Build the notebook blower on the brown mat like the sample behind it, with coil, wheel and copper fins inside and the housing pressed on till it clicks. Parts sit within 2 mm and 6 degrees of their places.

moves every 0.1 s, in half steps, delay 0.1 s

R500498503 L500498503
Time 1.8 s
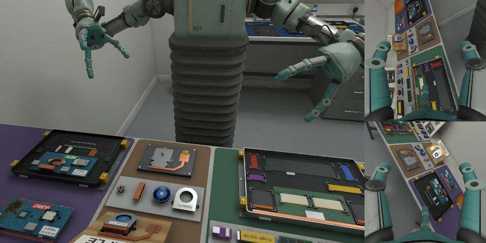C537 R432559414539556427412499452142t500418647i571541647m429541647e390568510 L565566368421561497503509600142t500582647i571459647m429459647e643564422

B505500500
B515500500
B527500500
B533500500
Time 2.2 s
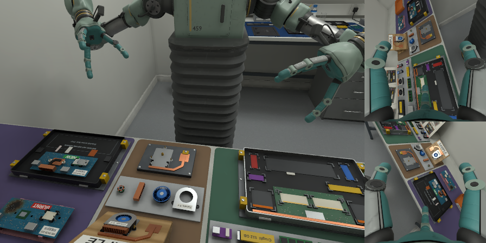C537 R432558411539556427412498452142t500418647i571541647m429541647e389568507 L565565365421561496503510600142t500582647i571459647m429459647e643564419

B529500500
B517500500
hold
hold
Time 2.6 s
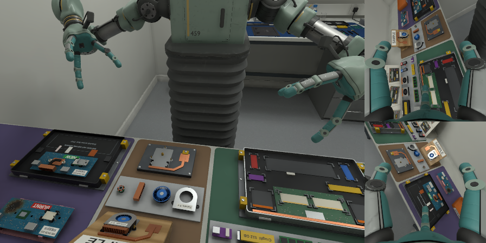C537 R429560397539557428412499452142t500418647i571541647m429541647e388568496 L563567351421561497503508600142t500582647i571459647m429459647e642564408

hold
hold
hold
hold
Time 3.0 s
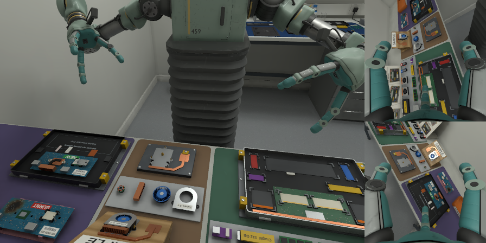C537 R430559401539556427412498452142t500418647i571541647m429541647e387568496 L563566355421561497503509600142t500582647i571459647m429459647e641564409

hold
hold
hold
hold
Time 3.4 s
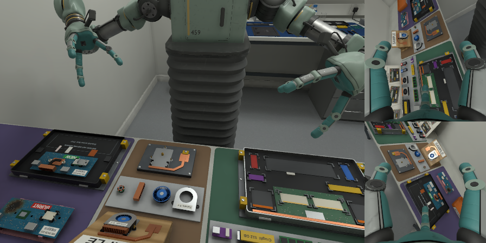C537 R430559400539556427412499452142t500418647i571541647m429541647e387568496 L563566354421561497503509600142t500582647i571459647m429459647e641564409

hold
hold
hold
hold
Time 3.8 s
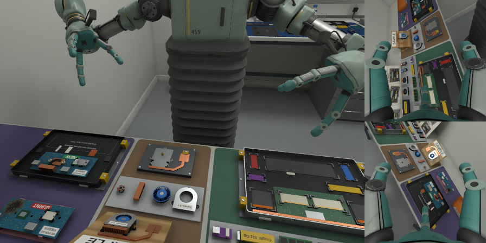C537 R430559400539556427412499452142t500418647i571541647m429541647e387568496 L563566354421561497503509600142t500582647i571459647m429459647e641564408

hold
hold
hold
hold
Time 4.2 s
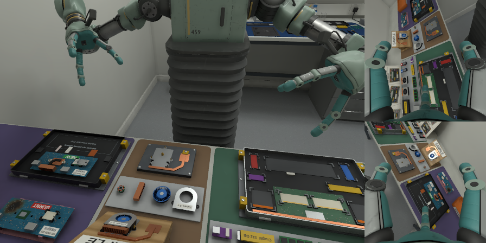C537 R430559400539556427412499452142t500418647i571541647m429541647e387568496 L563566354421561497503509600142t500582647i571459647m429459647e641564408

hold
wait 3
R503502497t500506500i495497500m505497500
R506506492500500503500t500512500i490494500m510494500
R509512480503498506500t500511500i490494500m510494500
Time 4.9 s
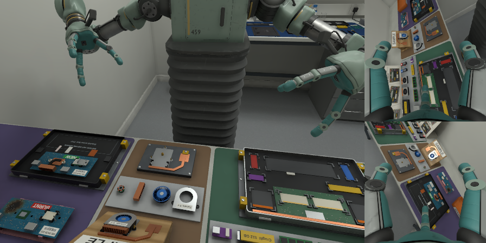C537 R430559400539556427412499452141t500421647i568539647m432539647e387568496 L563566354421561497503509600142t500582647i571459647m429459647e641564408

R513520470504498510500t500509499i491495499m509495499
R517528458506496511500t500506500i491495500m509495500
R522534448506496514500t500505500i490495500m510495500
R523540444507496516500t500506500i490494500m510494500e472436443
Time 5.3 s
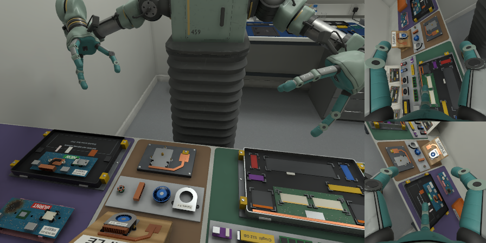C537 R432564393537561429413495450111t500434647i554531647m446531647e384561491 L563566354421561497503509600142t500582647i571459647m429459647e641564408

R522542442507496516500t500507500i490494500m510494500e484458426
R522544439508496517500t500508500i490494500m510494500e495494412
R525548434510494518500t500508500i490494500m510494500e505516397
R529552430510494521500t500508500i490494496m510494496
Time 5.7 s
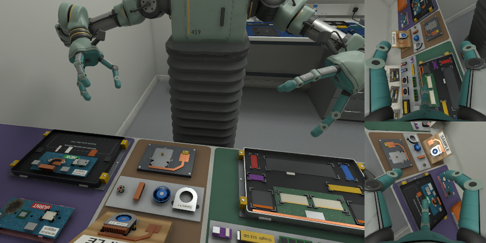C537 R436572383532567433415489448087t500443647i542524647m458524647e382557478 L563566354421561497503509600142t500582647i571459647m429459647e641564408

R530554428511494520500t500508500i490494492m510494492
R532554427513494521500t500509500i489494488m511494488
R532554427513492521500t500510497i490494489m510494489
R533556428515492521500t500512492i491495493m509495493
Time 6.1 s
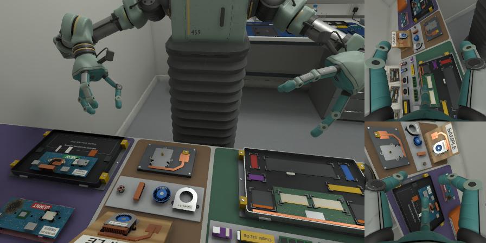C537 R440580372527574438418484445062t500452647i530517637m470517637e385561464 L563566354421561497503509600142t500582647i571459647m429459647e641564408

R532558430515492521500t500512489i492495497m508495497
R529560430518492521500t500512489i496498499m503498499
R528560431520492520500t500510493i496498500m504498500
R526560432522492520500t500508496i498499500m502499500
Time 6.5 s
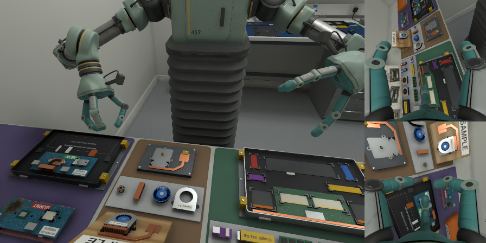C537 R445592359520583448424480438038t500469634i522513633m478513633e393565443 L563566354421561497503509600142t500582647i571459647m429459647e641564409

R526560435522492520500t500506499
R525558439525492520500t500500502
R523556444527492519500t500499500i492495495m509495495
R519552451528494517500t500503500i500499500m501500500e556470414
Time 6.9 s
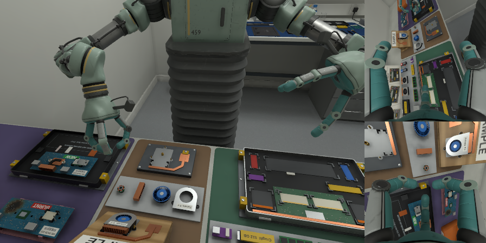C537 R449602348513591461429481432032t500473634i519511632m481511632e402564428 L563566354421561497503509600142t500582647i571459647m429459647e641564409

R516550456528494514500t500504499i501501501m499501501e557466419
R513546462530496513500m496502502e559464423
R513544468531496512500e563466427
R512540472531496512500e569466427
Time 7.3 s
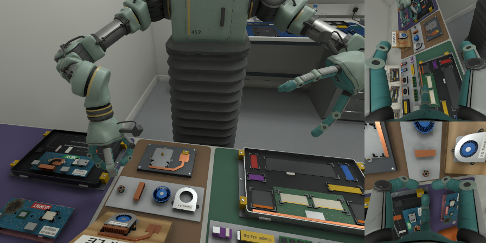C537 R451611342506597478432488427030t500477633i520512633m480511632e411559415 L563566354421561497503509600142t500582647i571459647m429459647e642564409

R509536475530496510500
R507532479528496509500
R504528484527498507500
R503520492520498506500
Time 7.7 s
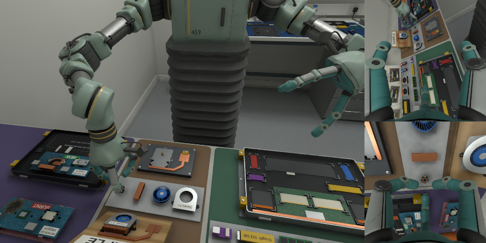C537 R452616338502600493434496425030t500477633i520512633m480511632e419555408 L563566354421561497503509600142t500582647i571459647m429459647e642564409

R501510496511500503500
hold
hold
hold
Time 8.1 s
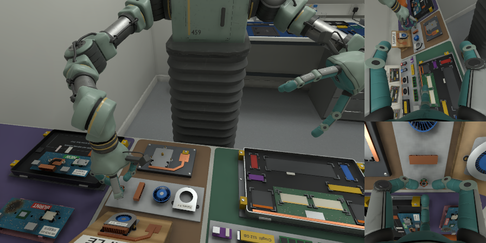C537 R453619337500600500434500424030t500477633i520512633m480512632e426554403 L563566354421561497503509600142t500582647i571459647m429459647e642564409

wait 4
R499496504
R497494506
hold
R497496506
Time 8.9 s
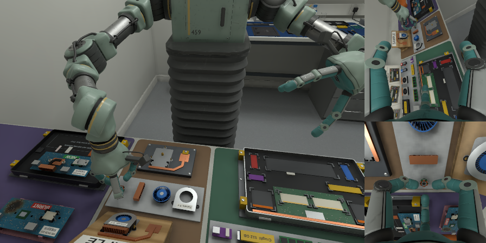C537 R453618338500600500434500425030t500477633i520512633m480511632e426554403 L563566354421561497503509600142t500582647i571459647m429459647e642564409

hold
hold
hold
R501508504501510501500
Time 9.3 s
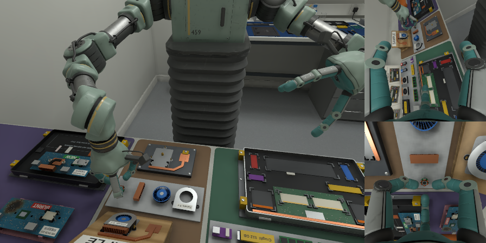C537 R453618338500600500434500425030t500477633i520512633m480512632e425554403 L563566354421561497503509600142t500582647i571459647m429459647e642564409

R501518504503518503500e518502490
R501524504
R500522503501510504500
R499516504
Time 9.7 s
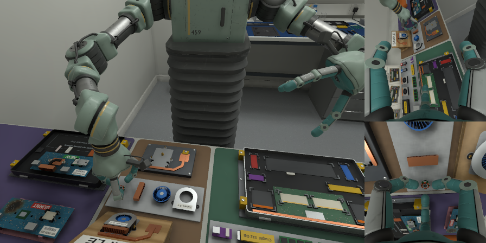C537 R453621338499600501429500430030t500477633i520512633m480511632e427554403 L563566354421561497503509600142t500582647i571459647m429459647e642564409

hold
R499504504
hold
Rt500505500i496497500m504498500
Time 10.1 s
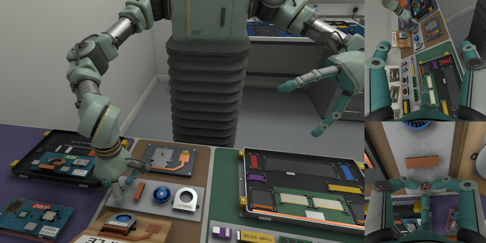C537 R453623338498600501428499430030t500477633i520512633m480511632e427555403 L563566354421561497503509600142t500582647i571459647m429459647e642564409

Rt500506500
Ri495497500m504498500
Rt500504500i495497500m504498500
Rt500504500i495497500m504497500
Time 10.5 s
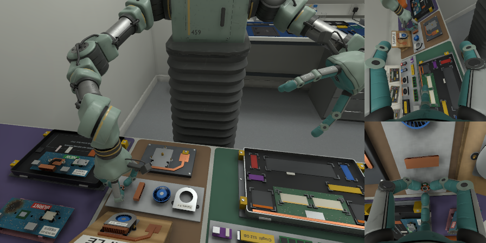C537 R453623338498600501428499430021t500482633i516509633m484510632e428555403 L563566354421561497503509600142t500582647i571459647m429459647e642564409

Ri495497500m504497500
Rt500504500i495497500m502499500
Rt500501498i497498497m503499498
Rt500502497i495497496m505498496
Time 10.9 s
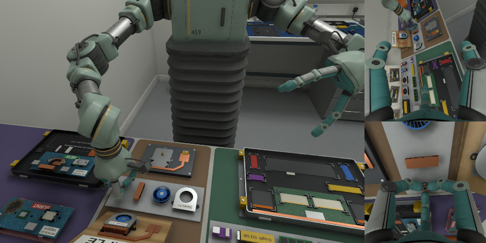C537 R453623338498600501428499430014t500485633i512507634m485508634e428555403 L563566354421561497503509600142t500582647i571459647m429459647e642564409

hold
Rt500501499i497499497m504498497
Rm504499498
Ri497500498
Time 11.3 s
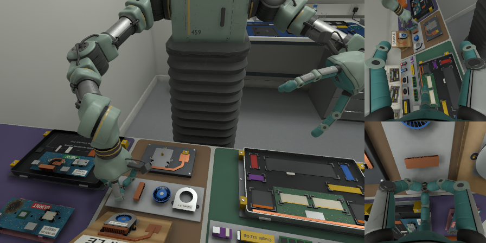C537 R453623338498600501428499430015t500485632i513507632m486508632e428555403 L563566354421561497503509600142t500582647i571459647m429459647e642564409

hold
hold
R500490503
R500480506
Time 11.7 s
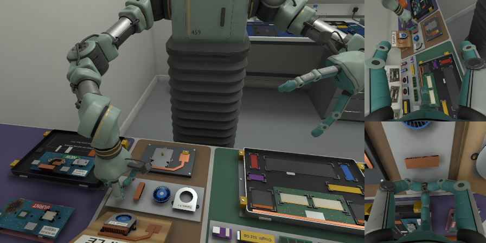C537 R453623338498600501428499430015t500485632i513507632m486508633e428555403 L563566354421561497503509600142t500582647i571459647m429459647e642564409

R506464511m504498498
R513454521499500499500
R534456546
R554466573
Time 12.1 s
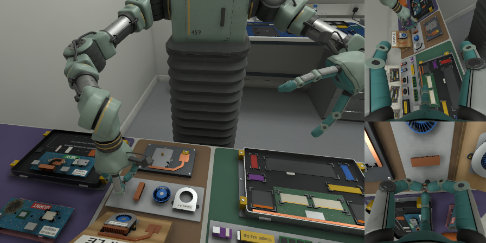C537 R455617341498600501428499430015t500484632i512508632m486508632e424552404 L563566354421561497503509600142t500582647i571459647m429459647e642564409

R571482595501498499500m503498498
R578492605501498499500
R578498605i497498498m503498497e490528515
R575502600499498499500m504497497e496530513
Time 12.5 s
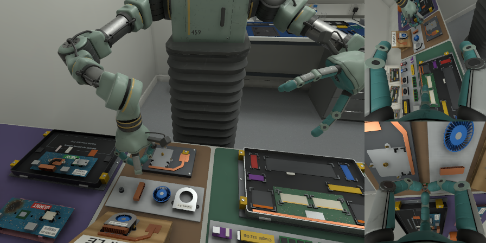C537 R467615356498600501429499430015t500484632i512508632m486508632e420554407 L563566354421561497503509600142t500582647i571459647m429459647e642564409

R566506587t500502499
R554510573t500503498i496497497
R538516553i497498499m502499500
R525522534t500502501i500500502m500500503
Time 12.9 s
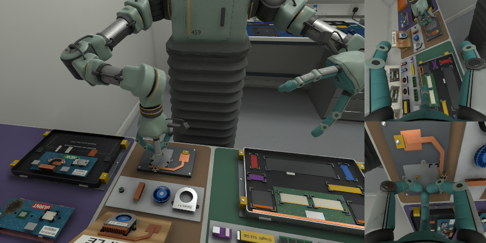C537 R476617367498600500429499429008t500487631i509505630m490505630e419557408 L563566354421561497503509600142t500582647i571459647m429459647e642564409

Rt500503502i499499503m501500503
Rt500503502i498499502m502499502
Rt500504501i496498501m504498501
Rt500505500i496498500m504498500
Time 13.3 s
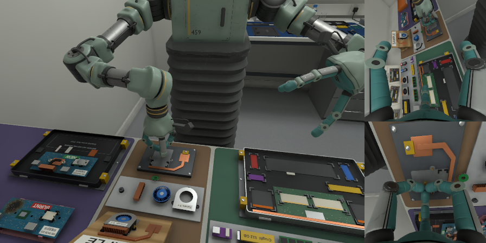C537 R479619370499600500429499429002t500490633i507504633m492505633e420560409 L563566354421561497503509600142t500582647i571459647m429459647e641564409

R497492503t500494500i507504500m495503500 L496498504t500494500i495503500m505503500
R491474503500502494500t500485499i514508499m487507499 L489500503497502497500t500488500i489506500m511506500
R484456501502504487500m488507499 L479504501496504496500t500488500i490506500m510506500
R480446500504508473500t500491500 L467508501494508491500t500491500i491505500m509505500
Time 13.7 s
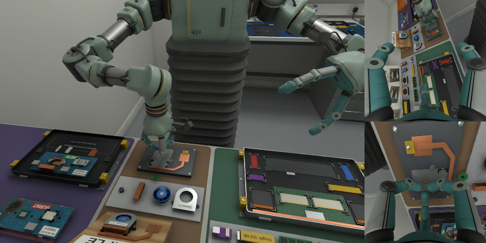C537 R479618370500600500429500429018t500482633i514508632m486508632e420559409 L563566354421562497503509600131t500573647i563463647m437463647e641564409

R476448498506512463500 L458510500493510490500t500494500i490506500m510506500
R475452500509514458500 L446514499490514487500t500495500i490506500m510506500
R473456498509516455500 L436518498487516484500t500495500i490506500m510506500
R473458498509516455500 L426522496485520481500t500494500i490506500m510506500
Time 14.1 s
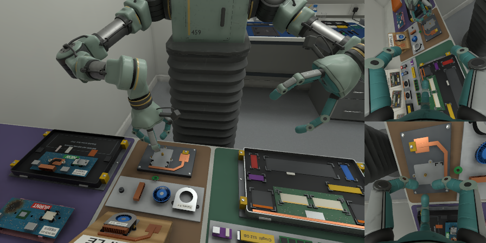C537 R475609370522597504426520435031t500476633i520512632m480511632e411559416 L555569354425567499512514598105t500564647i551471647m449471647e635565403

R473462498508516453500 L419524498483524477500t500493500i490506500m510506500e426506441
R470466498508516453500 L414526498482526476500t500492500i490506500m510506500
R469468497508516453500e474532548 L411526498480526474500t500491500i490506500m510506500
R467470498508516453500 L412526496479526473500t500491500i490506500m510506500
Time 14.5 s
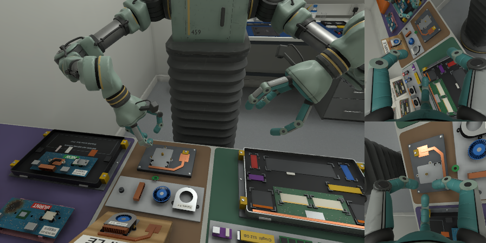C537 R471603369547588505429541443031t500476633i520512632m480511632e405563424 L542574353435576502527521594081t500555647i539477647m461477647e623565393

R467472498508516453500 L414526498479528473500t500491500i489506500m511506500
R467474498508516453500 L417526498478528474500t500491500i489506500m511506500
R466476497509516455500 L418526499479528476500t500488500i489506500m511506500e406494455
R466478497509514455500 L419524498479528476500t500488500i489506500m511506500e404494459
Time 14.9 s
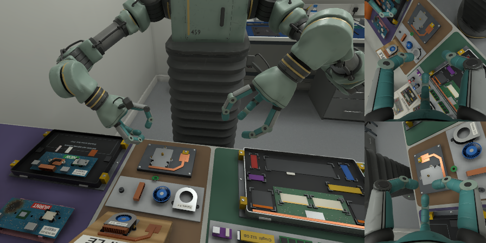C537 R467599369569573504438562452031t500476633i520512632m480511632e402568432 L528579352447585502545526586055t500543647i527484647m473484647e610564385

R465480495509514455500 L419524498479528473500t500487500i495503500m505503500e401492462
R465482495508516453500 L421526499479528473500t500487499i495503499m505503499e400490467
R463484497508516453500 L421526499479528473500t500487500e400490472
R463484497508516453500 L422528498479528473500t500494498i490506496m510506496e398492479
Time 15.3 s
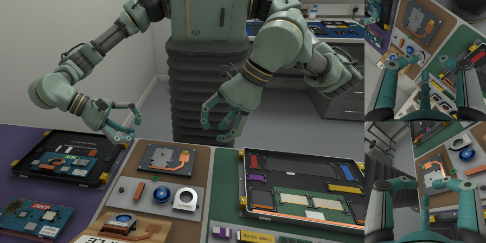C537 R462596368583555501450576459031t500476633i520512632m480511632e401571436 L517583351459591500560527575036t500529647i521488647m479488647e598563381

R463486497508516453500 L422528498478528474500t500501500i499500500m501500500
R463484497509516455500 L421530499479528476500t500495498i496503498m504503498
R463486497509516455500 L421534499479528476500t500485495i487508493m513508493
R462484495509516455500 L421538499480528474500t500497500i503498501m497498501
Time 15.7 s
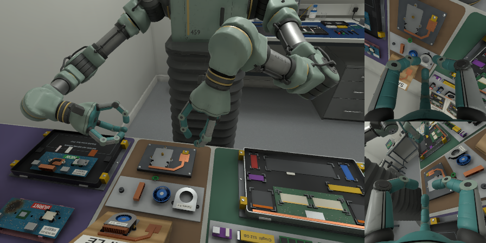C537 R455593367595532495468589467031t500476633i520512632m480511632e401576440 L504589350472596495575525562024t500523646i516491645m484491645e582561378

R460484497509516455500 L421542499480526474500t500503502
R460482497507514456500 L424544499480526474500e388514517
R465484498506512463500 L426548499479526476500
R476488498503508475500 L434550501482524479500i502499501m498499501
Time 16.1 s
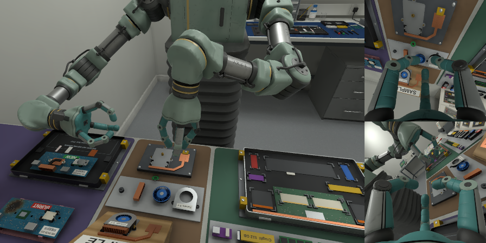C537 R449590365599508487489596473031t500476633i520512632m480511632e402580443 L491596349485598488586519547028t500522646i518489646m482489646e565561378

L442550501483522480500
L450550501486518483500
L459550501487514487500
L467548501
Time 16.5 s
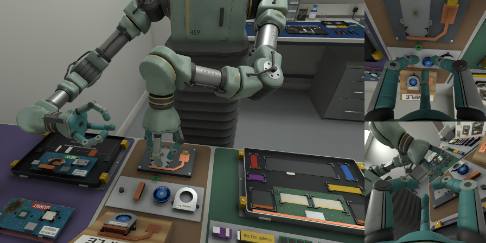C537 R446589365599500485496596474031t500476633i520512632m480511632e403582443 L481606349495598480593512534030t500523647i520488647m480488647e548565384

L475546500
L480540500
L486536500
L490532501
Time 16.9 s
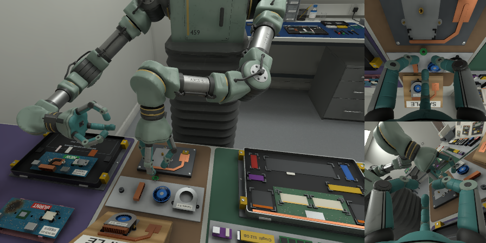C537 R446589365599500485496597474031t500476633i520512632m480511632e404582443 L477613348496597478594511532030t500523647i520488647m480488647e544567386

L494524503
L497514503
hold
hold
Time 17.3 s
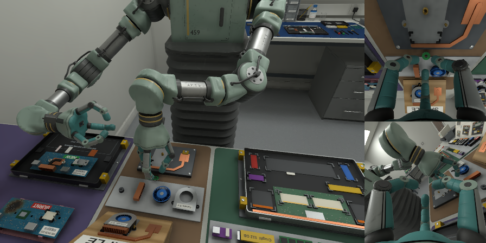C537 R446589365599500485496597474031t500476633i520512632m480511632e403582443 L475617348496597478594511532030t500523647i520488647m480488647e543569388

hold
L503496503
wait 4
R507496501 L504494504
R510494502 L506492506
hold
hold
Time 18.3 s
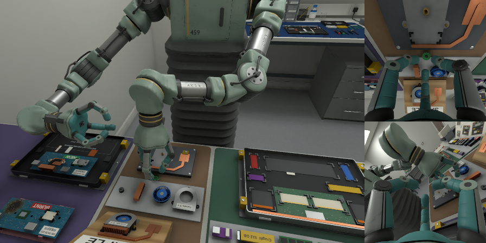C537 R447589365599500485496596474031t500476633i520512632m480511632e404582443 L475617349496597478594511532030t500523647i520488647m480488647e543569388

hold
hold
L504506499500502500500
L506516497
L507524499
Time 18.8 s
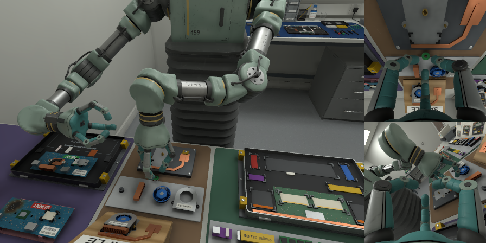C537 R447589365599500485496597474031t500476633i520512632m480511632e404582443 L476617348496597478594511531030t500523647i520488647m480488647e543570388

L507526499
L506522500
L504516501
L503510503
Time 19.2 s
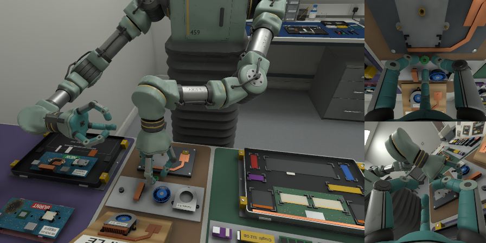C537 R447589365599500485496597474031t500476633i520512632m480511632e404582443 L476622348496597478594511531030t500523647i520488647m480488647e543571389

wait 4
Li500501500
hold
L501498501
L500498503t500496500i497503500m504502500
Lt500495500i496503500m504503500
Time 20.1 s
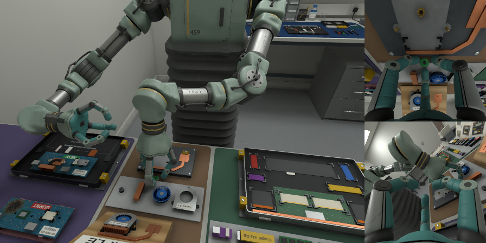C537 R447589365599500485496597474031t500476633i520512632m480511632e404582443 L476623348496597478594511531029t500523647i519489647m480488647e543572389

Li496503500m505503500
L501498501t500495500i495502500m505503500
Lt500495500i495502500m505503500
Lt500495500i495503500m505503500
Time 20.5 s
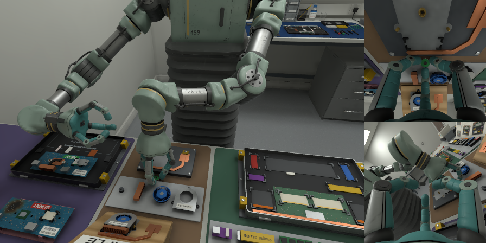C537 R447589365599500485496597474031t500476633i520512632m480511632e404582443 L476623348496597478594511531019t500518647i515491647m485491647e543572389

Lt500499499i499501499m501501499
Lt500496498i494503497m505503497
Lt500494497i492505495m508504495
hold
Lm507503497
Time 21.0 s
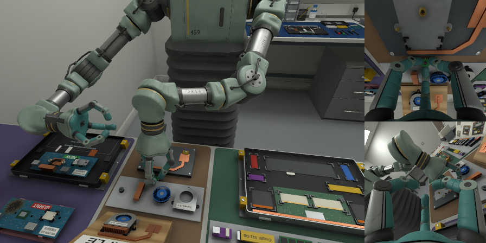C537 R447589365599500485496597474031t500476633i520512632m480511632e404582443 L476623348496597478594511531013t500515646i512493646m488493646e543572389

Li494503497
Li496501499
hold
hold
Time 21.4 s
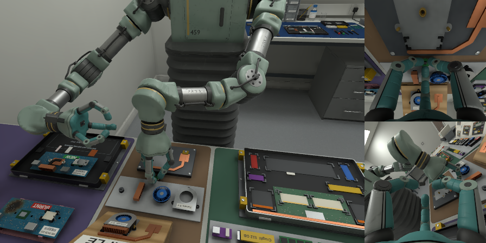C537 R447589365599500485496596474031t500476633i520512632m480511632e404582443 L476623348496597478594511531011t500515646i511494645m488493646e543572389

Lt500498499i498500499m503502498
L504500501t500501500i500500499m499500500
L504498501t500502500i501499500m499499500
L503494503t500503500i503498500m498498500
L503478503506500500500t500504500i504498501m497498500
L503462500511500500500t500508500i509495501m492496500
L506448500523500500500t500515500i515491501m485492500
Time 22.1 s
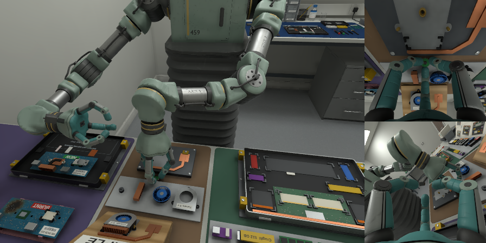C537 R447589365599500485496597474031t500476633i520512632m480511632e404582443 L476622348496598479594511531017t500518646i513493645m486492646e543571389

L507444499530500502500t500518501i517489501m483490501
L507458501525500500500t500513500
Lt500507500
L504488504m497498500
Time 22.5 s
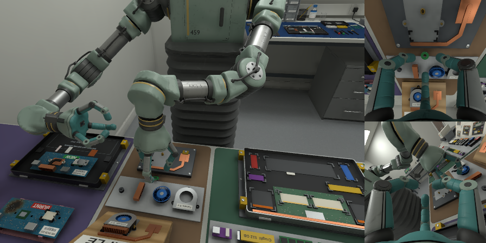C537 R447589365599500485496597474031t500476633i520512632m480511632e404582443 L476614348496600493594506532056t500537647i531482647m469482647e540564387

hold
hold
Li501500500
Lt500502501i503499501m498499501
Lt500513504i512493503m489494503
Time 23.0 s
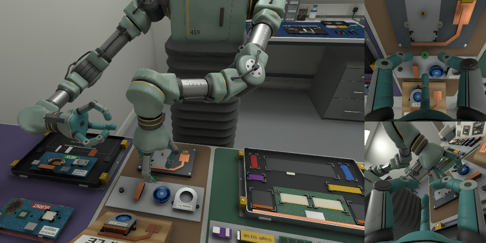C537 R447589365599500485496597474031t500476633i520512632m480511632e404582443 L476613348496600494594506532059t500538646i532481647m467481647e540563386

Lt500527504i525486503m475486503
Lt500534501i532481500m467481500
Lt500530497i528484497m472484497
Lt500521496m483490496
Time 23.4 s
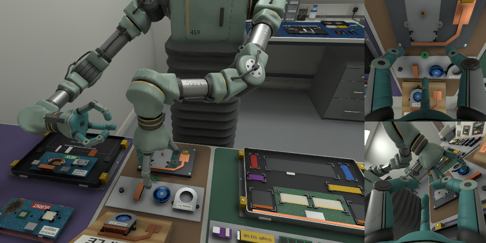C537 R447589365599500485496597474031t500476633i520512632m480511632e404582443 L476614348496600494594506532109t500562651i554469650m446469651e540563386

Lt500511497
hold
Lt500500499
L503498503t500490500i493504500m507504500
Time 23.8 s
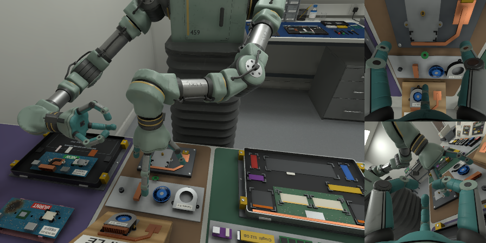C537 R447589365599500485496597474031t500476633i520512632m480511632e404582443 L476614348496600494594506532142t500583647i571459647m429459647e540563386

Lt500487500i490506500m510506500
L501500501t500488500i491505500
L501500501503500500500t500492499i491505499m508505499
L501500501t500494499i491505499m509505499
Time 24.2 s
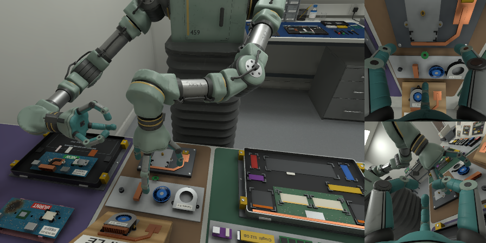C537 R447589365599500485496597474031t500476633i520512632m480511632e404582443 L476614348496600494594506532126t500571647i562465647m439465647e540563387

L503500503t500495500i491505500m509505500
L503500503t500494500i490506500m510506500
L503500503t500493500i489506500m511506500
L503500503501500499500t500492500i490506500m510506500
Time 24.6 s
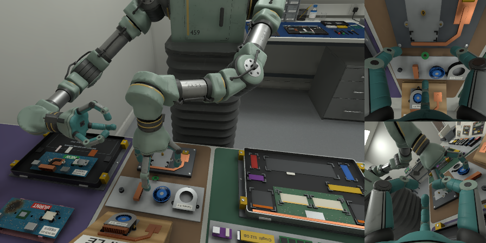C537 R447589365599500485496597474031t500476633i520512632m480511632e404582443 L476614348496600496594505533102t500562646i550472647m450471647e539563387

L501500501t500492500i490506499m510506499
L501500501t500492500i490506495m510506495
L501500501t500492500i489506491m510506491
L503500503t500492500i488507487m512507487
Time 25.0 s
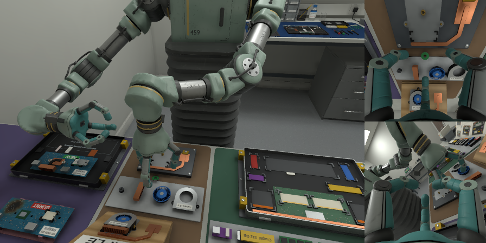C537 R447589365599500485496597474031t500476633i520512632m480511632e404582443 L476615347497600496594504533076t500552646i537479644m463479644e538563387

L503500503501500499500t500488495i490506490m511506490
L503500503t500488492i491505494m510506494
L503500503t500489489i492505498m509505498
L503500503t500487491i495503500m505503500
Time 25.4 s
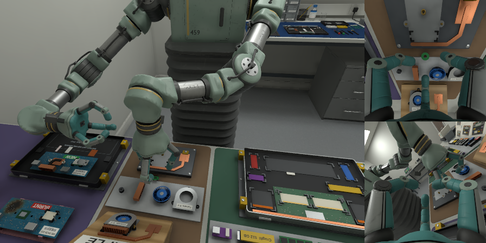C537 R447589365599500485496597474031t500476633i520512632m480511632e404582443 L476616347497600497594503533050t500540642i525486633m475486633e537562387

L504500501501500499500t500490494i496502500m504502500
L504500501t500492497
L501500501t500495499
L501500501t500495499
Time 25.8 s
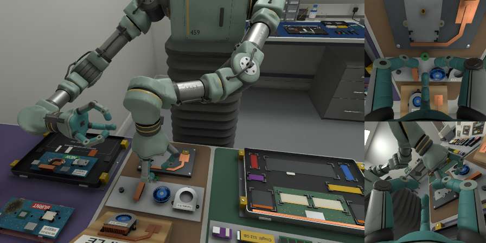C537 R447589365599500485496597474031t500476633i520512632m480511632e404582443 L476616347498600498594502533032t500527633i520489633m481489633e536562388

L503500503t500506501i499501499m501501499
L503500503501500499500t500497500i499500500m499500500
L503500503m499500500
L503500503m500500501
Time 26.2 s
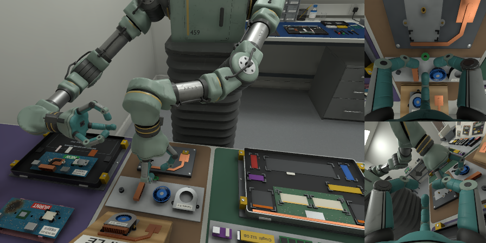C537 R447589365599500485496597474031t500476633i520512632m480511632e404582443 L476617347499600498595502533030t500526633i519489632m481489632e535561388

L503500503
L503502503
L503504503
L504506504
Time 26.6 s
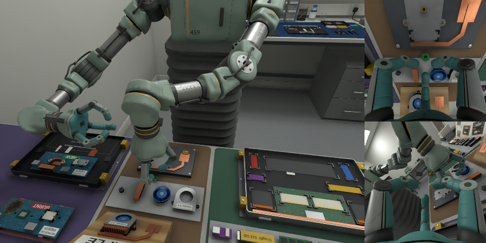C537 R447589365599500485496597474031t500476633i520512632m480511632e404582443 L475618347499600499595501532028t500522633i519489632m481489633e534561388

L504508504
L504508504
L504508504
L504508504
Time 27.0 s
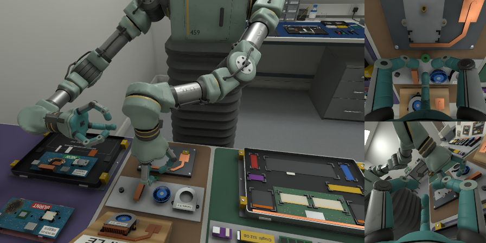C537 R447589365599500485496597474031t500476633i520512632m480511632e404582443 L475620347499600499595501533028t500522633i519489632m481489633e534562389

L504510504
L503512503
L503512503500500500500
L504512504
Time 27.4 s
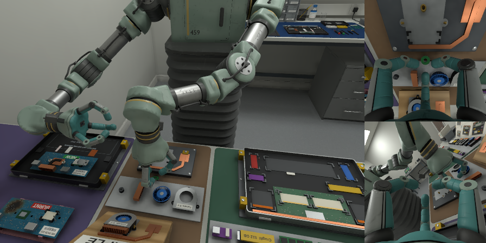C537 R447589365599500485496597474031t500476633i520512632m480511632e404582443 L475622347499600499595501533028t500522633i519489632m481489633e533562389

L504514504
L504514504
L504512504
L504510504
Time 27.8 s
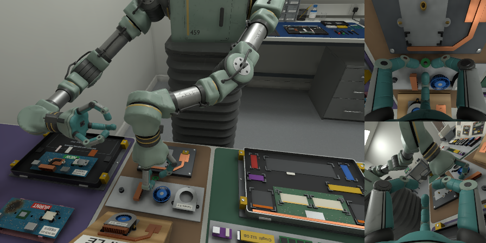C537 R447589365599500485496597474031t500476633i520512632m480511632e404582443 L475625347499600499595501533028t500522633i519489632m481489633e533563390

L504506504
hold
hold
L504498504
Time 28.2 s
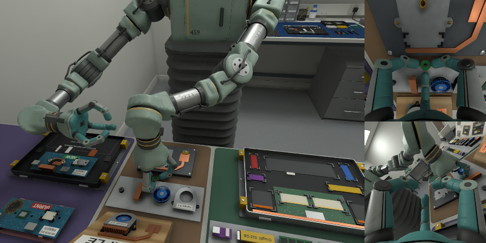C537 R447589365599500485496597474031t500476633i520512632m480511632e404582443 L475626347499600499595501532027t500521633i519489632m481489633e532563390

Lt500501500
hold
Lm500499499
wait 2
Lt500495500i496503500m504502500
hold
Li496503500
Lt500496500i496503500m504503500
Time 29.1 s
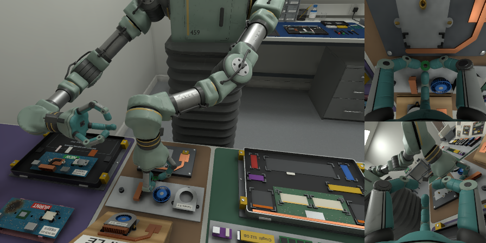C537 R447589365599500485496597474031t500476633i520512632m480511632e404582443 L475626347499600499595501532020t500518633i516491633m485491632e532563390

Lt500501500i500500499m504503500
hold
Li501500499m504502500
Lm504502500
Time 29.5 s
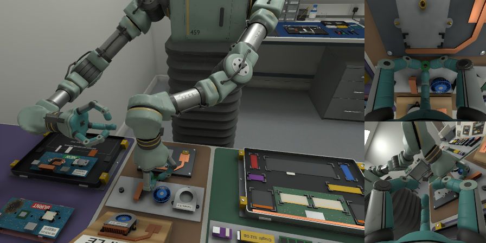C537 R447589365599500485496597474031t500476633i520512632m480511632e404582443 L476626347499600499595501533018t500518633i515491632m488493632e532564390

Lm504502500
Lm504502500
Lt500498499i498501499m502501498
Lt500496498i495502498m503502497
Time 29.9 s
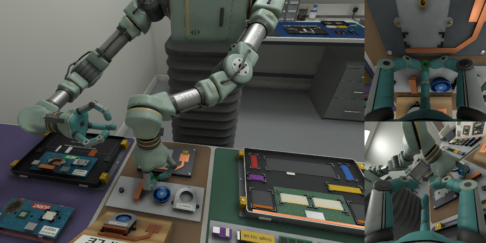C537 R447589365599500485496597474031t500476633i520512632m480511632e404582443 L475626346499600499595501532016t500519633i516491632m491495633e532563390

hold
Li496502498
L504498504t500497499i497502499m501501500
hold
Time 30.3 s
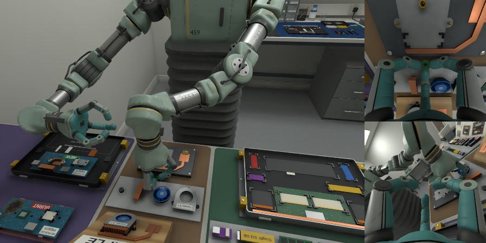C537 R447589365599500485496597474031t500476633i520512632m480511632e404582443 L476626347499600499595501532015t500518632i515491632m492495632e532564390

hold
Li497503498m502501498
Lt500497498m503501498
Lt500496498i496503498
Li496503497
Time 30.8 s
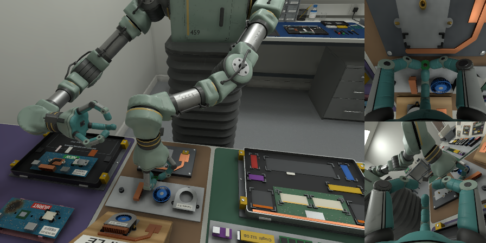C537 R447589365599500485496597474031t500476633i520512632m480511632e404582443 L475626347499600499595501532015t500518633i515491632m491495632e532564390

hold
Li496504497
Lt500497498i497503498m502501499
L504496504t500496498i496504498
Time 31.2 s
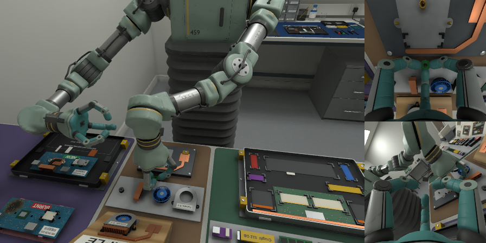C537 R447589365599500485496597474031t500476633i520512632m480511632e404582443 L476626347499600499595501532014t500518633i515491632m492495632e532564390

L504494504
L506490506
L506486506t500497498i497503498m501501499
L504480507
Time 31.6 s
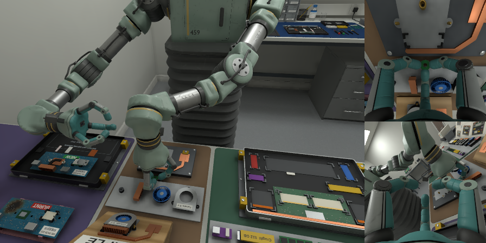C537 R447589365599500485496597474031t500476633i520512632m480511632e404582443 L476626347499600499595501532014t500518633i515491633m492495632e533564390

L503478506
L503476506
L504482504
L504488504
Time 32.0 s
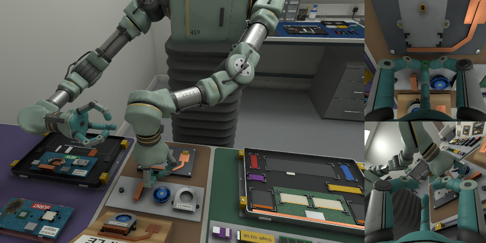C537 R447589365599500485496597474031t500476633i520512632m480511632e404582443 L476623347499600499595501532015t500518633i515491633m491495632e534563390

hold
hold
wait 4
L506496506
hold
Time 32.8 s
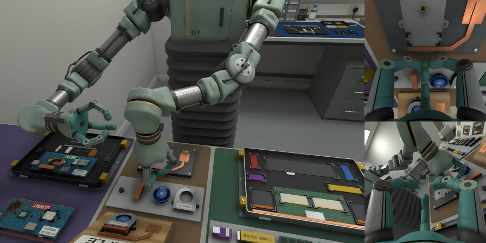C537 R447589365599500485496597474031t500476633i520512632m480511632e404582443 L476622347499600499595501532015t500518633i515491633m491495632e534563389

hold
hold
hold
L506478506501500501500
L507460507504496504500
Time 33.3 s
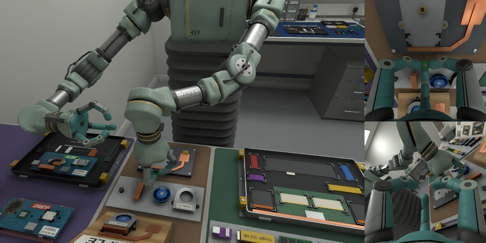C537 R447589365599500485496597474031t500476633i520512632m480511632e404582443 L476622347499600499595501532015t500518633i515491633m491495632e534564389

R506496503 L508450509514490511500
R508494503 L510452507525484520500
R511494500 L510456507532480527500
R514492500 L511460506535478530500
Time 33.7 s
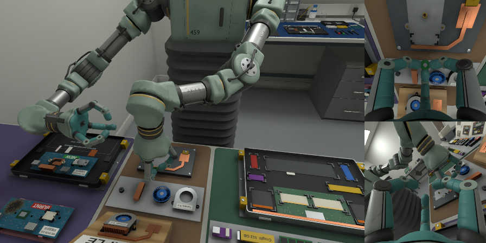C537 R447589365599500485496597474031t500476633i520512632m480511632e404582443 L476616348494600505593504537015t500518633i515491633m491495632e537562387

R516490499500500497500 L510462507535478530500
R517490500 L510464507535478530500
R520490500500500497500 L510464507535478530500
R521490499499500496500 L511466509535478530500
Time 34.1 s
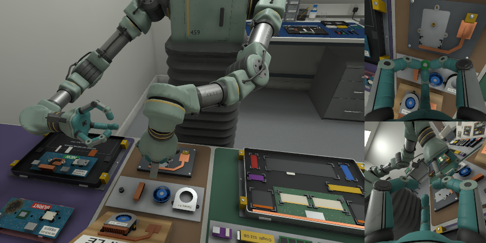C537 R450588364599499485497597474031t500476633i520512632m480511632e405583443 L477610349474593524585511551015t500518633i515491633m491495632e544562384

R524488499499500496500 L511468509535478530500
R528488497499500496500 L511470509535478530500
R531488497500500494500 L511470509536478531500
R533488496500500494500 L510470510538478530500
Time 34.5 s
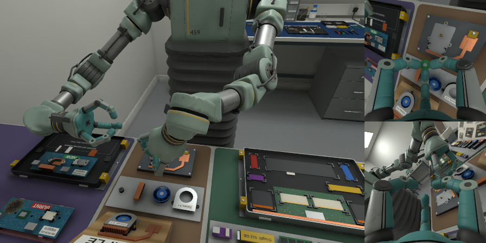C537 R453586363599496485500596474031t500476633i520512632m480511632e406585442 L478605351455581537576513563015t500518633i515491633m491495632e550565383

R534488497499500493500 L510470510536478529500
R535488496499500493500 L508472511536478529500
R535490496499500493500 L510472510535476530500
R535490496499500493500 L510472510535476530500
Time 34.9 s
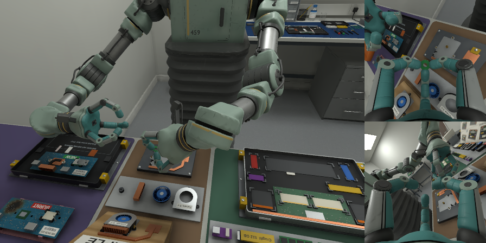C537 R457585363599493485503596473031t500476633i520512632m480511632e408586442 L478601352440566545567511573015t500518633i515491633m491495632e554568383

R535490496 L511472511535478530500
R535492496497500494500 L511472511535478530500
R533492496 L510472513535478530500
R531494497500502494500 L510472513535478530500
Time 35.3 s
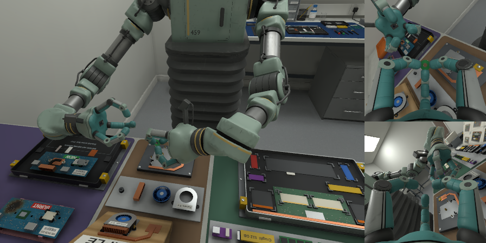C537 R463584361598489485506596473031t500476633i520512632m480511632e411589441 L479596353425546547555505583015t500518633i515491633m491495632e560576386

R530492499500500494500 L508472514536478531500
R527494499500500494500 L508472514536476531500
R525494497499500496500 L508472514535476530500
R524494499 L508470514535476530500
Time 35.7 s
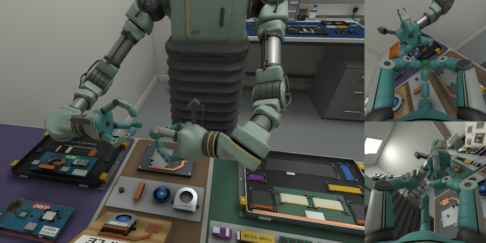C537 R467583361598486485509596472031t500476633i520512632m480511632e413591440 L479591355413523544544496590015t500518633i515491633m491495632e564585391

R524494499499500496500 L508468514535478530500
R521494499 L508468517535478530500
R521494499 L508466517534480529500
R518494499499500499500 L507470516531480526500
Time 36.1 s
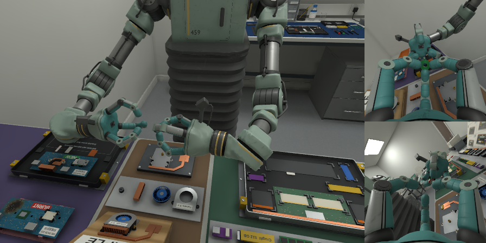C537 R471583360598484485511595472031t500476633i520512632m480511632e415592440 L480586356406500534534484593015t500518633i515491633m491495632e567595399

R517496500 L506476511522486520500
R517496500
hold
hold
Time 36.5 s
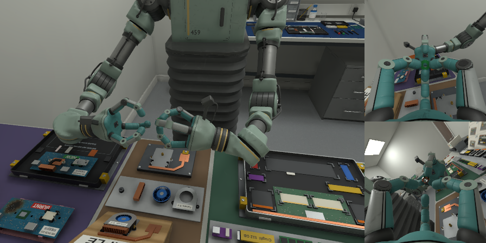C537 R473582360597483485512595471031t500476633i520512632m480511632e417593439 L480582358404484524528475593015t500518633i515491633m491495632e567602407

hold
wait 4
R501498501 L501498501
hold
hold
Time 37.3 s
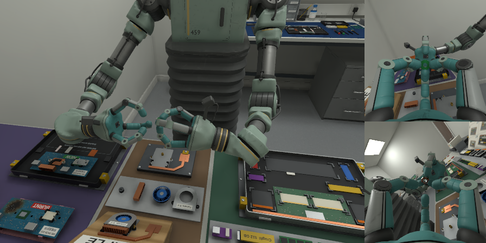C537 R474582359597483485512595471031t500476633i520512632m480511632e417593439 L480582358404484524528475593015t500518633i515491633m491495632e567602407

hold
R513496502499502490500
R525496500499502482500
R537494498497502477500
R540492498497502480500
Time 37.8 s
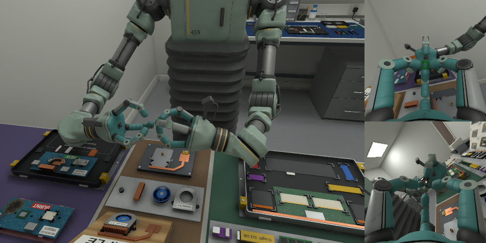C537 R476582359596477485517594471031t500476633i520512632m480511632e419595439 L480582358404484524528475593015t500518633i515491633m491495632e567602407

R537490498
R530490499
R521492499
hold
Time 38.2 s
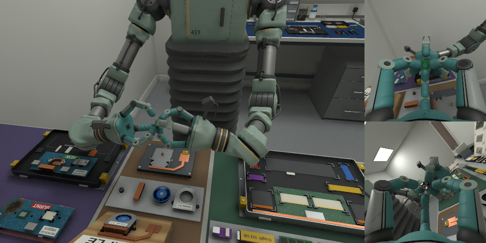C537 R481581358594471484524592470031t500476633i520512632m480511632e424598438 L480582358404484524528475593015t500518633i515491633m491495632e567602407

R507496501
hold
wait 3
R503496503t500505500i497498500m503498500
Rt500506500i496498500m504498500
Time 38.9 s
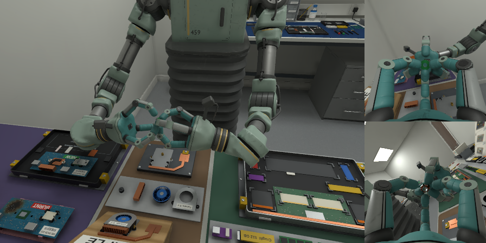C537 R482581358594471484524592470031t500477633i520512632m480511632e425598438 L480582358404484524528475593015t500518633i515491633m491495632e567602407

Ri496498500m504498500
Rt500504500i496498500m504497500
Rt500503500i496497500m505497500
Rt500499500i496497500 Lt500498499i496502497
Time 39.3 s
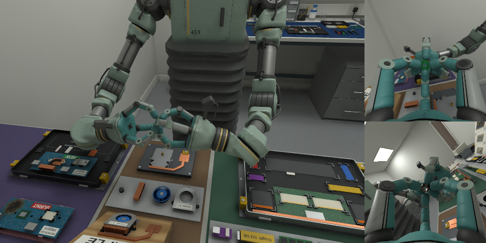C537 R482581358594471484524592470020t500483633i516509633m484510633e425598438 L480582358404484524528475593015t500517632i515491633m491494632e567602407

R504496501i500499500m505497499
R504496501m505496499 Li495502497
Ri501500499m505496499 Lt500497498i495502497m503501499
Rt500501499i498499499m501498499 Lt500496498i495502496
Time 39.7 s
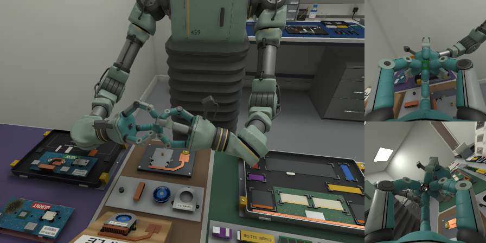C537 R482581358594471484524592470018t500481633i515509633m487508633e425598438 L480582358404484524528475593015t500518633i515492632m491495632e567602407

Rt500504498i495497497m503497496
hold
Rt500502499i496498498m503497498 Lt500497498
hold
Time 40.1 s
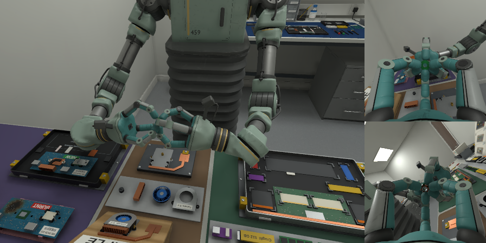C537 R482581358594471484524592470016t500483632i514509632m488508632e425598438 L480582358404484524528475593015t500517633i515491632m491495632e567602407

Rm503498499
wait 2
Lt500498499i497501498m502500499
Lt500500501i499500500m501500500
Lt500502500i501499500m499499500
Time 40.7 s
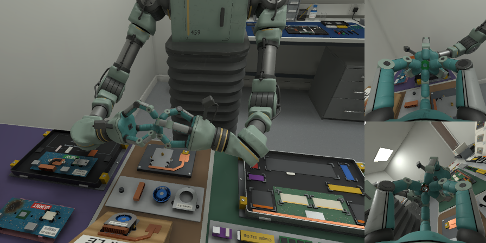C537 R482581358594471484524592470016t500483632i514509632m488508632e425598438 L480582358404484524528475593015t500517632i515491632m491494632e567602407

Lt500503500i503498500m497499500
Lt500504500i504498500m496498500
Rm502498499 Lt500509501i507496500m488493500
Lt500507500i505497500m488493500
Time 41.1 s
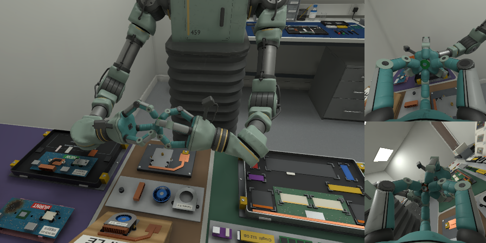C537 R482581358594471484524592470015t500483632i513508632m489507632e425598438 L480582358404484524528475593020t500520633i518490632m489494632e567602407

Lt500504499m491495500
Ri498499499 Lt500500499
hold
hold
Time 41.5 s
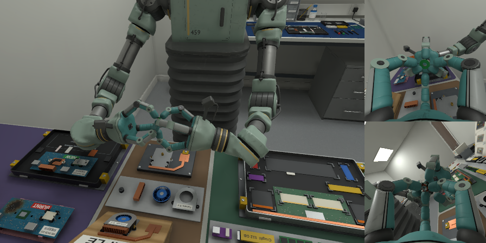C537 R482581358594471484524592470015t500483632i513508632m488507632e425598438 L480582358404484524528475593036t500526632i522487632m478487632e567602407

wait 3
L523500497
L545504492499500499500
L579506487496498493500
R503498503500500503500 L603502485493496487500
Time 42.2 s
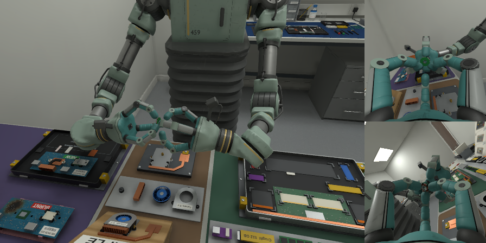C537 R482581358594471484524592470015t500483632i513508632m488507632e425598438 L486583357404485524527475593036t500526632i523487632m478487632e571602407

R500506508503500511500 L625496487489494477500e602490490
R498516516507498524500 L633486493485492467500e616482490
R494524520510498535500 L632476500482490462500
R494528523512498544500e455472511 L627468507479490459500
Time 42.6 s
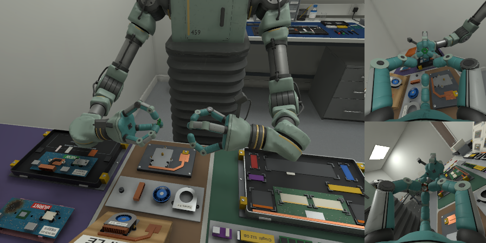C537 R482583359596478484517594472015t500483632i513508632m488507632e423598439 L503583355402499521521478595036t500526632i523487632m478487632e584601406

R491528523512498547500 L622464510479490459500
R493526521512498547500 L620464511479490459500
R494526520512498547500 L617464511479490459500e616440495
R496524518514498548500 L619464512479490459500e612434500
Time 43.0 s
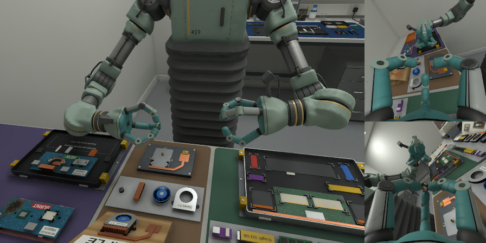C537 R481589362599504485492597479015t500483632i513508632m488507632e415593441 L523578355404524514510485598036t500526632i523487632m478487632e605595405

R496524518514498548500 L616464512481490460500e605430504
R496524516514498548500 L616464512482490462500e600426508
R497524517512498547500 L605468512485492464500e586430511
R497526514512498547500 L592472511488492470500
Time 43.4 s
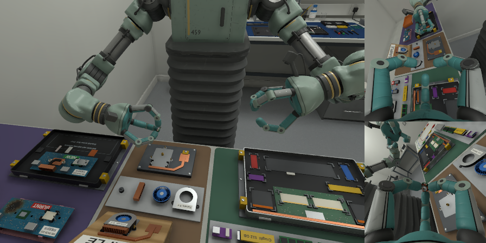C537 R480595365593535488464592487015t500483632i513508632m488507632e407584440 L545573357412548503501496600036t500526632i523487632m478487632e627581407

R497526514512498547500 L575476508489494477500
R498526513514498548500 L558482508492496483500
R498526513514498548500 L537488506
R498526513512498547500 L518492504
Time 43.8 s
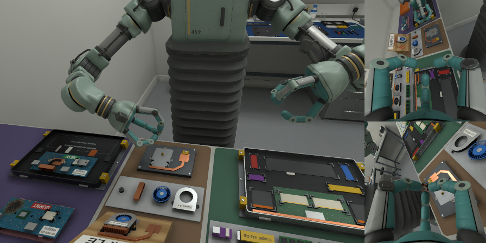C537 R479599367583556492444582492015t500483632i513508632m488507632e405578437 L555571357418557498498501600036t500526632i523487632m478487632e635575409

R500528511512498547500
R500530511512498547500
R501530510514498548500
R503532509514498548500
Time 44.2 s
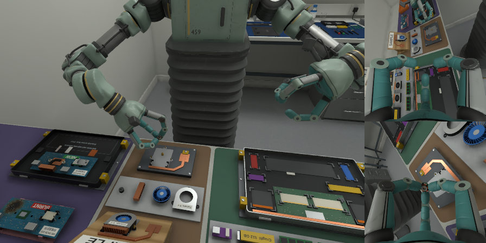C537 R479606369563578498422563497015t500483632i513508632m488507632e405570429 L556570358419558498498501600036t500526632i523487632m478487632e637573409

R506534509512498547500
R506536509512498547500
R504540507511498543500
R503544506510498535500
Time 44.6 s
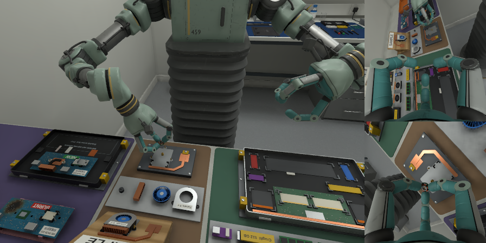C537 R479613370540591505409541500015t500483632i513508632m488507632e409565421 L556570358419558498498501600036t500526632i523487632m478487632e637573409

R503544506505500523500
R503540506
R501526504
hold
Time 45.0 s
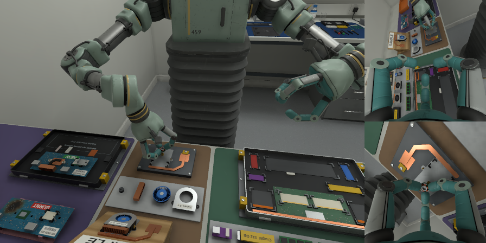C537 R479619371531595508405531501015t500483632i513508632m488507632e412565418 L556570357419558498498501600036t500526632i523487632m478487632e637573409

hold
hold
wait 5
R497498503 L496498504
L494498503
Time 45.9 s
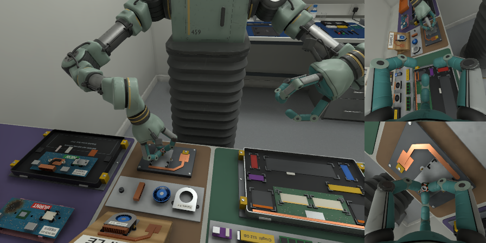C537 R479620371531595507405531501015t500483632i513508632m488507632e413566418 L556570358419558498498501600036t500526632i523487632m478487632e637573409

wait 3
L500496503
hold
R499498501500498500500
R497500500500496497500
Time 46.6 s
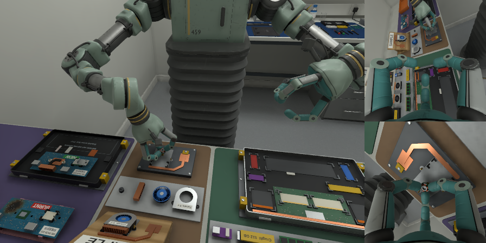C537 R479620371531595507405531501015t500483632i513508632m488507632e413566418 L556570358419558498498501600036t500526632i523487632m478487632e636573409

R497502500500496494500
R497504500
R497506503
R499506501
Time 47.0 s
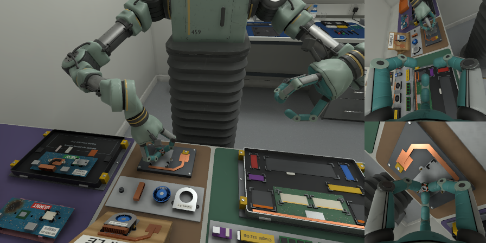C537 R479621370533594508406533499015t500483632i513508632m488507632e412566418 L556570358419558498498501600036t500526632i523487632m478487632e636573409

R499504501
R499504501
R500502503499500501500
R500502503499500504500
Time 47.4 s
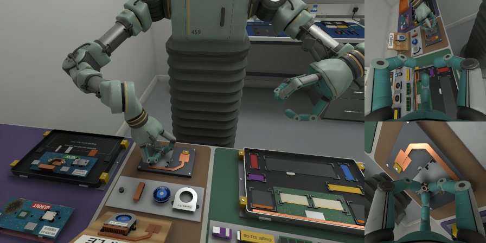C537 R479622370533594508406534499015t500483632i513508632m488507632e412567419 L556570358419558498498501600036t500526632i523487632m478487632e636573409

R500500503497500508500
R500500503497500511500
R500498503496500513500
hold
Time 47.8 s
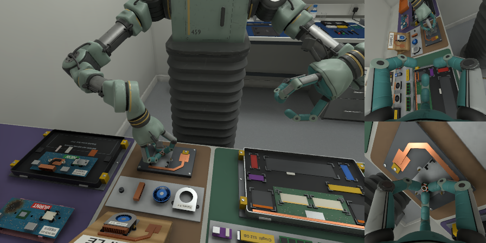C537 R479623370529595507404529499015t500483632i513508632m488507632e413566418 L556570358419558498498501600036t500526632i523487632m478487632e636573409

R499498501
Re507506496
R499498501
hold
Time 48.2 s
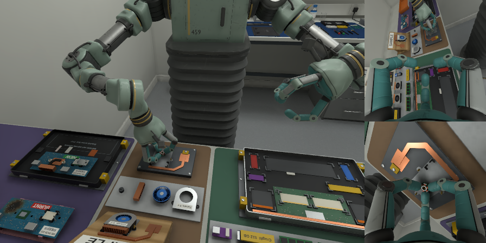C537 R479623370526596506404526499015t500482632i513508632m488507632e414566417 L556570358418558498498501600036t500526632i523487632m478487632e636573409

hold
Rt500503498i499498499m502499499
hold
R499500501500500503500
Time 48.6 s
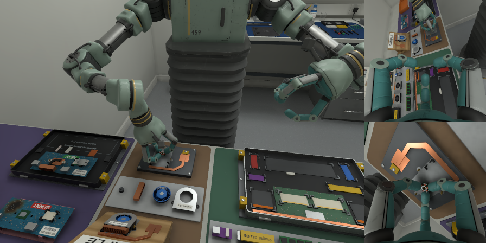C537 R479623370526596506404526499015t500483632i513507632m488507632e414566417 L556570358419558498498501600036t500526632i523487632m478487632e636573409

R500500503499500507500t500502499m501499499
Rt500501500i499500500m501500500
Rt500499500i501501500m499500500
Rt500497500i502501500m498501500
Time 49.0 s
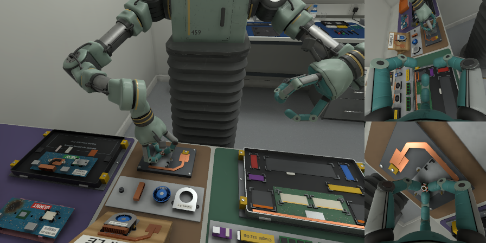C537 R479623370523597505403523498015t500482632i513507632m488507633e414566416 L556570358419558498498501600036t500526632i523487632m478487632e636573409

Rt500496500i503502500m496502500
Ri504502500m496502500
Ri503502500m495503500
Ri503502501
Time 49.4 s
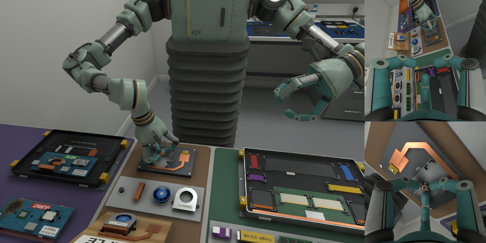C537 R479623370523597505403523498022t500479632i516509632m485509632e414566416 L556570358419558498498501600036t500526632i523487632m478487632e636573409

hold
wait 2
R501498501
R501496501
hold
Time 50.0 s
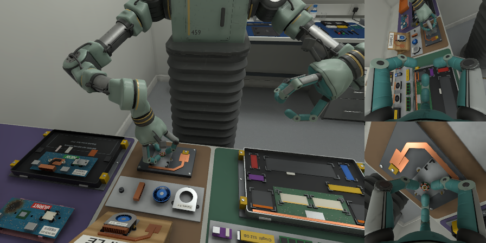C537 R479623370523597505403523498026t500478632i518510632m482511632e414566416 L556570358419558498498501600036t500526632i523487632m478487632e636573409

hold
hold
R500488503
R499478501t500496500i503502500m496502500
R500462494500498503500t500489502i511506502m489506502
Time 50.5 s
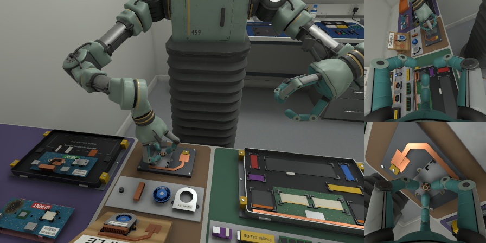C537 R479622370523597505403523498027t500478632i519511633m482511632e414566416 L556570358419558498498501600036t500526632i523487632m478487632e636573409

R499452482499494504500t500488502
R503456452497486508500
R506466421494476511500
R509480398493468515500t500499501
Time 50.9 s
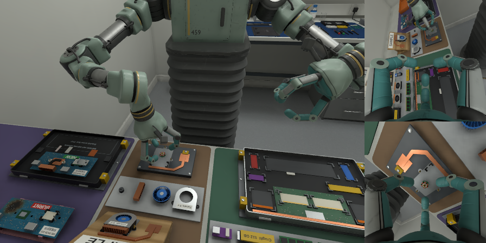C537 R479616366520598505402520494050t500466634i528516634m472516634e416561413 L556570358419558498498501600036t500526632i523487632m478487632e636573409

R510490390491464520500
R510496390490464521500
R508500394488464520500
R507506404491468517500
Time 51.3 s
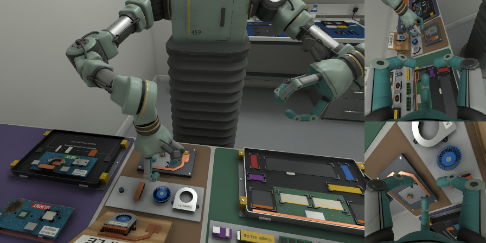C537 R481615348509599504404510474051t500466635i529516634m471517634e429552401 L556570357419558498498501600036t500526632i523487632m478487632e636573409

R505510419491474514500
R503516441493482510500
R500522463496488507500
R499518482
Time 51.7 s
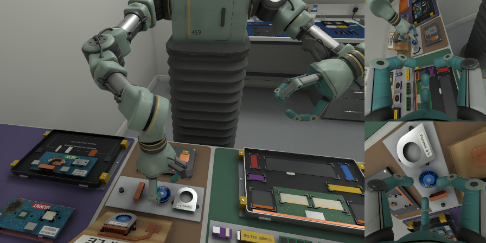C537 R482618334501600501408501460051t500466635i529517634m471517634e445549394 L556570358419558498498501600036t500526632i523487632m478487632e637573409

hold
hold
hold
hold
hold
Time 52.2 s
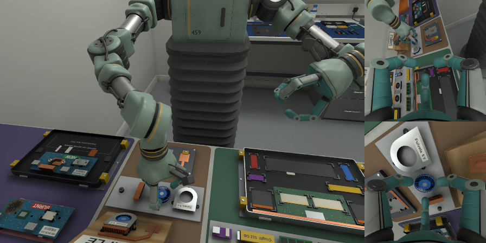C537 R482619333500600501409500459051t500466635i529517634m471517634e447549393 L556570358418558498498501600036t500526632i523487632m478487632e637573409

hold
R499506504497500500500
R499516504
R499522504e511526503
R497520503
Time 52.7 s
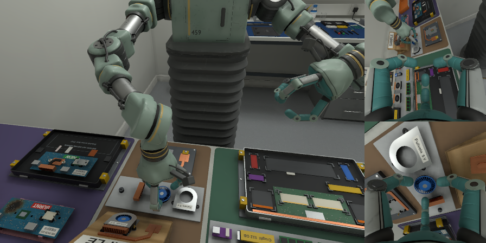C537 R482621333500600500409500459051t500466635i529517634m471517634e447550394 L556570358418558498498501600036t500526632i523487632m478487632e637573409

R500514503
R499508501
hold
hold
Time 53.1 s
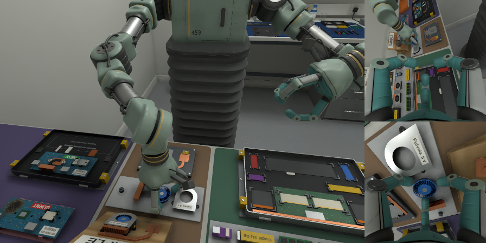C537 R482624332500600500409500459051t500466635i529517634m471517634e448553394 L556570358418558498498501600036t500526632i523487632m478487632e637573409

hold
Rt500505497i496498498m503498498
Rt500506497m504498498
Rt500505498
Rt500499500i496498499m505497499
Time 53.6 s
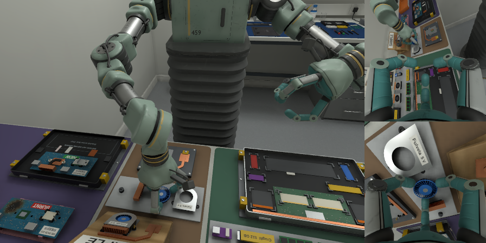C537 R482624332500600500409500459045t500470633i527515633m473515633e448553394 L556570358419558498498501600036t500526632i523487632m478487632e637573409

Rt500498501i497498499m503498499
Rt500501499i494497497m505497497
Rt500505498i492496496m507497496
hold
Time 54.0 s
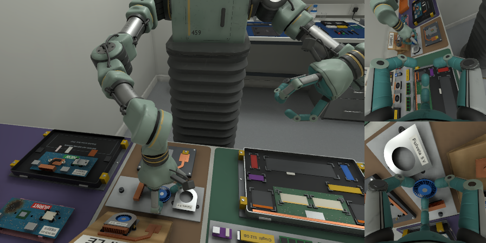C537 R482624332500600500409500459043t500469633i525514632m475514632e448553394 L556570358418558498498501600036t500526632i523487632m478487632e637573409

Ri494497497
Rt500504499
Rm506497498
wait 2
R499490504
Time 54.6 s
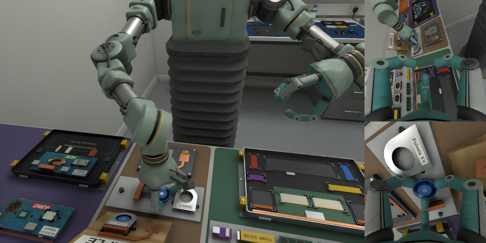C537 R482624332500600500409500459042t500470633i525514632m475514632e448553394 L556570358418558498498501600036t500526632i523487632m478487632e637573409

R499480507
R498466513
R497456525
R494458554500504500500
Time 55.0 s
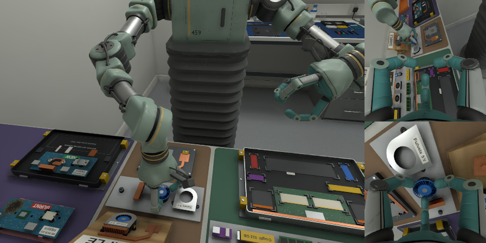C537 R482622333500600500409500459042t500470633i525514632m475514632e447552394 L556570358418558498498501600036t500526632i523487632m478487632e637573409

R492466583500506500500
R490480610500508500500
R490490624500508500500
R489498626501508499500
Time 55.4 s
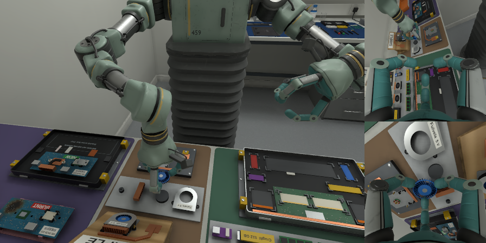C537 R481616346500600499408499462042t500470633i525514632m475514632e431550399 L556570358418558498498501600036t500526632i523487632m478487632e637573409

R492502617501508499500e436522540
R492506600e453526535
R494510585503506500500
R494516559
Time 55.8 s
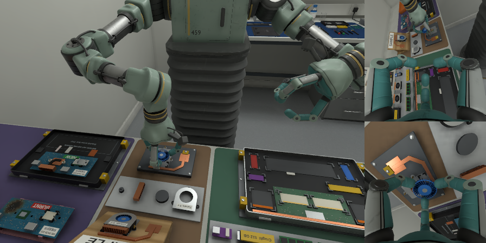C537 R480617362500600499406500465042t500470633i525514632m475514632e423553405 L556570358418558498498501600036t500526632i523487632m478487632e637573409

R495522538t500504498i495496498
R498516521
hold
R499502504
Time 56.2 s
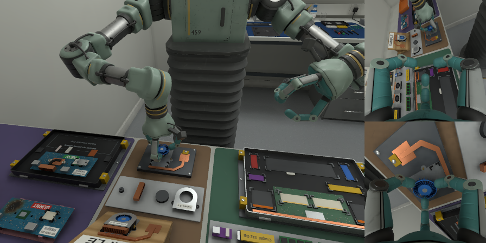C537 R479620370500600500406500467042t500470633i525513632m475514632e420556408 L556570358419558498498501600036t500526632i523487632m478487632e636573409

hold
hold
hold
R500502503499500499500
R497508503
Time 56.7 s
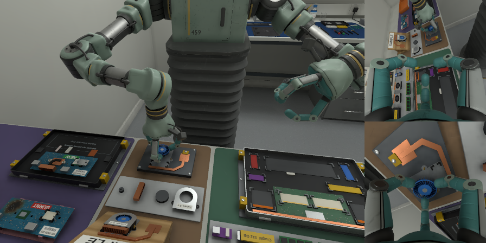C537 R479620370500600500406500467042t500470633i526513632m475514632e420556408 L556570358418558498498501600036t500526632i523487632m478487632e636573409

R497512503499500496500
R497512503t500505498m505496498
R499512501
R500510503
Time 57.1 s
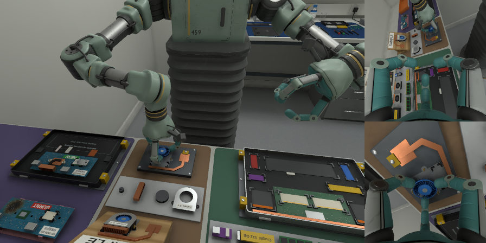C537 R479622370501600500406501467042t500470633i526513632m475514632e419558409 L556570358418558498498501600036t500526632i523487632m478487632e636573409

R500508503
hold
hold
hold
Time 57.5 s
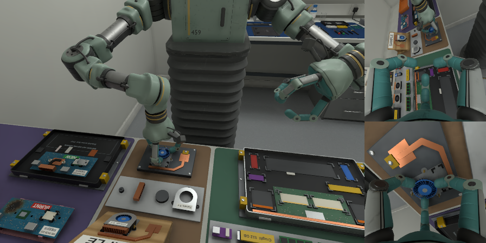C537 R479624370502600500406502467042t500470633i526513632m475513632e419559409 L556570358419558498498501600036t500526632i523487632m478487632e636573409

hold
Rt500502499i497498499m503498499
Rt500499500i499500500m501500500
Rt500498500i501501500m499501500
Rt500497500i502501500m497501500
R499498501t500496502i503502502m496502502
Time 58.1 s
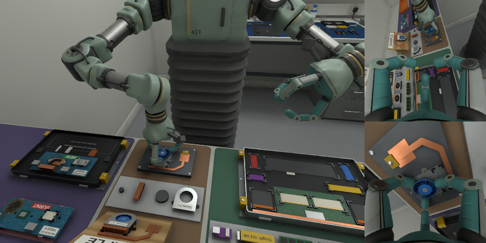C537 R479624370502600500406502467044t500469633i526514633m474514632e419559409 L556570358419558498498501600036t500526632i523487632m478487632e637573409

hold
Ri503501503m497502503
Ri503501502
R499500501m497501502
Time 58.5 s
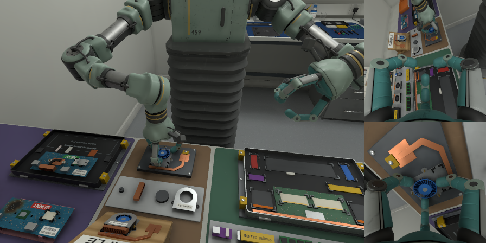C537 R479624370502600500406502467050t500466634i528515634m472515633e419559409 L556570358419558498498501600036t500526632i523487632m478487632e636573409

R499500501i503501502m497501502
R499498501t500499500
R499496504
Rm497502501
hold
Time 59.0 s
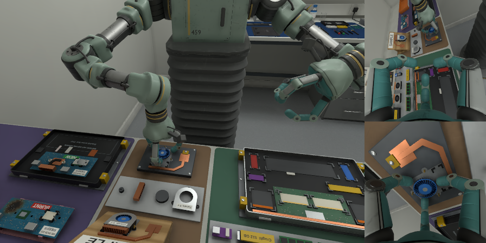C537 R479623370502600500406501467053t500464635i530516635m470516635e419558409 L556570358418558498498501600036t500526632i523487632m478487632e636573409

R499498501
hold
Ri501501500
Rm500500501
R499496501m500499500
R499478501m501499500
R496460499i499499499
R490444487t500501500i498500499m502500499
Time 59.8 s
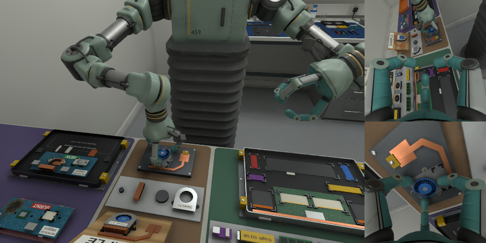C537 R479622370502600500406501467055t500464635i531517635m469516635e419557408 L556570358419558498498501600036t500526632i523487632m478487632e636573409

R486442477
R487458479m501501500
R493476487t500501500
hold
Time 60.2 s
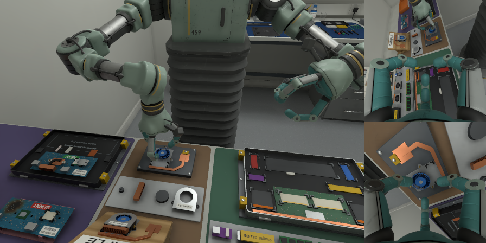C537 R478614367502600500406502467053t500465635i530517635m470516635e418552407 L556570358418558498498501600036t500526632i523487632m478487632e636573409

hold
R499496501
hold
Rt500498502i502501502m499501502
Rt500488508i511507508m490506508
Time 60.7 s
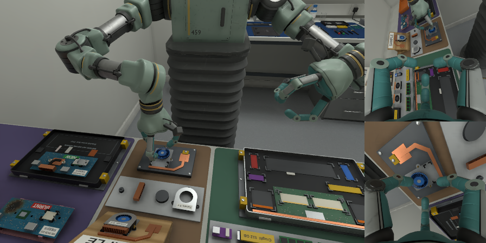C537 R477613366502600500406502467053t500465635i530517635m470517635e419551407 L556570358419558498498501600036t500526632i523487632m478487632e636573409

Rt500472513i526515514m475515513
Rt500459510i535521510m465520510
Rt500466504i531518504m469518504
Rt500479499m481511499
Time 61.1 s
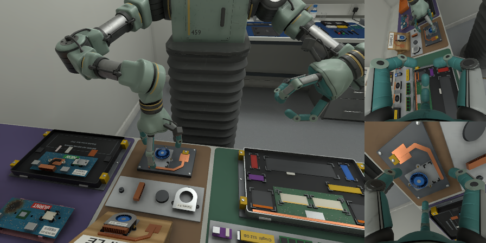C537 R477613366502600500406502467120t500432649i559534648m441534649e419551407 L556570358419558498498501600036t500526632i523487632m478487632e637573409

Rt500492498
Rm498501499
hold
R496494499499508501500t500511500i493496500m507496500
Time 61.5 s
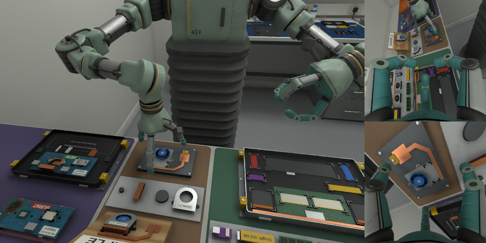C537 R477613366502600500406502467142t500418647i571541647m429541647e419551407 L556570358419558498498501600036t500526632i523487632m478487632e636573409

R490488487499520504500t500514500i489494500m510494500
R486482474499536507500m510494500
R482476464498550510500t500507499i492495499m509495499
R481474460498560510500t500505499i491495499m509495499
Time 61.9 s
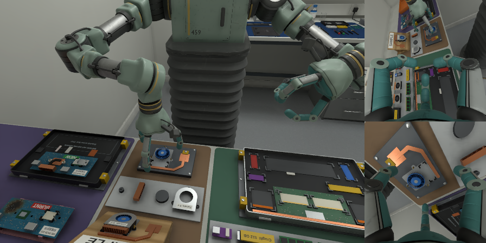C537 R476612364499600499402499479123t500432647i561535647m440535647e419550406 L556570358419558498498501600036t500526632i523487632m478487632e636573409

R479474459496564510500t500505500i491495500m509495500e528496480
R479476459494566511500t500505500i490494500m510494500e527494482
R479480459494566511500t500506500i490494500m511494500
R481482460491566511500t500507500i490494500m510494500e527478479
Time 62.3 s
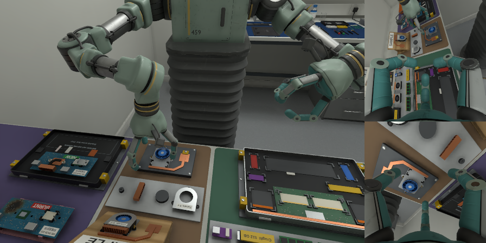C537 R472608357493600499401493514102t500438646i550529647m451529647e423549404 L556570358419558498498501600036t500526632i523487632m478487632e636573409

R479486459491566511500t500508500i490494500m510494500
R479488462491564511500t500508500i491495500m505497500
R479492459489564511500t500508500i496498500m504497500e533480479
R478496460489564511500t500508500i496498500m504498500e534482481
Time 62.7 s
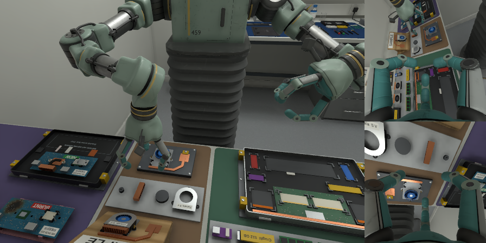C537 R469606350486599499414489549079t500448646i539522647m460523647e427546401 L556570358419558498498501600036t500526632i523487632m478487632e637573409

R478502457486564511500i499500500m501500500e537478478
R478508457486564511500t500503500i493496499m506497499e541488479
R479516459486564511500t500502500i499499500m501499500e544492479
R482522464486560511500t500502500i498499500m502498500
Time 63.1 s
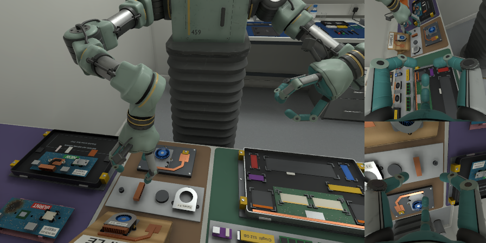C537 R465608341478598498442488580068t500454646i534520646m465521646e433542397 L556570358419558498498501600036t500526632i523487632m478487632e637573409

R488528476487550510500t500506499i495497499m506496499
R492526489490538507500t500500501i501500500m500500501
R494518497t500502500i502501500m499501500e518510496
R496506501496510501500e510500496
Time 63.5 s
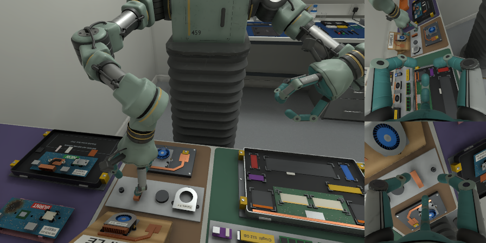C537 R464612338474596499462491592064t500457646i533519646m467519646e437544395 L556570357418558498498501600036t500526632i523487632m478487632e637573409

Rt500502500m498501500
R500498503
hold
hold
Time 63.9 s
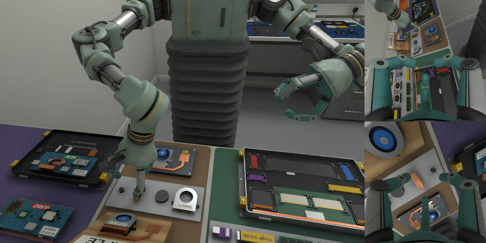C537 R464612338473596498465492593066t500458647i536521646m464520647e438543395 L556570358418558498498501600036t500526632i523487632m478487632e637573409

hold
R496506499507504507500
R492514494511506514500
R493522493513508516500
R494524494510506513500
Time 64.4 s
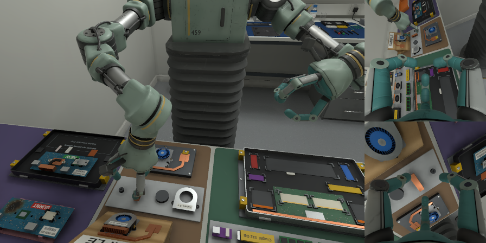C537 R463614337469595503467487593066t500458647i536521646m464520647e441543394 L556570358419558498498501600036t500526632i523487632m478487632e637573409

R496524499
R496520501
R496514504
hold
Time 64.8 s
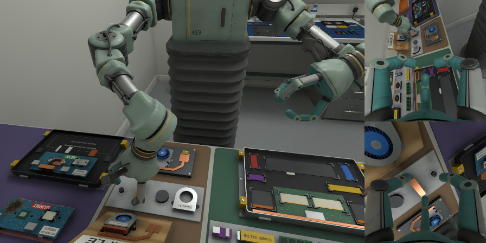C537 R462618336465593507470482594066t500458647i536521646m464520647e448546392 L556570358419558498498501600036t500526632i523487632m478487632e637573409

hold
hold
R500498503t500504500i497498500m504498500
Rt500505500i496498500
Rt500505500i496498500m504498500
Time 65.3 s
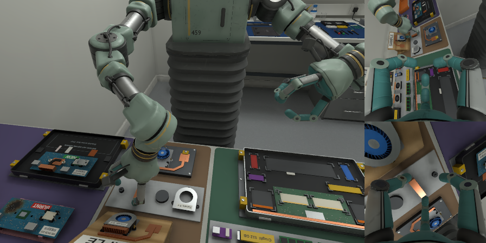C537 R462619336465593506470482594064t500460647i535520646m466520647e448546392 L556570358418558498498501600036t500526632i523487632m478487632e637573409

Rt500505500i496498500m505497500
Rt500499500i496498500m500499500
Rt500502500i499499500m502498500
Rt500505499i496497499m506495498
Rt500510498i492495498m510493497
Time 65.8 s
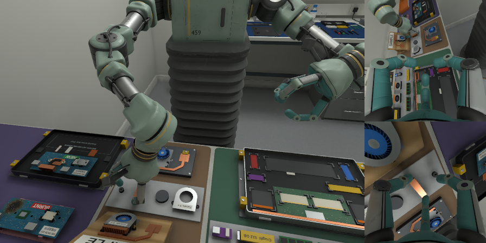C537 R462619336465594506470482594058t500462647i530517646m468519647e448546392 L556570358419558498498501600036t500526632i523487632m478487632e637573409

Rt500510497i490495497m512492496
Rt500511497i491495497m512491496
Rt500511497m511489496
Rm509487497
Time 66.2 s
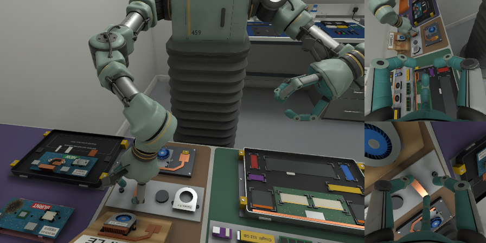C537 R462619336465594506470482594047t500465646i521512644m471521646e448546392 L556570358418558498498501600036t500526632i523487632m478487632e637573409

hold
hold
R497490503
R499480504
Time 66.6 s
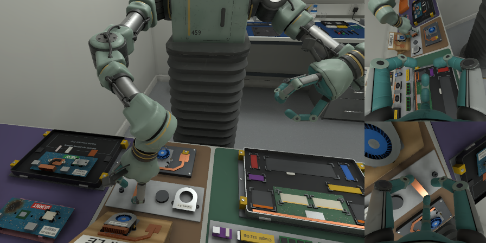C537 R462619336465594506470482594045t500465646i519511643m471521647e448546392 L556570358418558498498501600036t500526632i523487632m478487632e637573409

R501466507500490500500m508486496
R504458513500478500500
R508460523500460500500
R514468531500446500500
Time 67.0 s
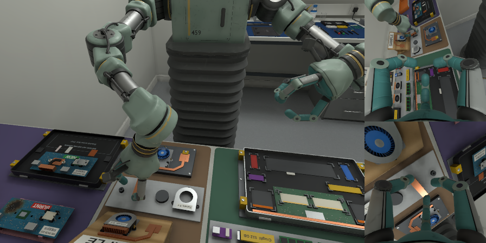C537 R463615337465593505465482592045t500465646i519511643m471521647e446543393 L556570357418558498498501600036t500526632i523487632m478487632e637573409

R518480538500436500500
R522486540500432500500
R522492540501430499500e455494517
R521496538501430499500e456496518
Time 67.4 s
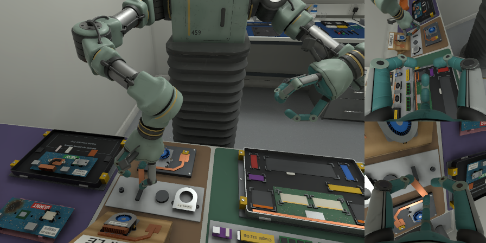C537 R465611341465593493438482576045t500465646i519511643m471520647e438539395 L556570358418558498498501600036t500526632i523487632m478487632e637573409

R519498537501432499500m508485496e459500518
R519498537500432500500e463496517
R519498537500432500500e460498519
R519500537500430500500
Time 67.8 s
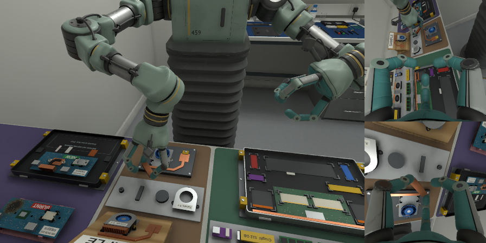C537 R469611347470594481413482546046t500465646i519511643m470520647e431538398 L556570358419558498498501600036t500526632i523487632m478487632e637573409

R521502538500430500500
R518504538500430500500
R519506540501432499500
R521508538501434499500
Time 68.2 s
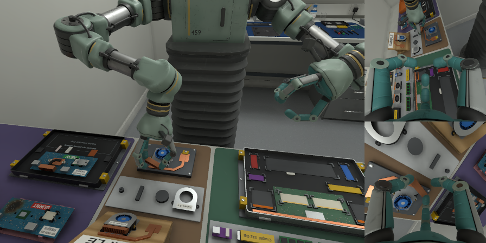C537 R473612353481593469402482505046t500465646i519511643m470520647e423537402 L556570358418558498498501600036t500526632i523487632m478487632e637573409

R517516534500442497500
R512522524499454499500
R506518514500470500500
hold
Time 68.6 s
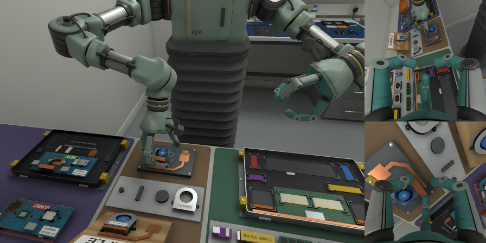C537 R476614357491594466404483476046t500465646i519511643m470520647e419538404 L556570358418558498498501600036t500526632i523487632m478487632e637573409

hold
R499498504
R499498504
hold
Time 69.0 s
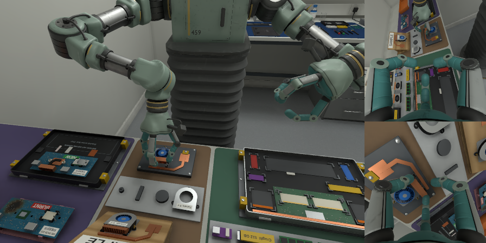C537 R477615358493594465406482470046t500465646i519511643m470520647e419539404 L556570358418558498498501600036t500526632i523487632m478487632e636573409

hold
R499502501500504497500
R500504500500506497500
R500508500
R499510501
R499510501
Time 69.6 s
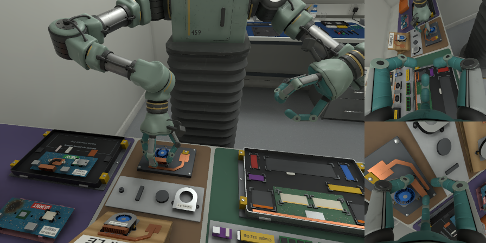C537 R477616357494594466405483472046t500465646i519511643m470520647e419540404 L556570358419558498498501600036t500526632i523487632m478487632e636573409

R499508501
R499504501
hold
hold
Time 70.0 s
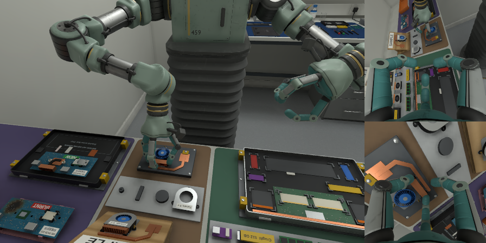C537 R477618357494594466405483472046t500465646i519511643m470520647e419541404 L556570358419558498498501600036t500526632i523487632m478487632e636573409

R499500501
hold
hold
hold
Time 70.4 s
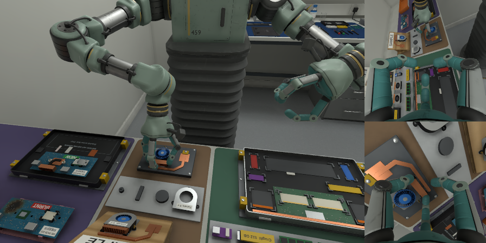C537 R477618357494594466405483472046t500465646i519511643m470520647e419541404 L556570358419558498498501600036t500526632i523487632m478487632e636573409

R499500501
hold
hold
Rt500505499m505494499
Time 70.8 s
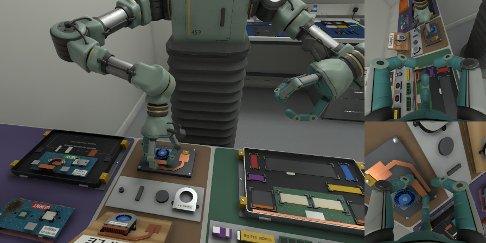C537 R477618357494594466405483472046t500465646i519511643m470520647e419541404 L556570358419558498498501600036t500526632i523487632m478487632e636573409

Rt500499500m500500501
Rt500499500i501501500m499501500
Rt500498500i503502500m497501500
Rt500497500i504502501m496501500
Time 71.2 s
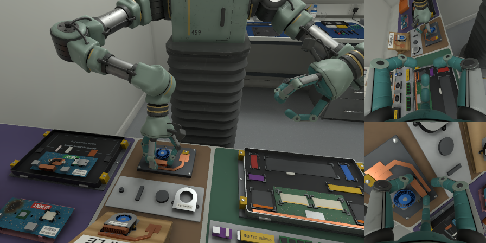C537 R477618357494594466405483472049t500463647i519511643m469521647e419542404 L556570358419558498498501600036t500526632i523487632m478487632e636573409

Rt500496500i510505502m495501500
R499498504t500496500i511506503m495500500
Rt500499500i510506503m494500500
Ri507504502m494499500
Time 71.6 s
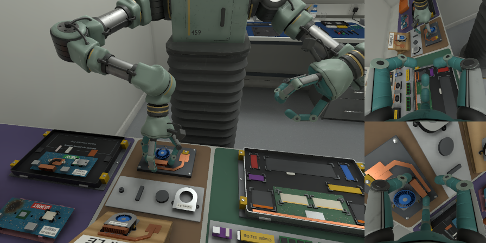C537 R477618357494594466405483472060t500459647i529516645m467522646e419542404 L556570358418558498498501600036t500526632i523487632m478487632e636573409

Ri504503501m494499500
hold
hold
R499492501
R499482501t500496500i505503500m491502501
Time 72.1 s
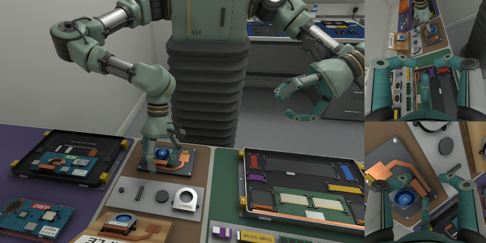C537 R477618357493594466405483472065t500460647i534520647m464521646e419541404 L556570358418558498498501600036t500526632i523487632m478487632e636573409

R503466497t500494500i506503500m490504501
R509452486t500495500m497503500
R526454461m503501500
R543464435
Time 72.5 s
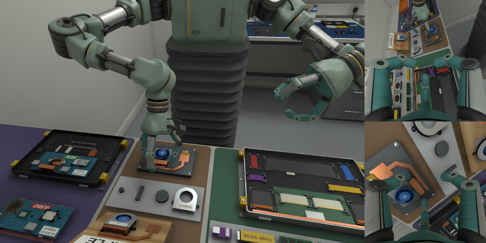C537 R478613356494594466405483472077t500455647i539522647m456524647e419539404 L556570358419558498498501600036t500526632i523487632m478487632e636573409

R557478413500498500500
R565490403
R565496403
R560502410
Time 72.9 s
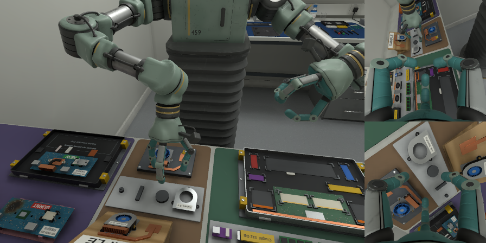C537 R487610342494594466406483471076t500454647i539523647m460523647e430537398 L556570357419558498498501600036t500526632i523487632m478487632e636573409

R552506421
R542512434499498501500
R530518454
R519520470
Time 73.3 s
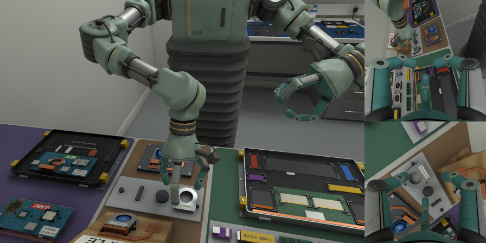C537 R495612329493594466406483471076t500454647i539523647m460523647e444539393 L556570358419558498498501600036t500526632i523487632m478487632e636573409

R509516486
hold
hold
hold
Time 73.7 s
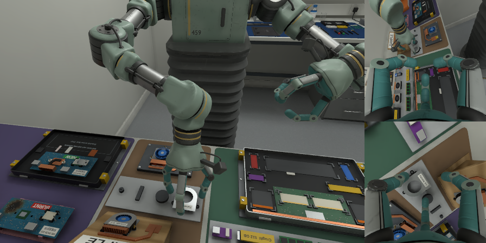C537 R497615326493594466406482470076t500454647i539523647m460523647e450541391 L556570358419558498498501600036t500526632i523487632m478487632e636573409

R499498504
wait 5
R497494503
hold
hold
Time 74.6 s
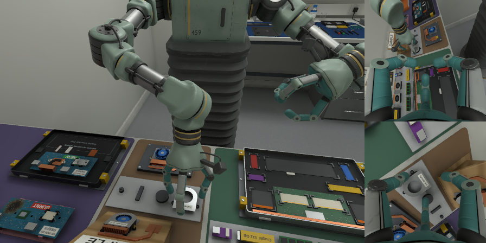C537 R497615326493594466406482470076t500454647i539523647m460523647e449542391 L556570358418558498498501600036t500526632i523487632m478487632e636573409

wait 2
R500508503
R501520504
R501528504
R499526504
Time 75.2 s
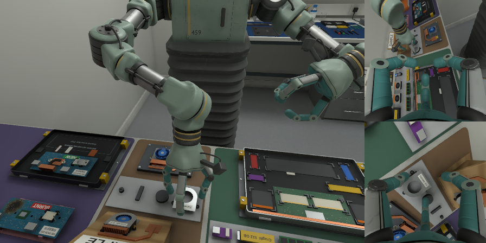C537 R497616326493594466406483470076t500454647i539523647m460523647e450542392 L556570358418558498498501600036t500526632i523487632m478487632e636573409

R499518504
hold
hold
hold
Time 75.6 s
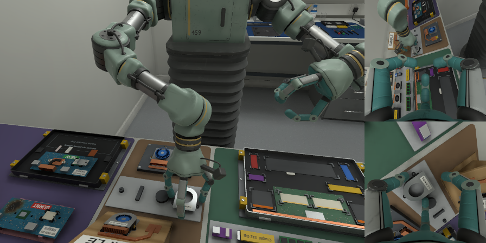C537 R497620326493594466406483470076t500454647i539523647m460523647e450545392 L556570358418558498498501600036t500526632i523487632m478487632e636573409

R499498501t500504500i496498500m504498500
Rt500510500m509494500
Rt500505500i496498500
Rt500505500i496497500m505497500
Rt500500499i496497500m499500499
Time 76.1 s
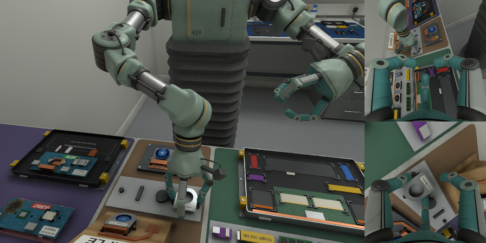C537 R497620326493594466406482470066t500460647i536521647m465521647e451545392 L556570358419558498498501600036t500526632i523487632m478487632e636573409

Ri496497500m499500499
Rt500503499i497499499m505496498
Rt500507499i494497498m511493498
Rt500511498i490495497m515491497
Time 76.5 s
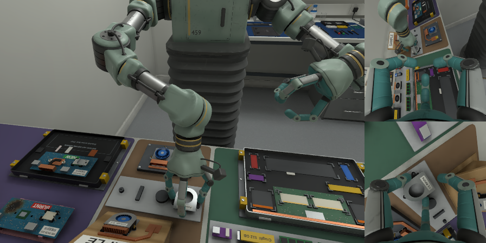C537 R497620326493594466406482470062t500459646i532518646m465521646e451545392 L556570358418558498498501600036t500526632i523487632m478487632e636573409

Ri492495498m512491497
Rt500511498i494497499m510489497
Rm507487497
hold
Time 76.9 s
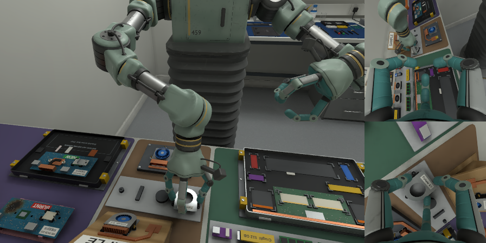C537 R497620326493594466406482470053t500461646i523514644m470523646e451545392 L556570358418558498498501600036t500526632i523487632m478487632e636573409

hold
R499490504
R497480506
R494462511m507486497
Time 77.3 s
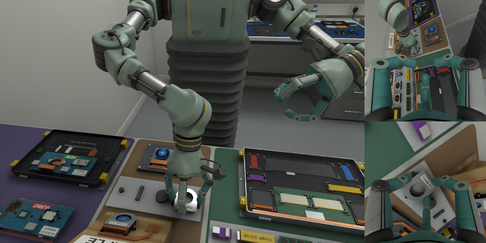C537 R497620326493594466406482470052t500461646i522513644m470522646e451545392 L556570358418558498498501600036t500526632i523487632m478487632e636573409

R488448523
R474446553e442468512
R458456586
R445472613
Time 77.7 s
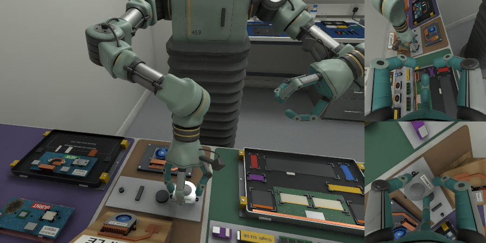C537 R496613329493594465406482470053t500461647i522513644m469522646e446540392 L556570357418558498498501600036t500526632i523487632m478487632e636573409

R439484627
R439494630
R442500624
R449504608m507486497
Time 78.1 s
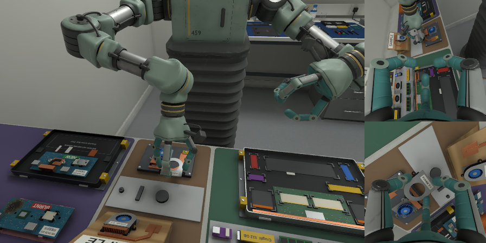C537 R486610350494593465406482470053t500461647i522513644m469522646e426536400 L556570358419558498498501600036t500526632i523487632m478487632e637573409

R457510593
R468516568
R480522545
R490518524
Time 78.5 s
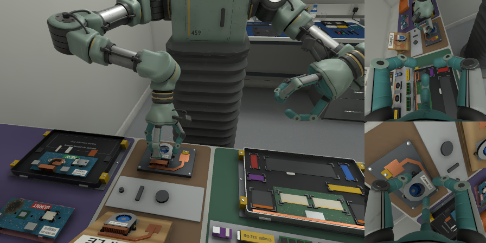C537 R479612364493594465406482471053t500461647i522513644m467521647e418537404 L556570358418558498498501600036t500526632i523487632m478487632e637573409

hold
hold
hold
hold
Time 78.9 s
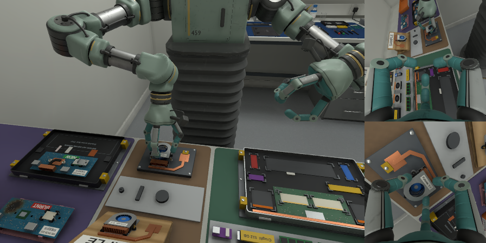C537 R479614366493594466406482470053t500461647i522513644m467521647e418538405 L556570357419558498498501600036t500526632i523487632m478487632e637573409

R496502501503504497500
R496508501504508496500
R496512501504508496500
R497514503
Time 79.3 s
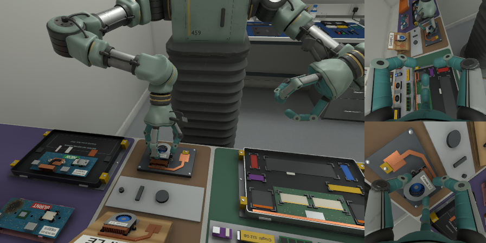C537 R478615366494594468405484473053t500461647i522513644m467521647e418539405 L556570358419558498498501600036t500526632i523487632m478487632e637573409

R497512503
R499510501
R499508501
hold
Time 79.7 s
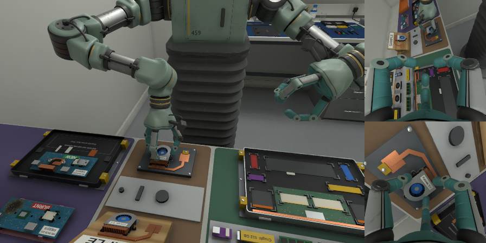C537 R478617366494595468405485474053t500461647i522513644m467521647e418540405 L556570358419558498498501600036t500526632i523487632m478487632e637573409

hold
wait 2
Rt500505499m504494499
Rt500499500m501500500
Rt500498500i501501500m499501500
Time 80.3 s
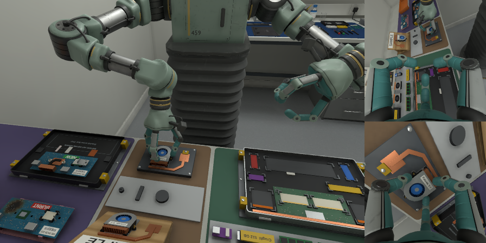C537 R478618366494595468405485474054t500460647i522513644m467522647e418541405 L556570358419558498498501600036t500526632i523487632m478487632e637573409

Rt500497500i503502500m498501500
Rt500497500i504502500m496501500
Rt500494500i511506501m494502500
Rt500496500i513507502m495501500
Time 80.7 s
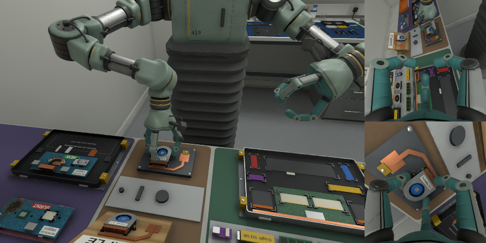C537 R478618366494595468405485474063t500456647i526516644m464523647e418541405 L556570358419558498498501600036t500526632i523487632m478487632e637573409

Rt500499500m498500500
Ri507504502
Ri504502501m500499500
hold
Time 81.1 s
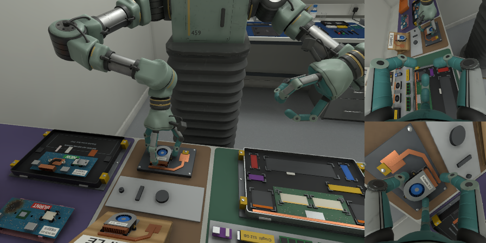C537 R478618366494595468405485474073t500455647i537522647m461523647e418541405 L556570358419558498498501600036t500526632i523487632m478487632e637573409

hold
R499492504
R499484504
R499476504
R499472501t500504500i496498500m504498500
R499474504504500499500t500512500i490494500m510494500
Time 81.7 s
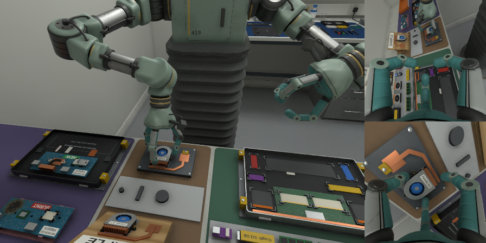C537 R478616366494595468405485474074t500455647i538522647m461523647e418539405 L556570358419558498498501600036t500526632i523487632m478487632e637573409

R499478504510500499500t500512500i490494500m510494500
R500486508517500497500t500512500i489494500m511494500
R500492511521500496500t500512500i489494500m511493500
R503494514523500495500t500502499i497499499m503498499
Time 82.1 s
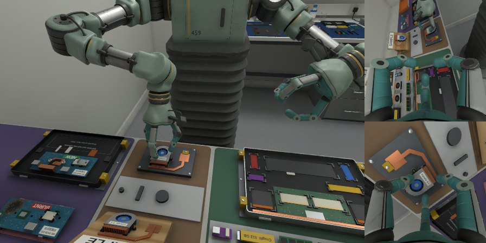C537 R478613367495596474405487473048t500468647i527516647m472516647e417537405 L556570358419558498498501600036t500526632i523487632m478487632e637573409

R501496513523500495500t500502499i497498499m503498499
R501498513523500495500t500501500m502499500
R501502513523500495500t500504500i497498500m503498500
R501506513524500496500t500503500
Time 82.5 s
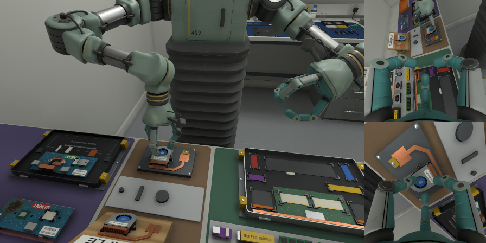C537 R479613369498599486404494472038t500473646i523514646m477514647e418537405 L556570358419558498498501600036t500526632i523487632m478487632e637573409

R501508510521500496500t500502500i499499501m502499500
R500510506517500497500i499499500m502499499
R499510504511500497500t500501500
R500512503i498499500
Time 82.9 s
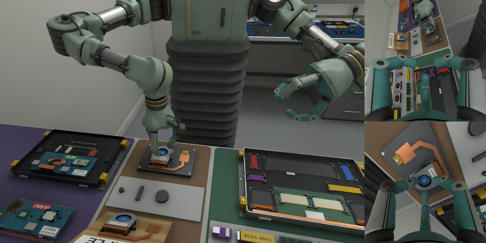C537 R479615370500600498404499471033t500475646i521512646m479512646e419538404 L556570358419558498498501600036t500526632i523487632m478487632e637573409

R500512503i498499500m501499500
R500512503
R497512503t500499500i500501500m498501501
R497512503t500501500i501501500m499501501
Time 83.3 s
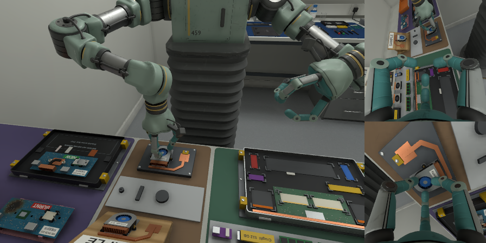C537 R479617370500600500404500471031t500476646i520511646m480511646e420539404 L556570358419558498498501600036t500526632i523487632m478487632e637573409

R497514503
R497518503t500499500i500500501
R497522503t500501500i499499500m501499500
R497528503t500500501
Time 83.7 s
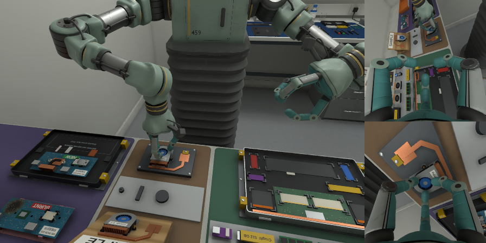C537 R479617370500600499404500471031t500476646i519512646m480512646e420540404 L556570358418558498498501600036t500526632i523487632m478487632e636573409

R497532503
R497534503
R497538503
hold
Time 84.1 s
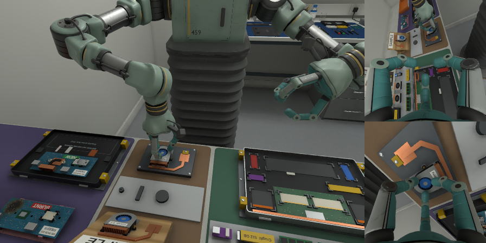C537 R479617370501600499404500471031t500477646i519512646m480512645e420540404 L556570358418558498498501600036t500526632i523487632m478487632e636573409

hold
hold
R494524503t500499501m501499501
R494510503t500497501i502500501m498500501
R496494504t500494501i505502501m496502501
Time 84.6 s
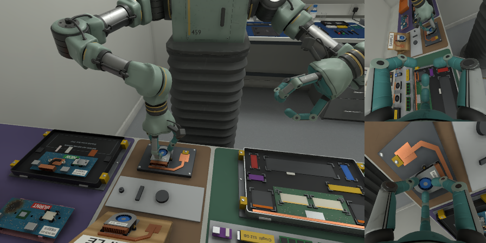C537 R479618370501600499404501471031t500477646i519512645m479512645e420540404 L556570358418558498498501600036t500526632i523487632m478487632e636573409

R496476504t500493501i507503501m494503501
R497450508489500500500t500484501i516509501m486508501
R498422516476500498500t500479500i520511500m481511500
R498406527463500497500t500475500i523513500m478513500
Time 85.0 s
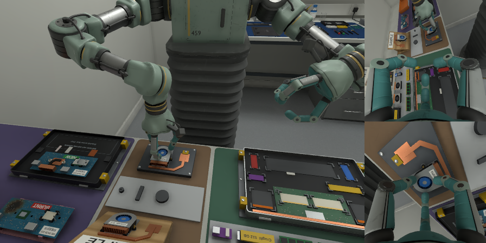C537 R479614370501600497404500471052t500465647i529517647m471517646e418536405 L556570357419558498498501600036t500526632i523487632m478487632e637573409

R495404535459500495500t500480500i518510500m482511500e453458532
R495412541460500497500e454466534
R495424541465502495500e464468529
R495440538472502497500t500499500m498501500e474472522
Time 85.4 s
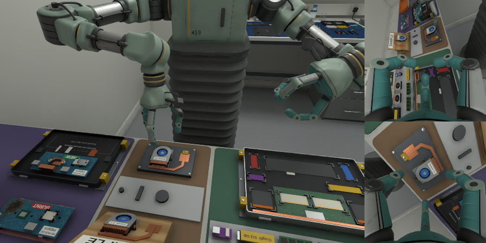C537 R479599375502597476404495471098t500442647i549528647m451529646e410529410 L556570358418558498498501600036t500526632i523487632m478487632e637573409

R497454531479500498500e484480515
R497472520e491488508
hold
R499492504
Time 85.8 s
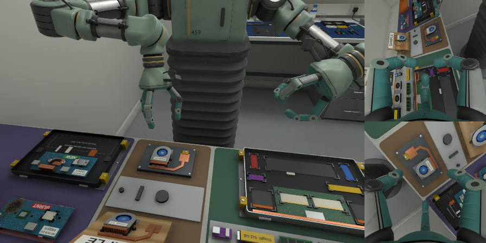C537 R478592379503594465404493472099t500442647i550529647m450529646e408527412 L556570358418558498498501600036t500526632i523487632m478487632e636573409

hold
hold
hold
hold
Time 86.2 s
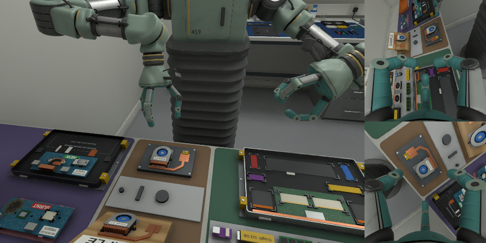C537 R478592379503593464404493472099t500442647i550529647m450529647e408526412 L556570358419558498498501600036t500526632i523487632m478487632e636573409

hold
hold
hold
hold
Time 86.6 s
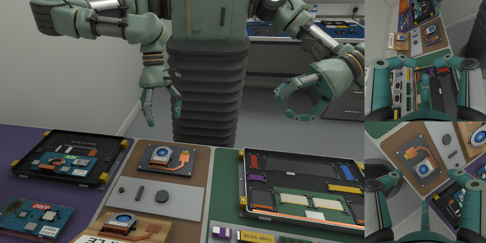C537 R478592379503593464404493472099t500442647i550529647m450529647e408526412 L556570358419558498498501600036t500526632i523487632m478487632e636573409

hold
hold
hold
hold
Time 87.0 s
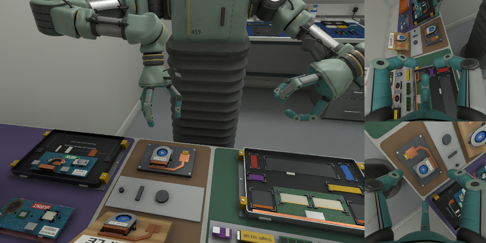C537 R478592379503593464404493472099t500442647i550529647m450529647e408526412 L556570358419558498498501600036t500526632i523487632m478487632e636573409

done
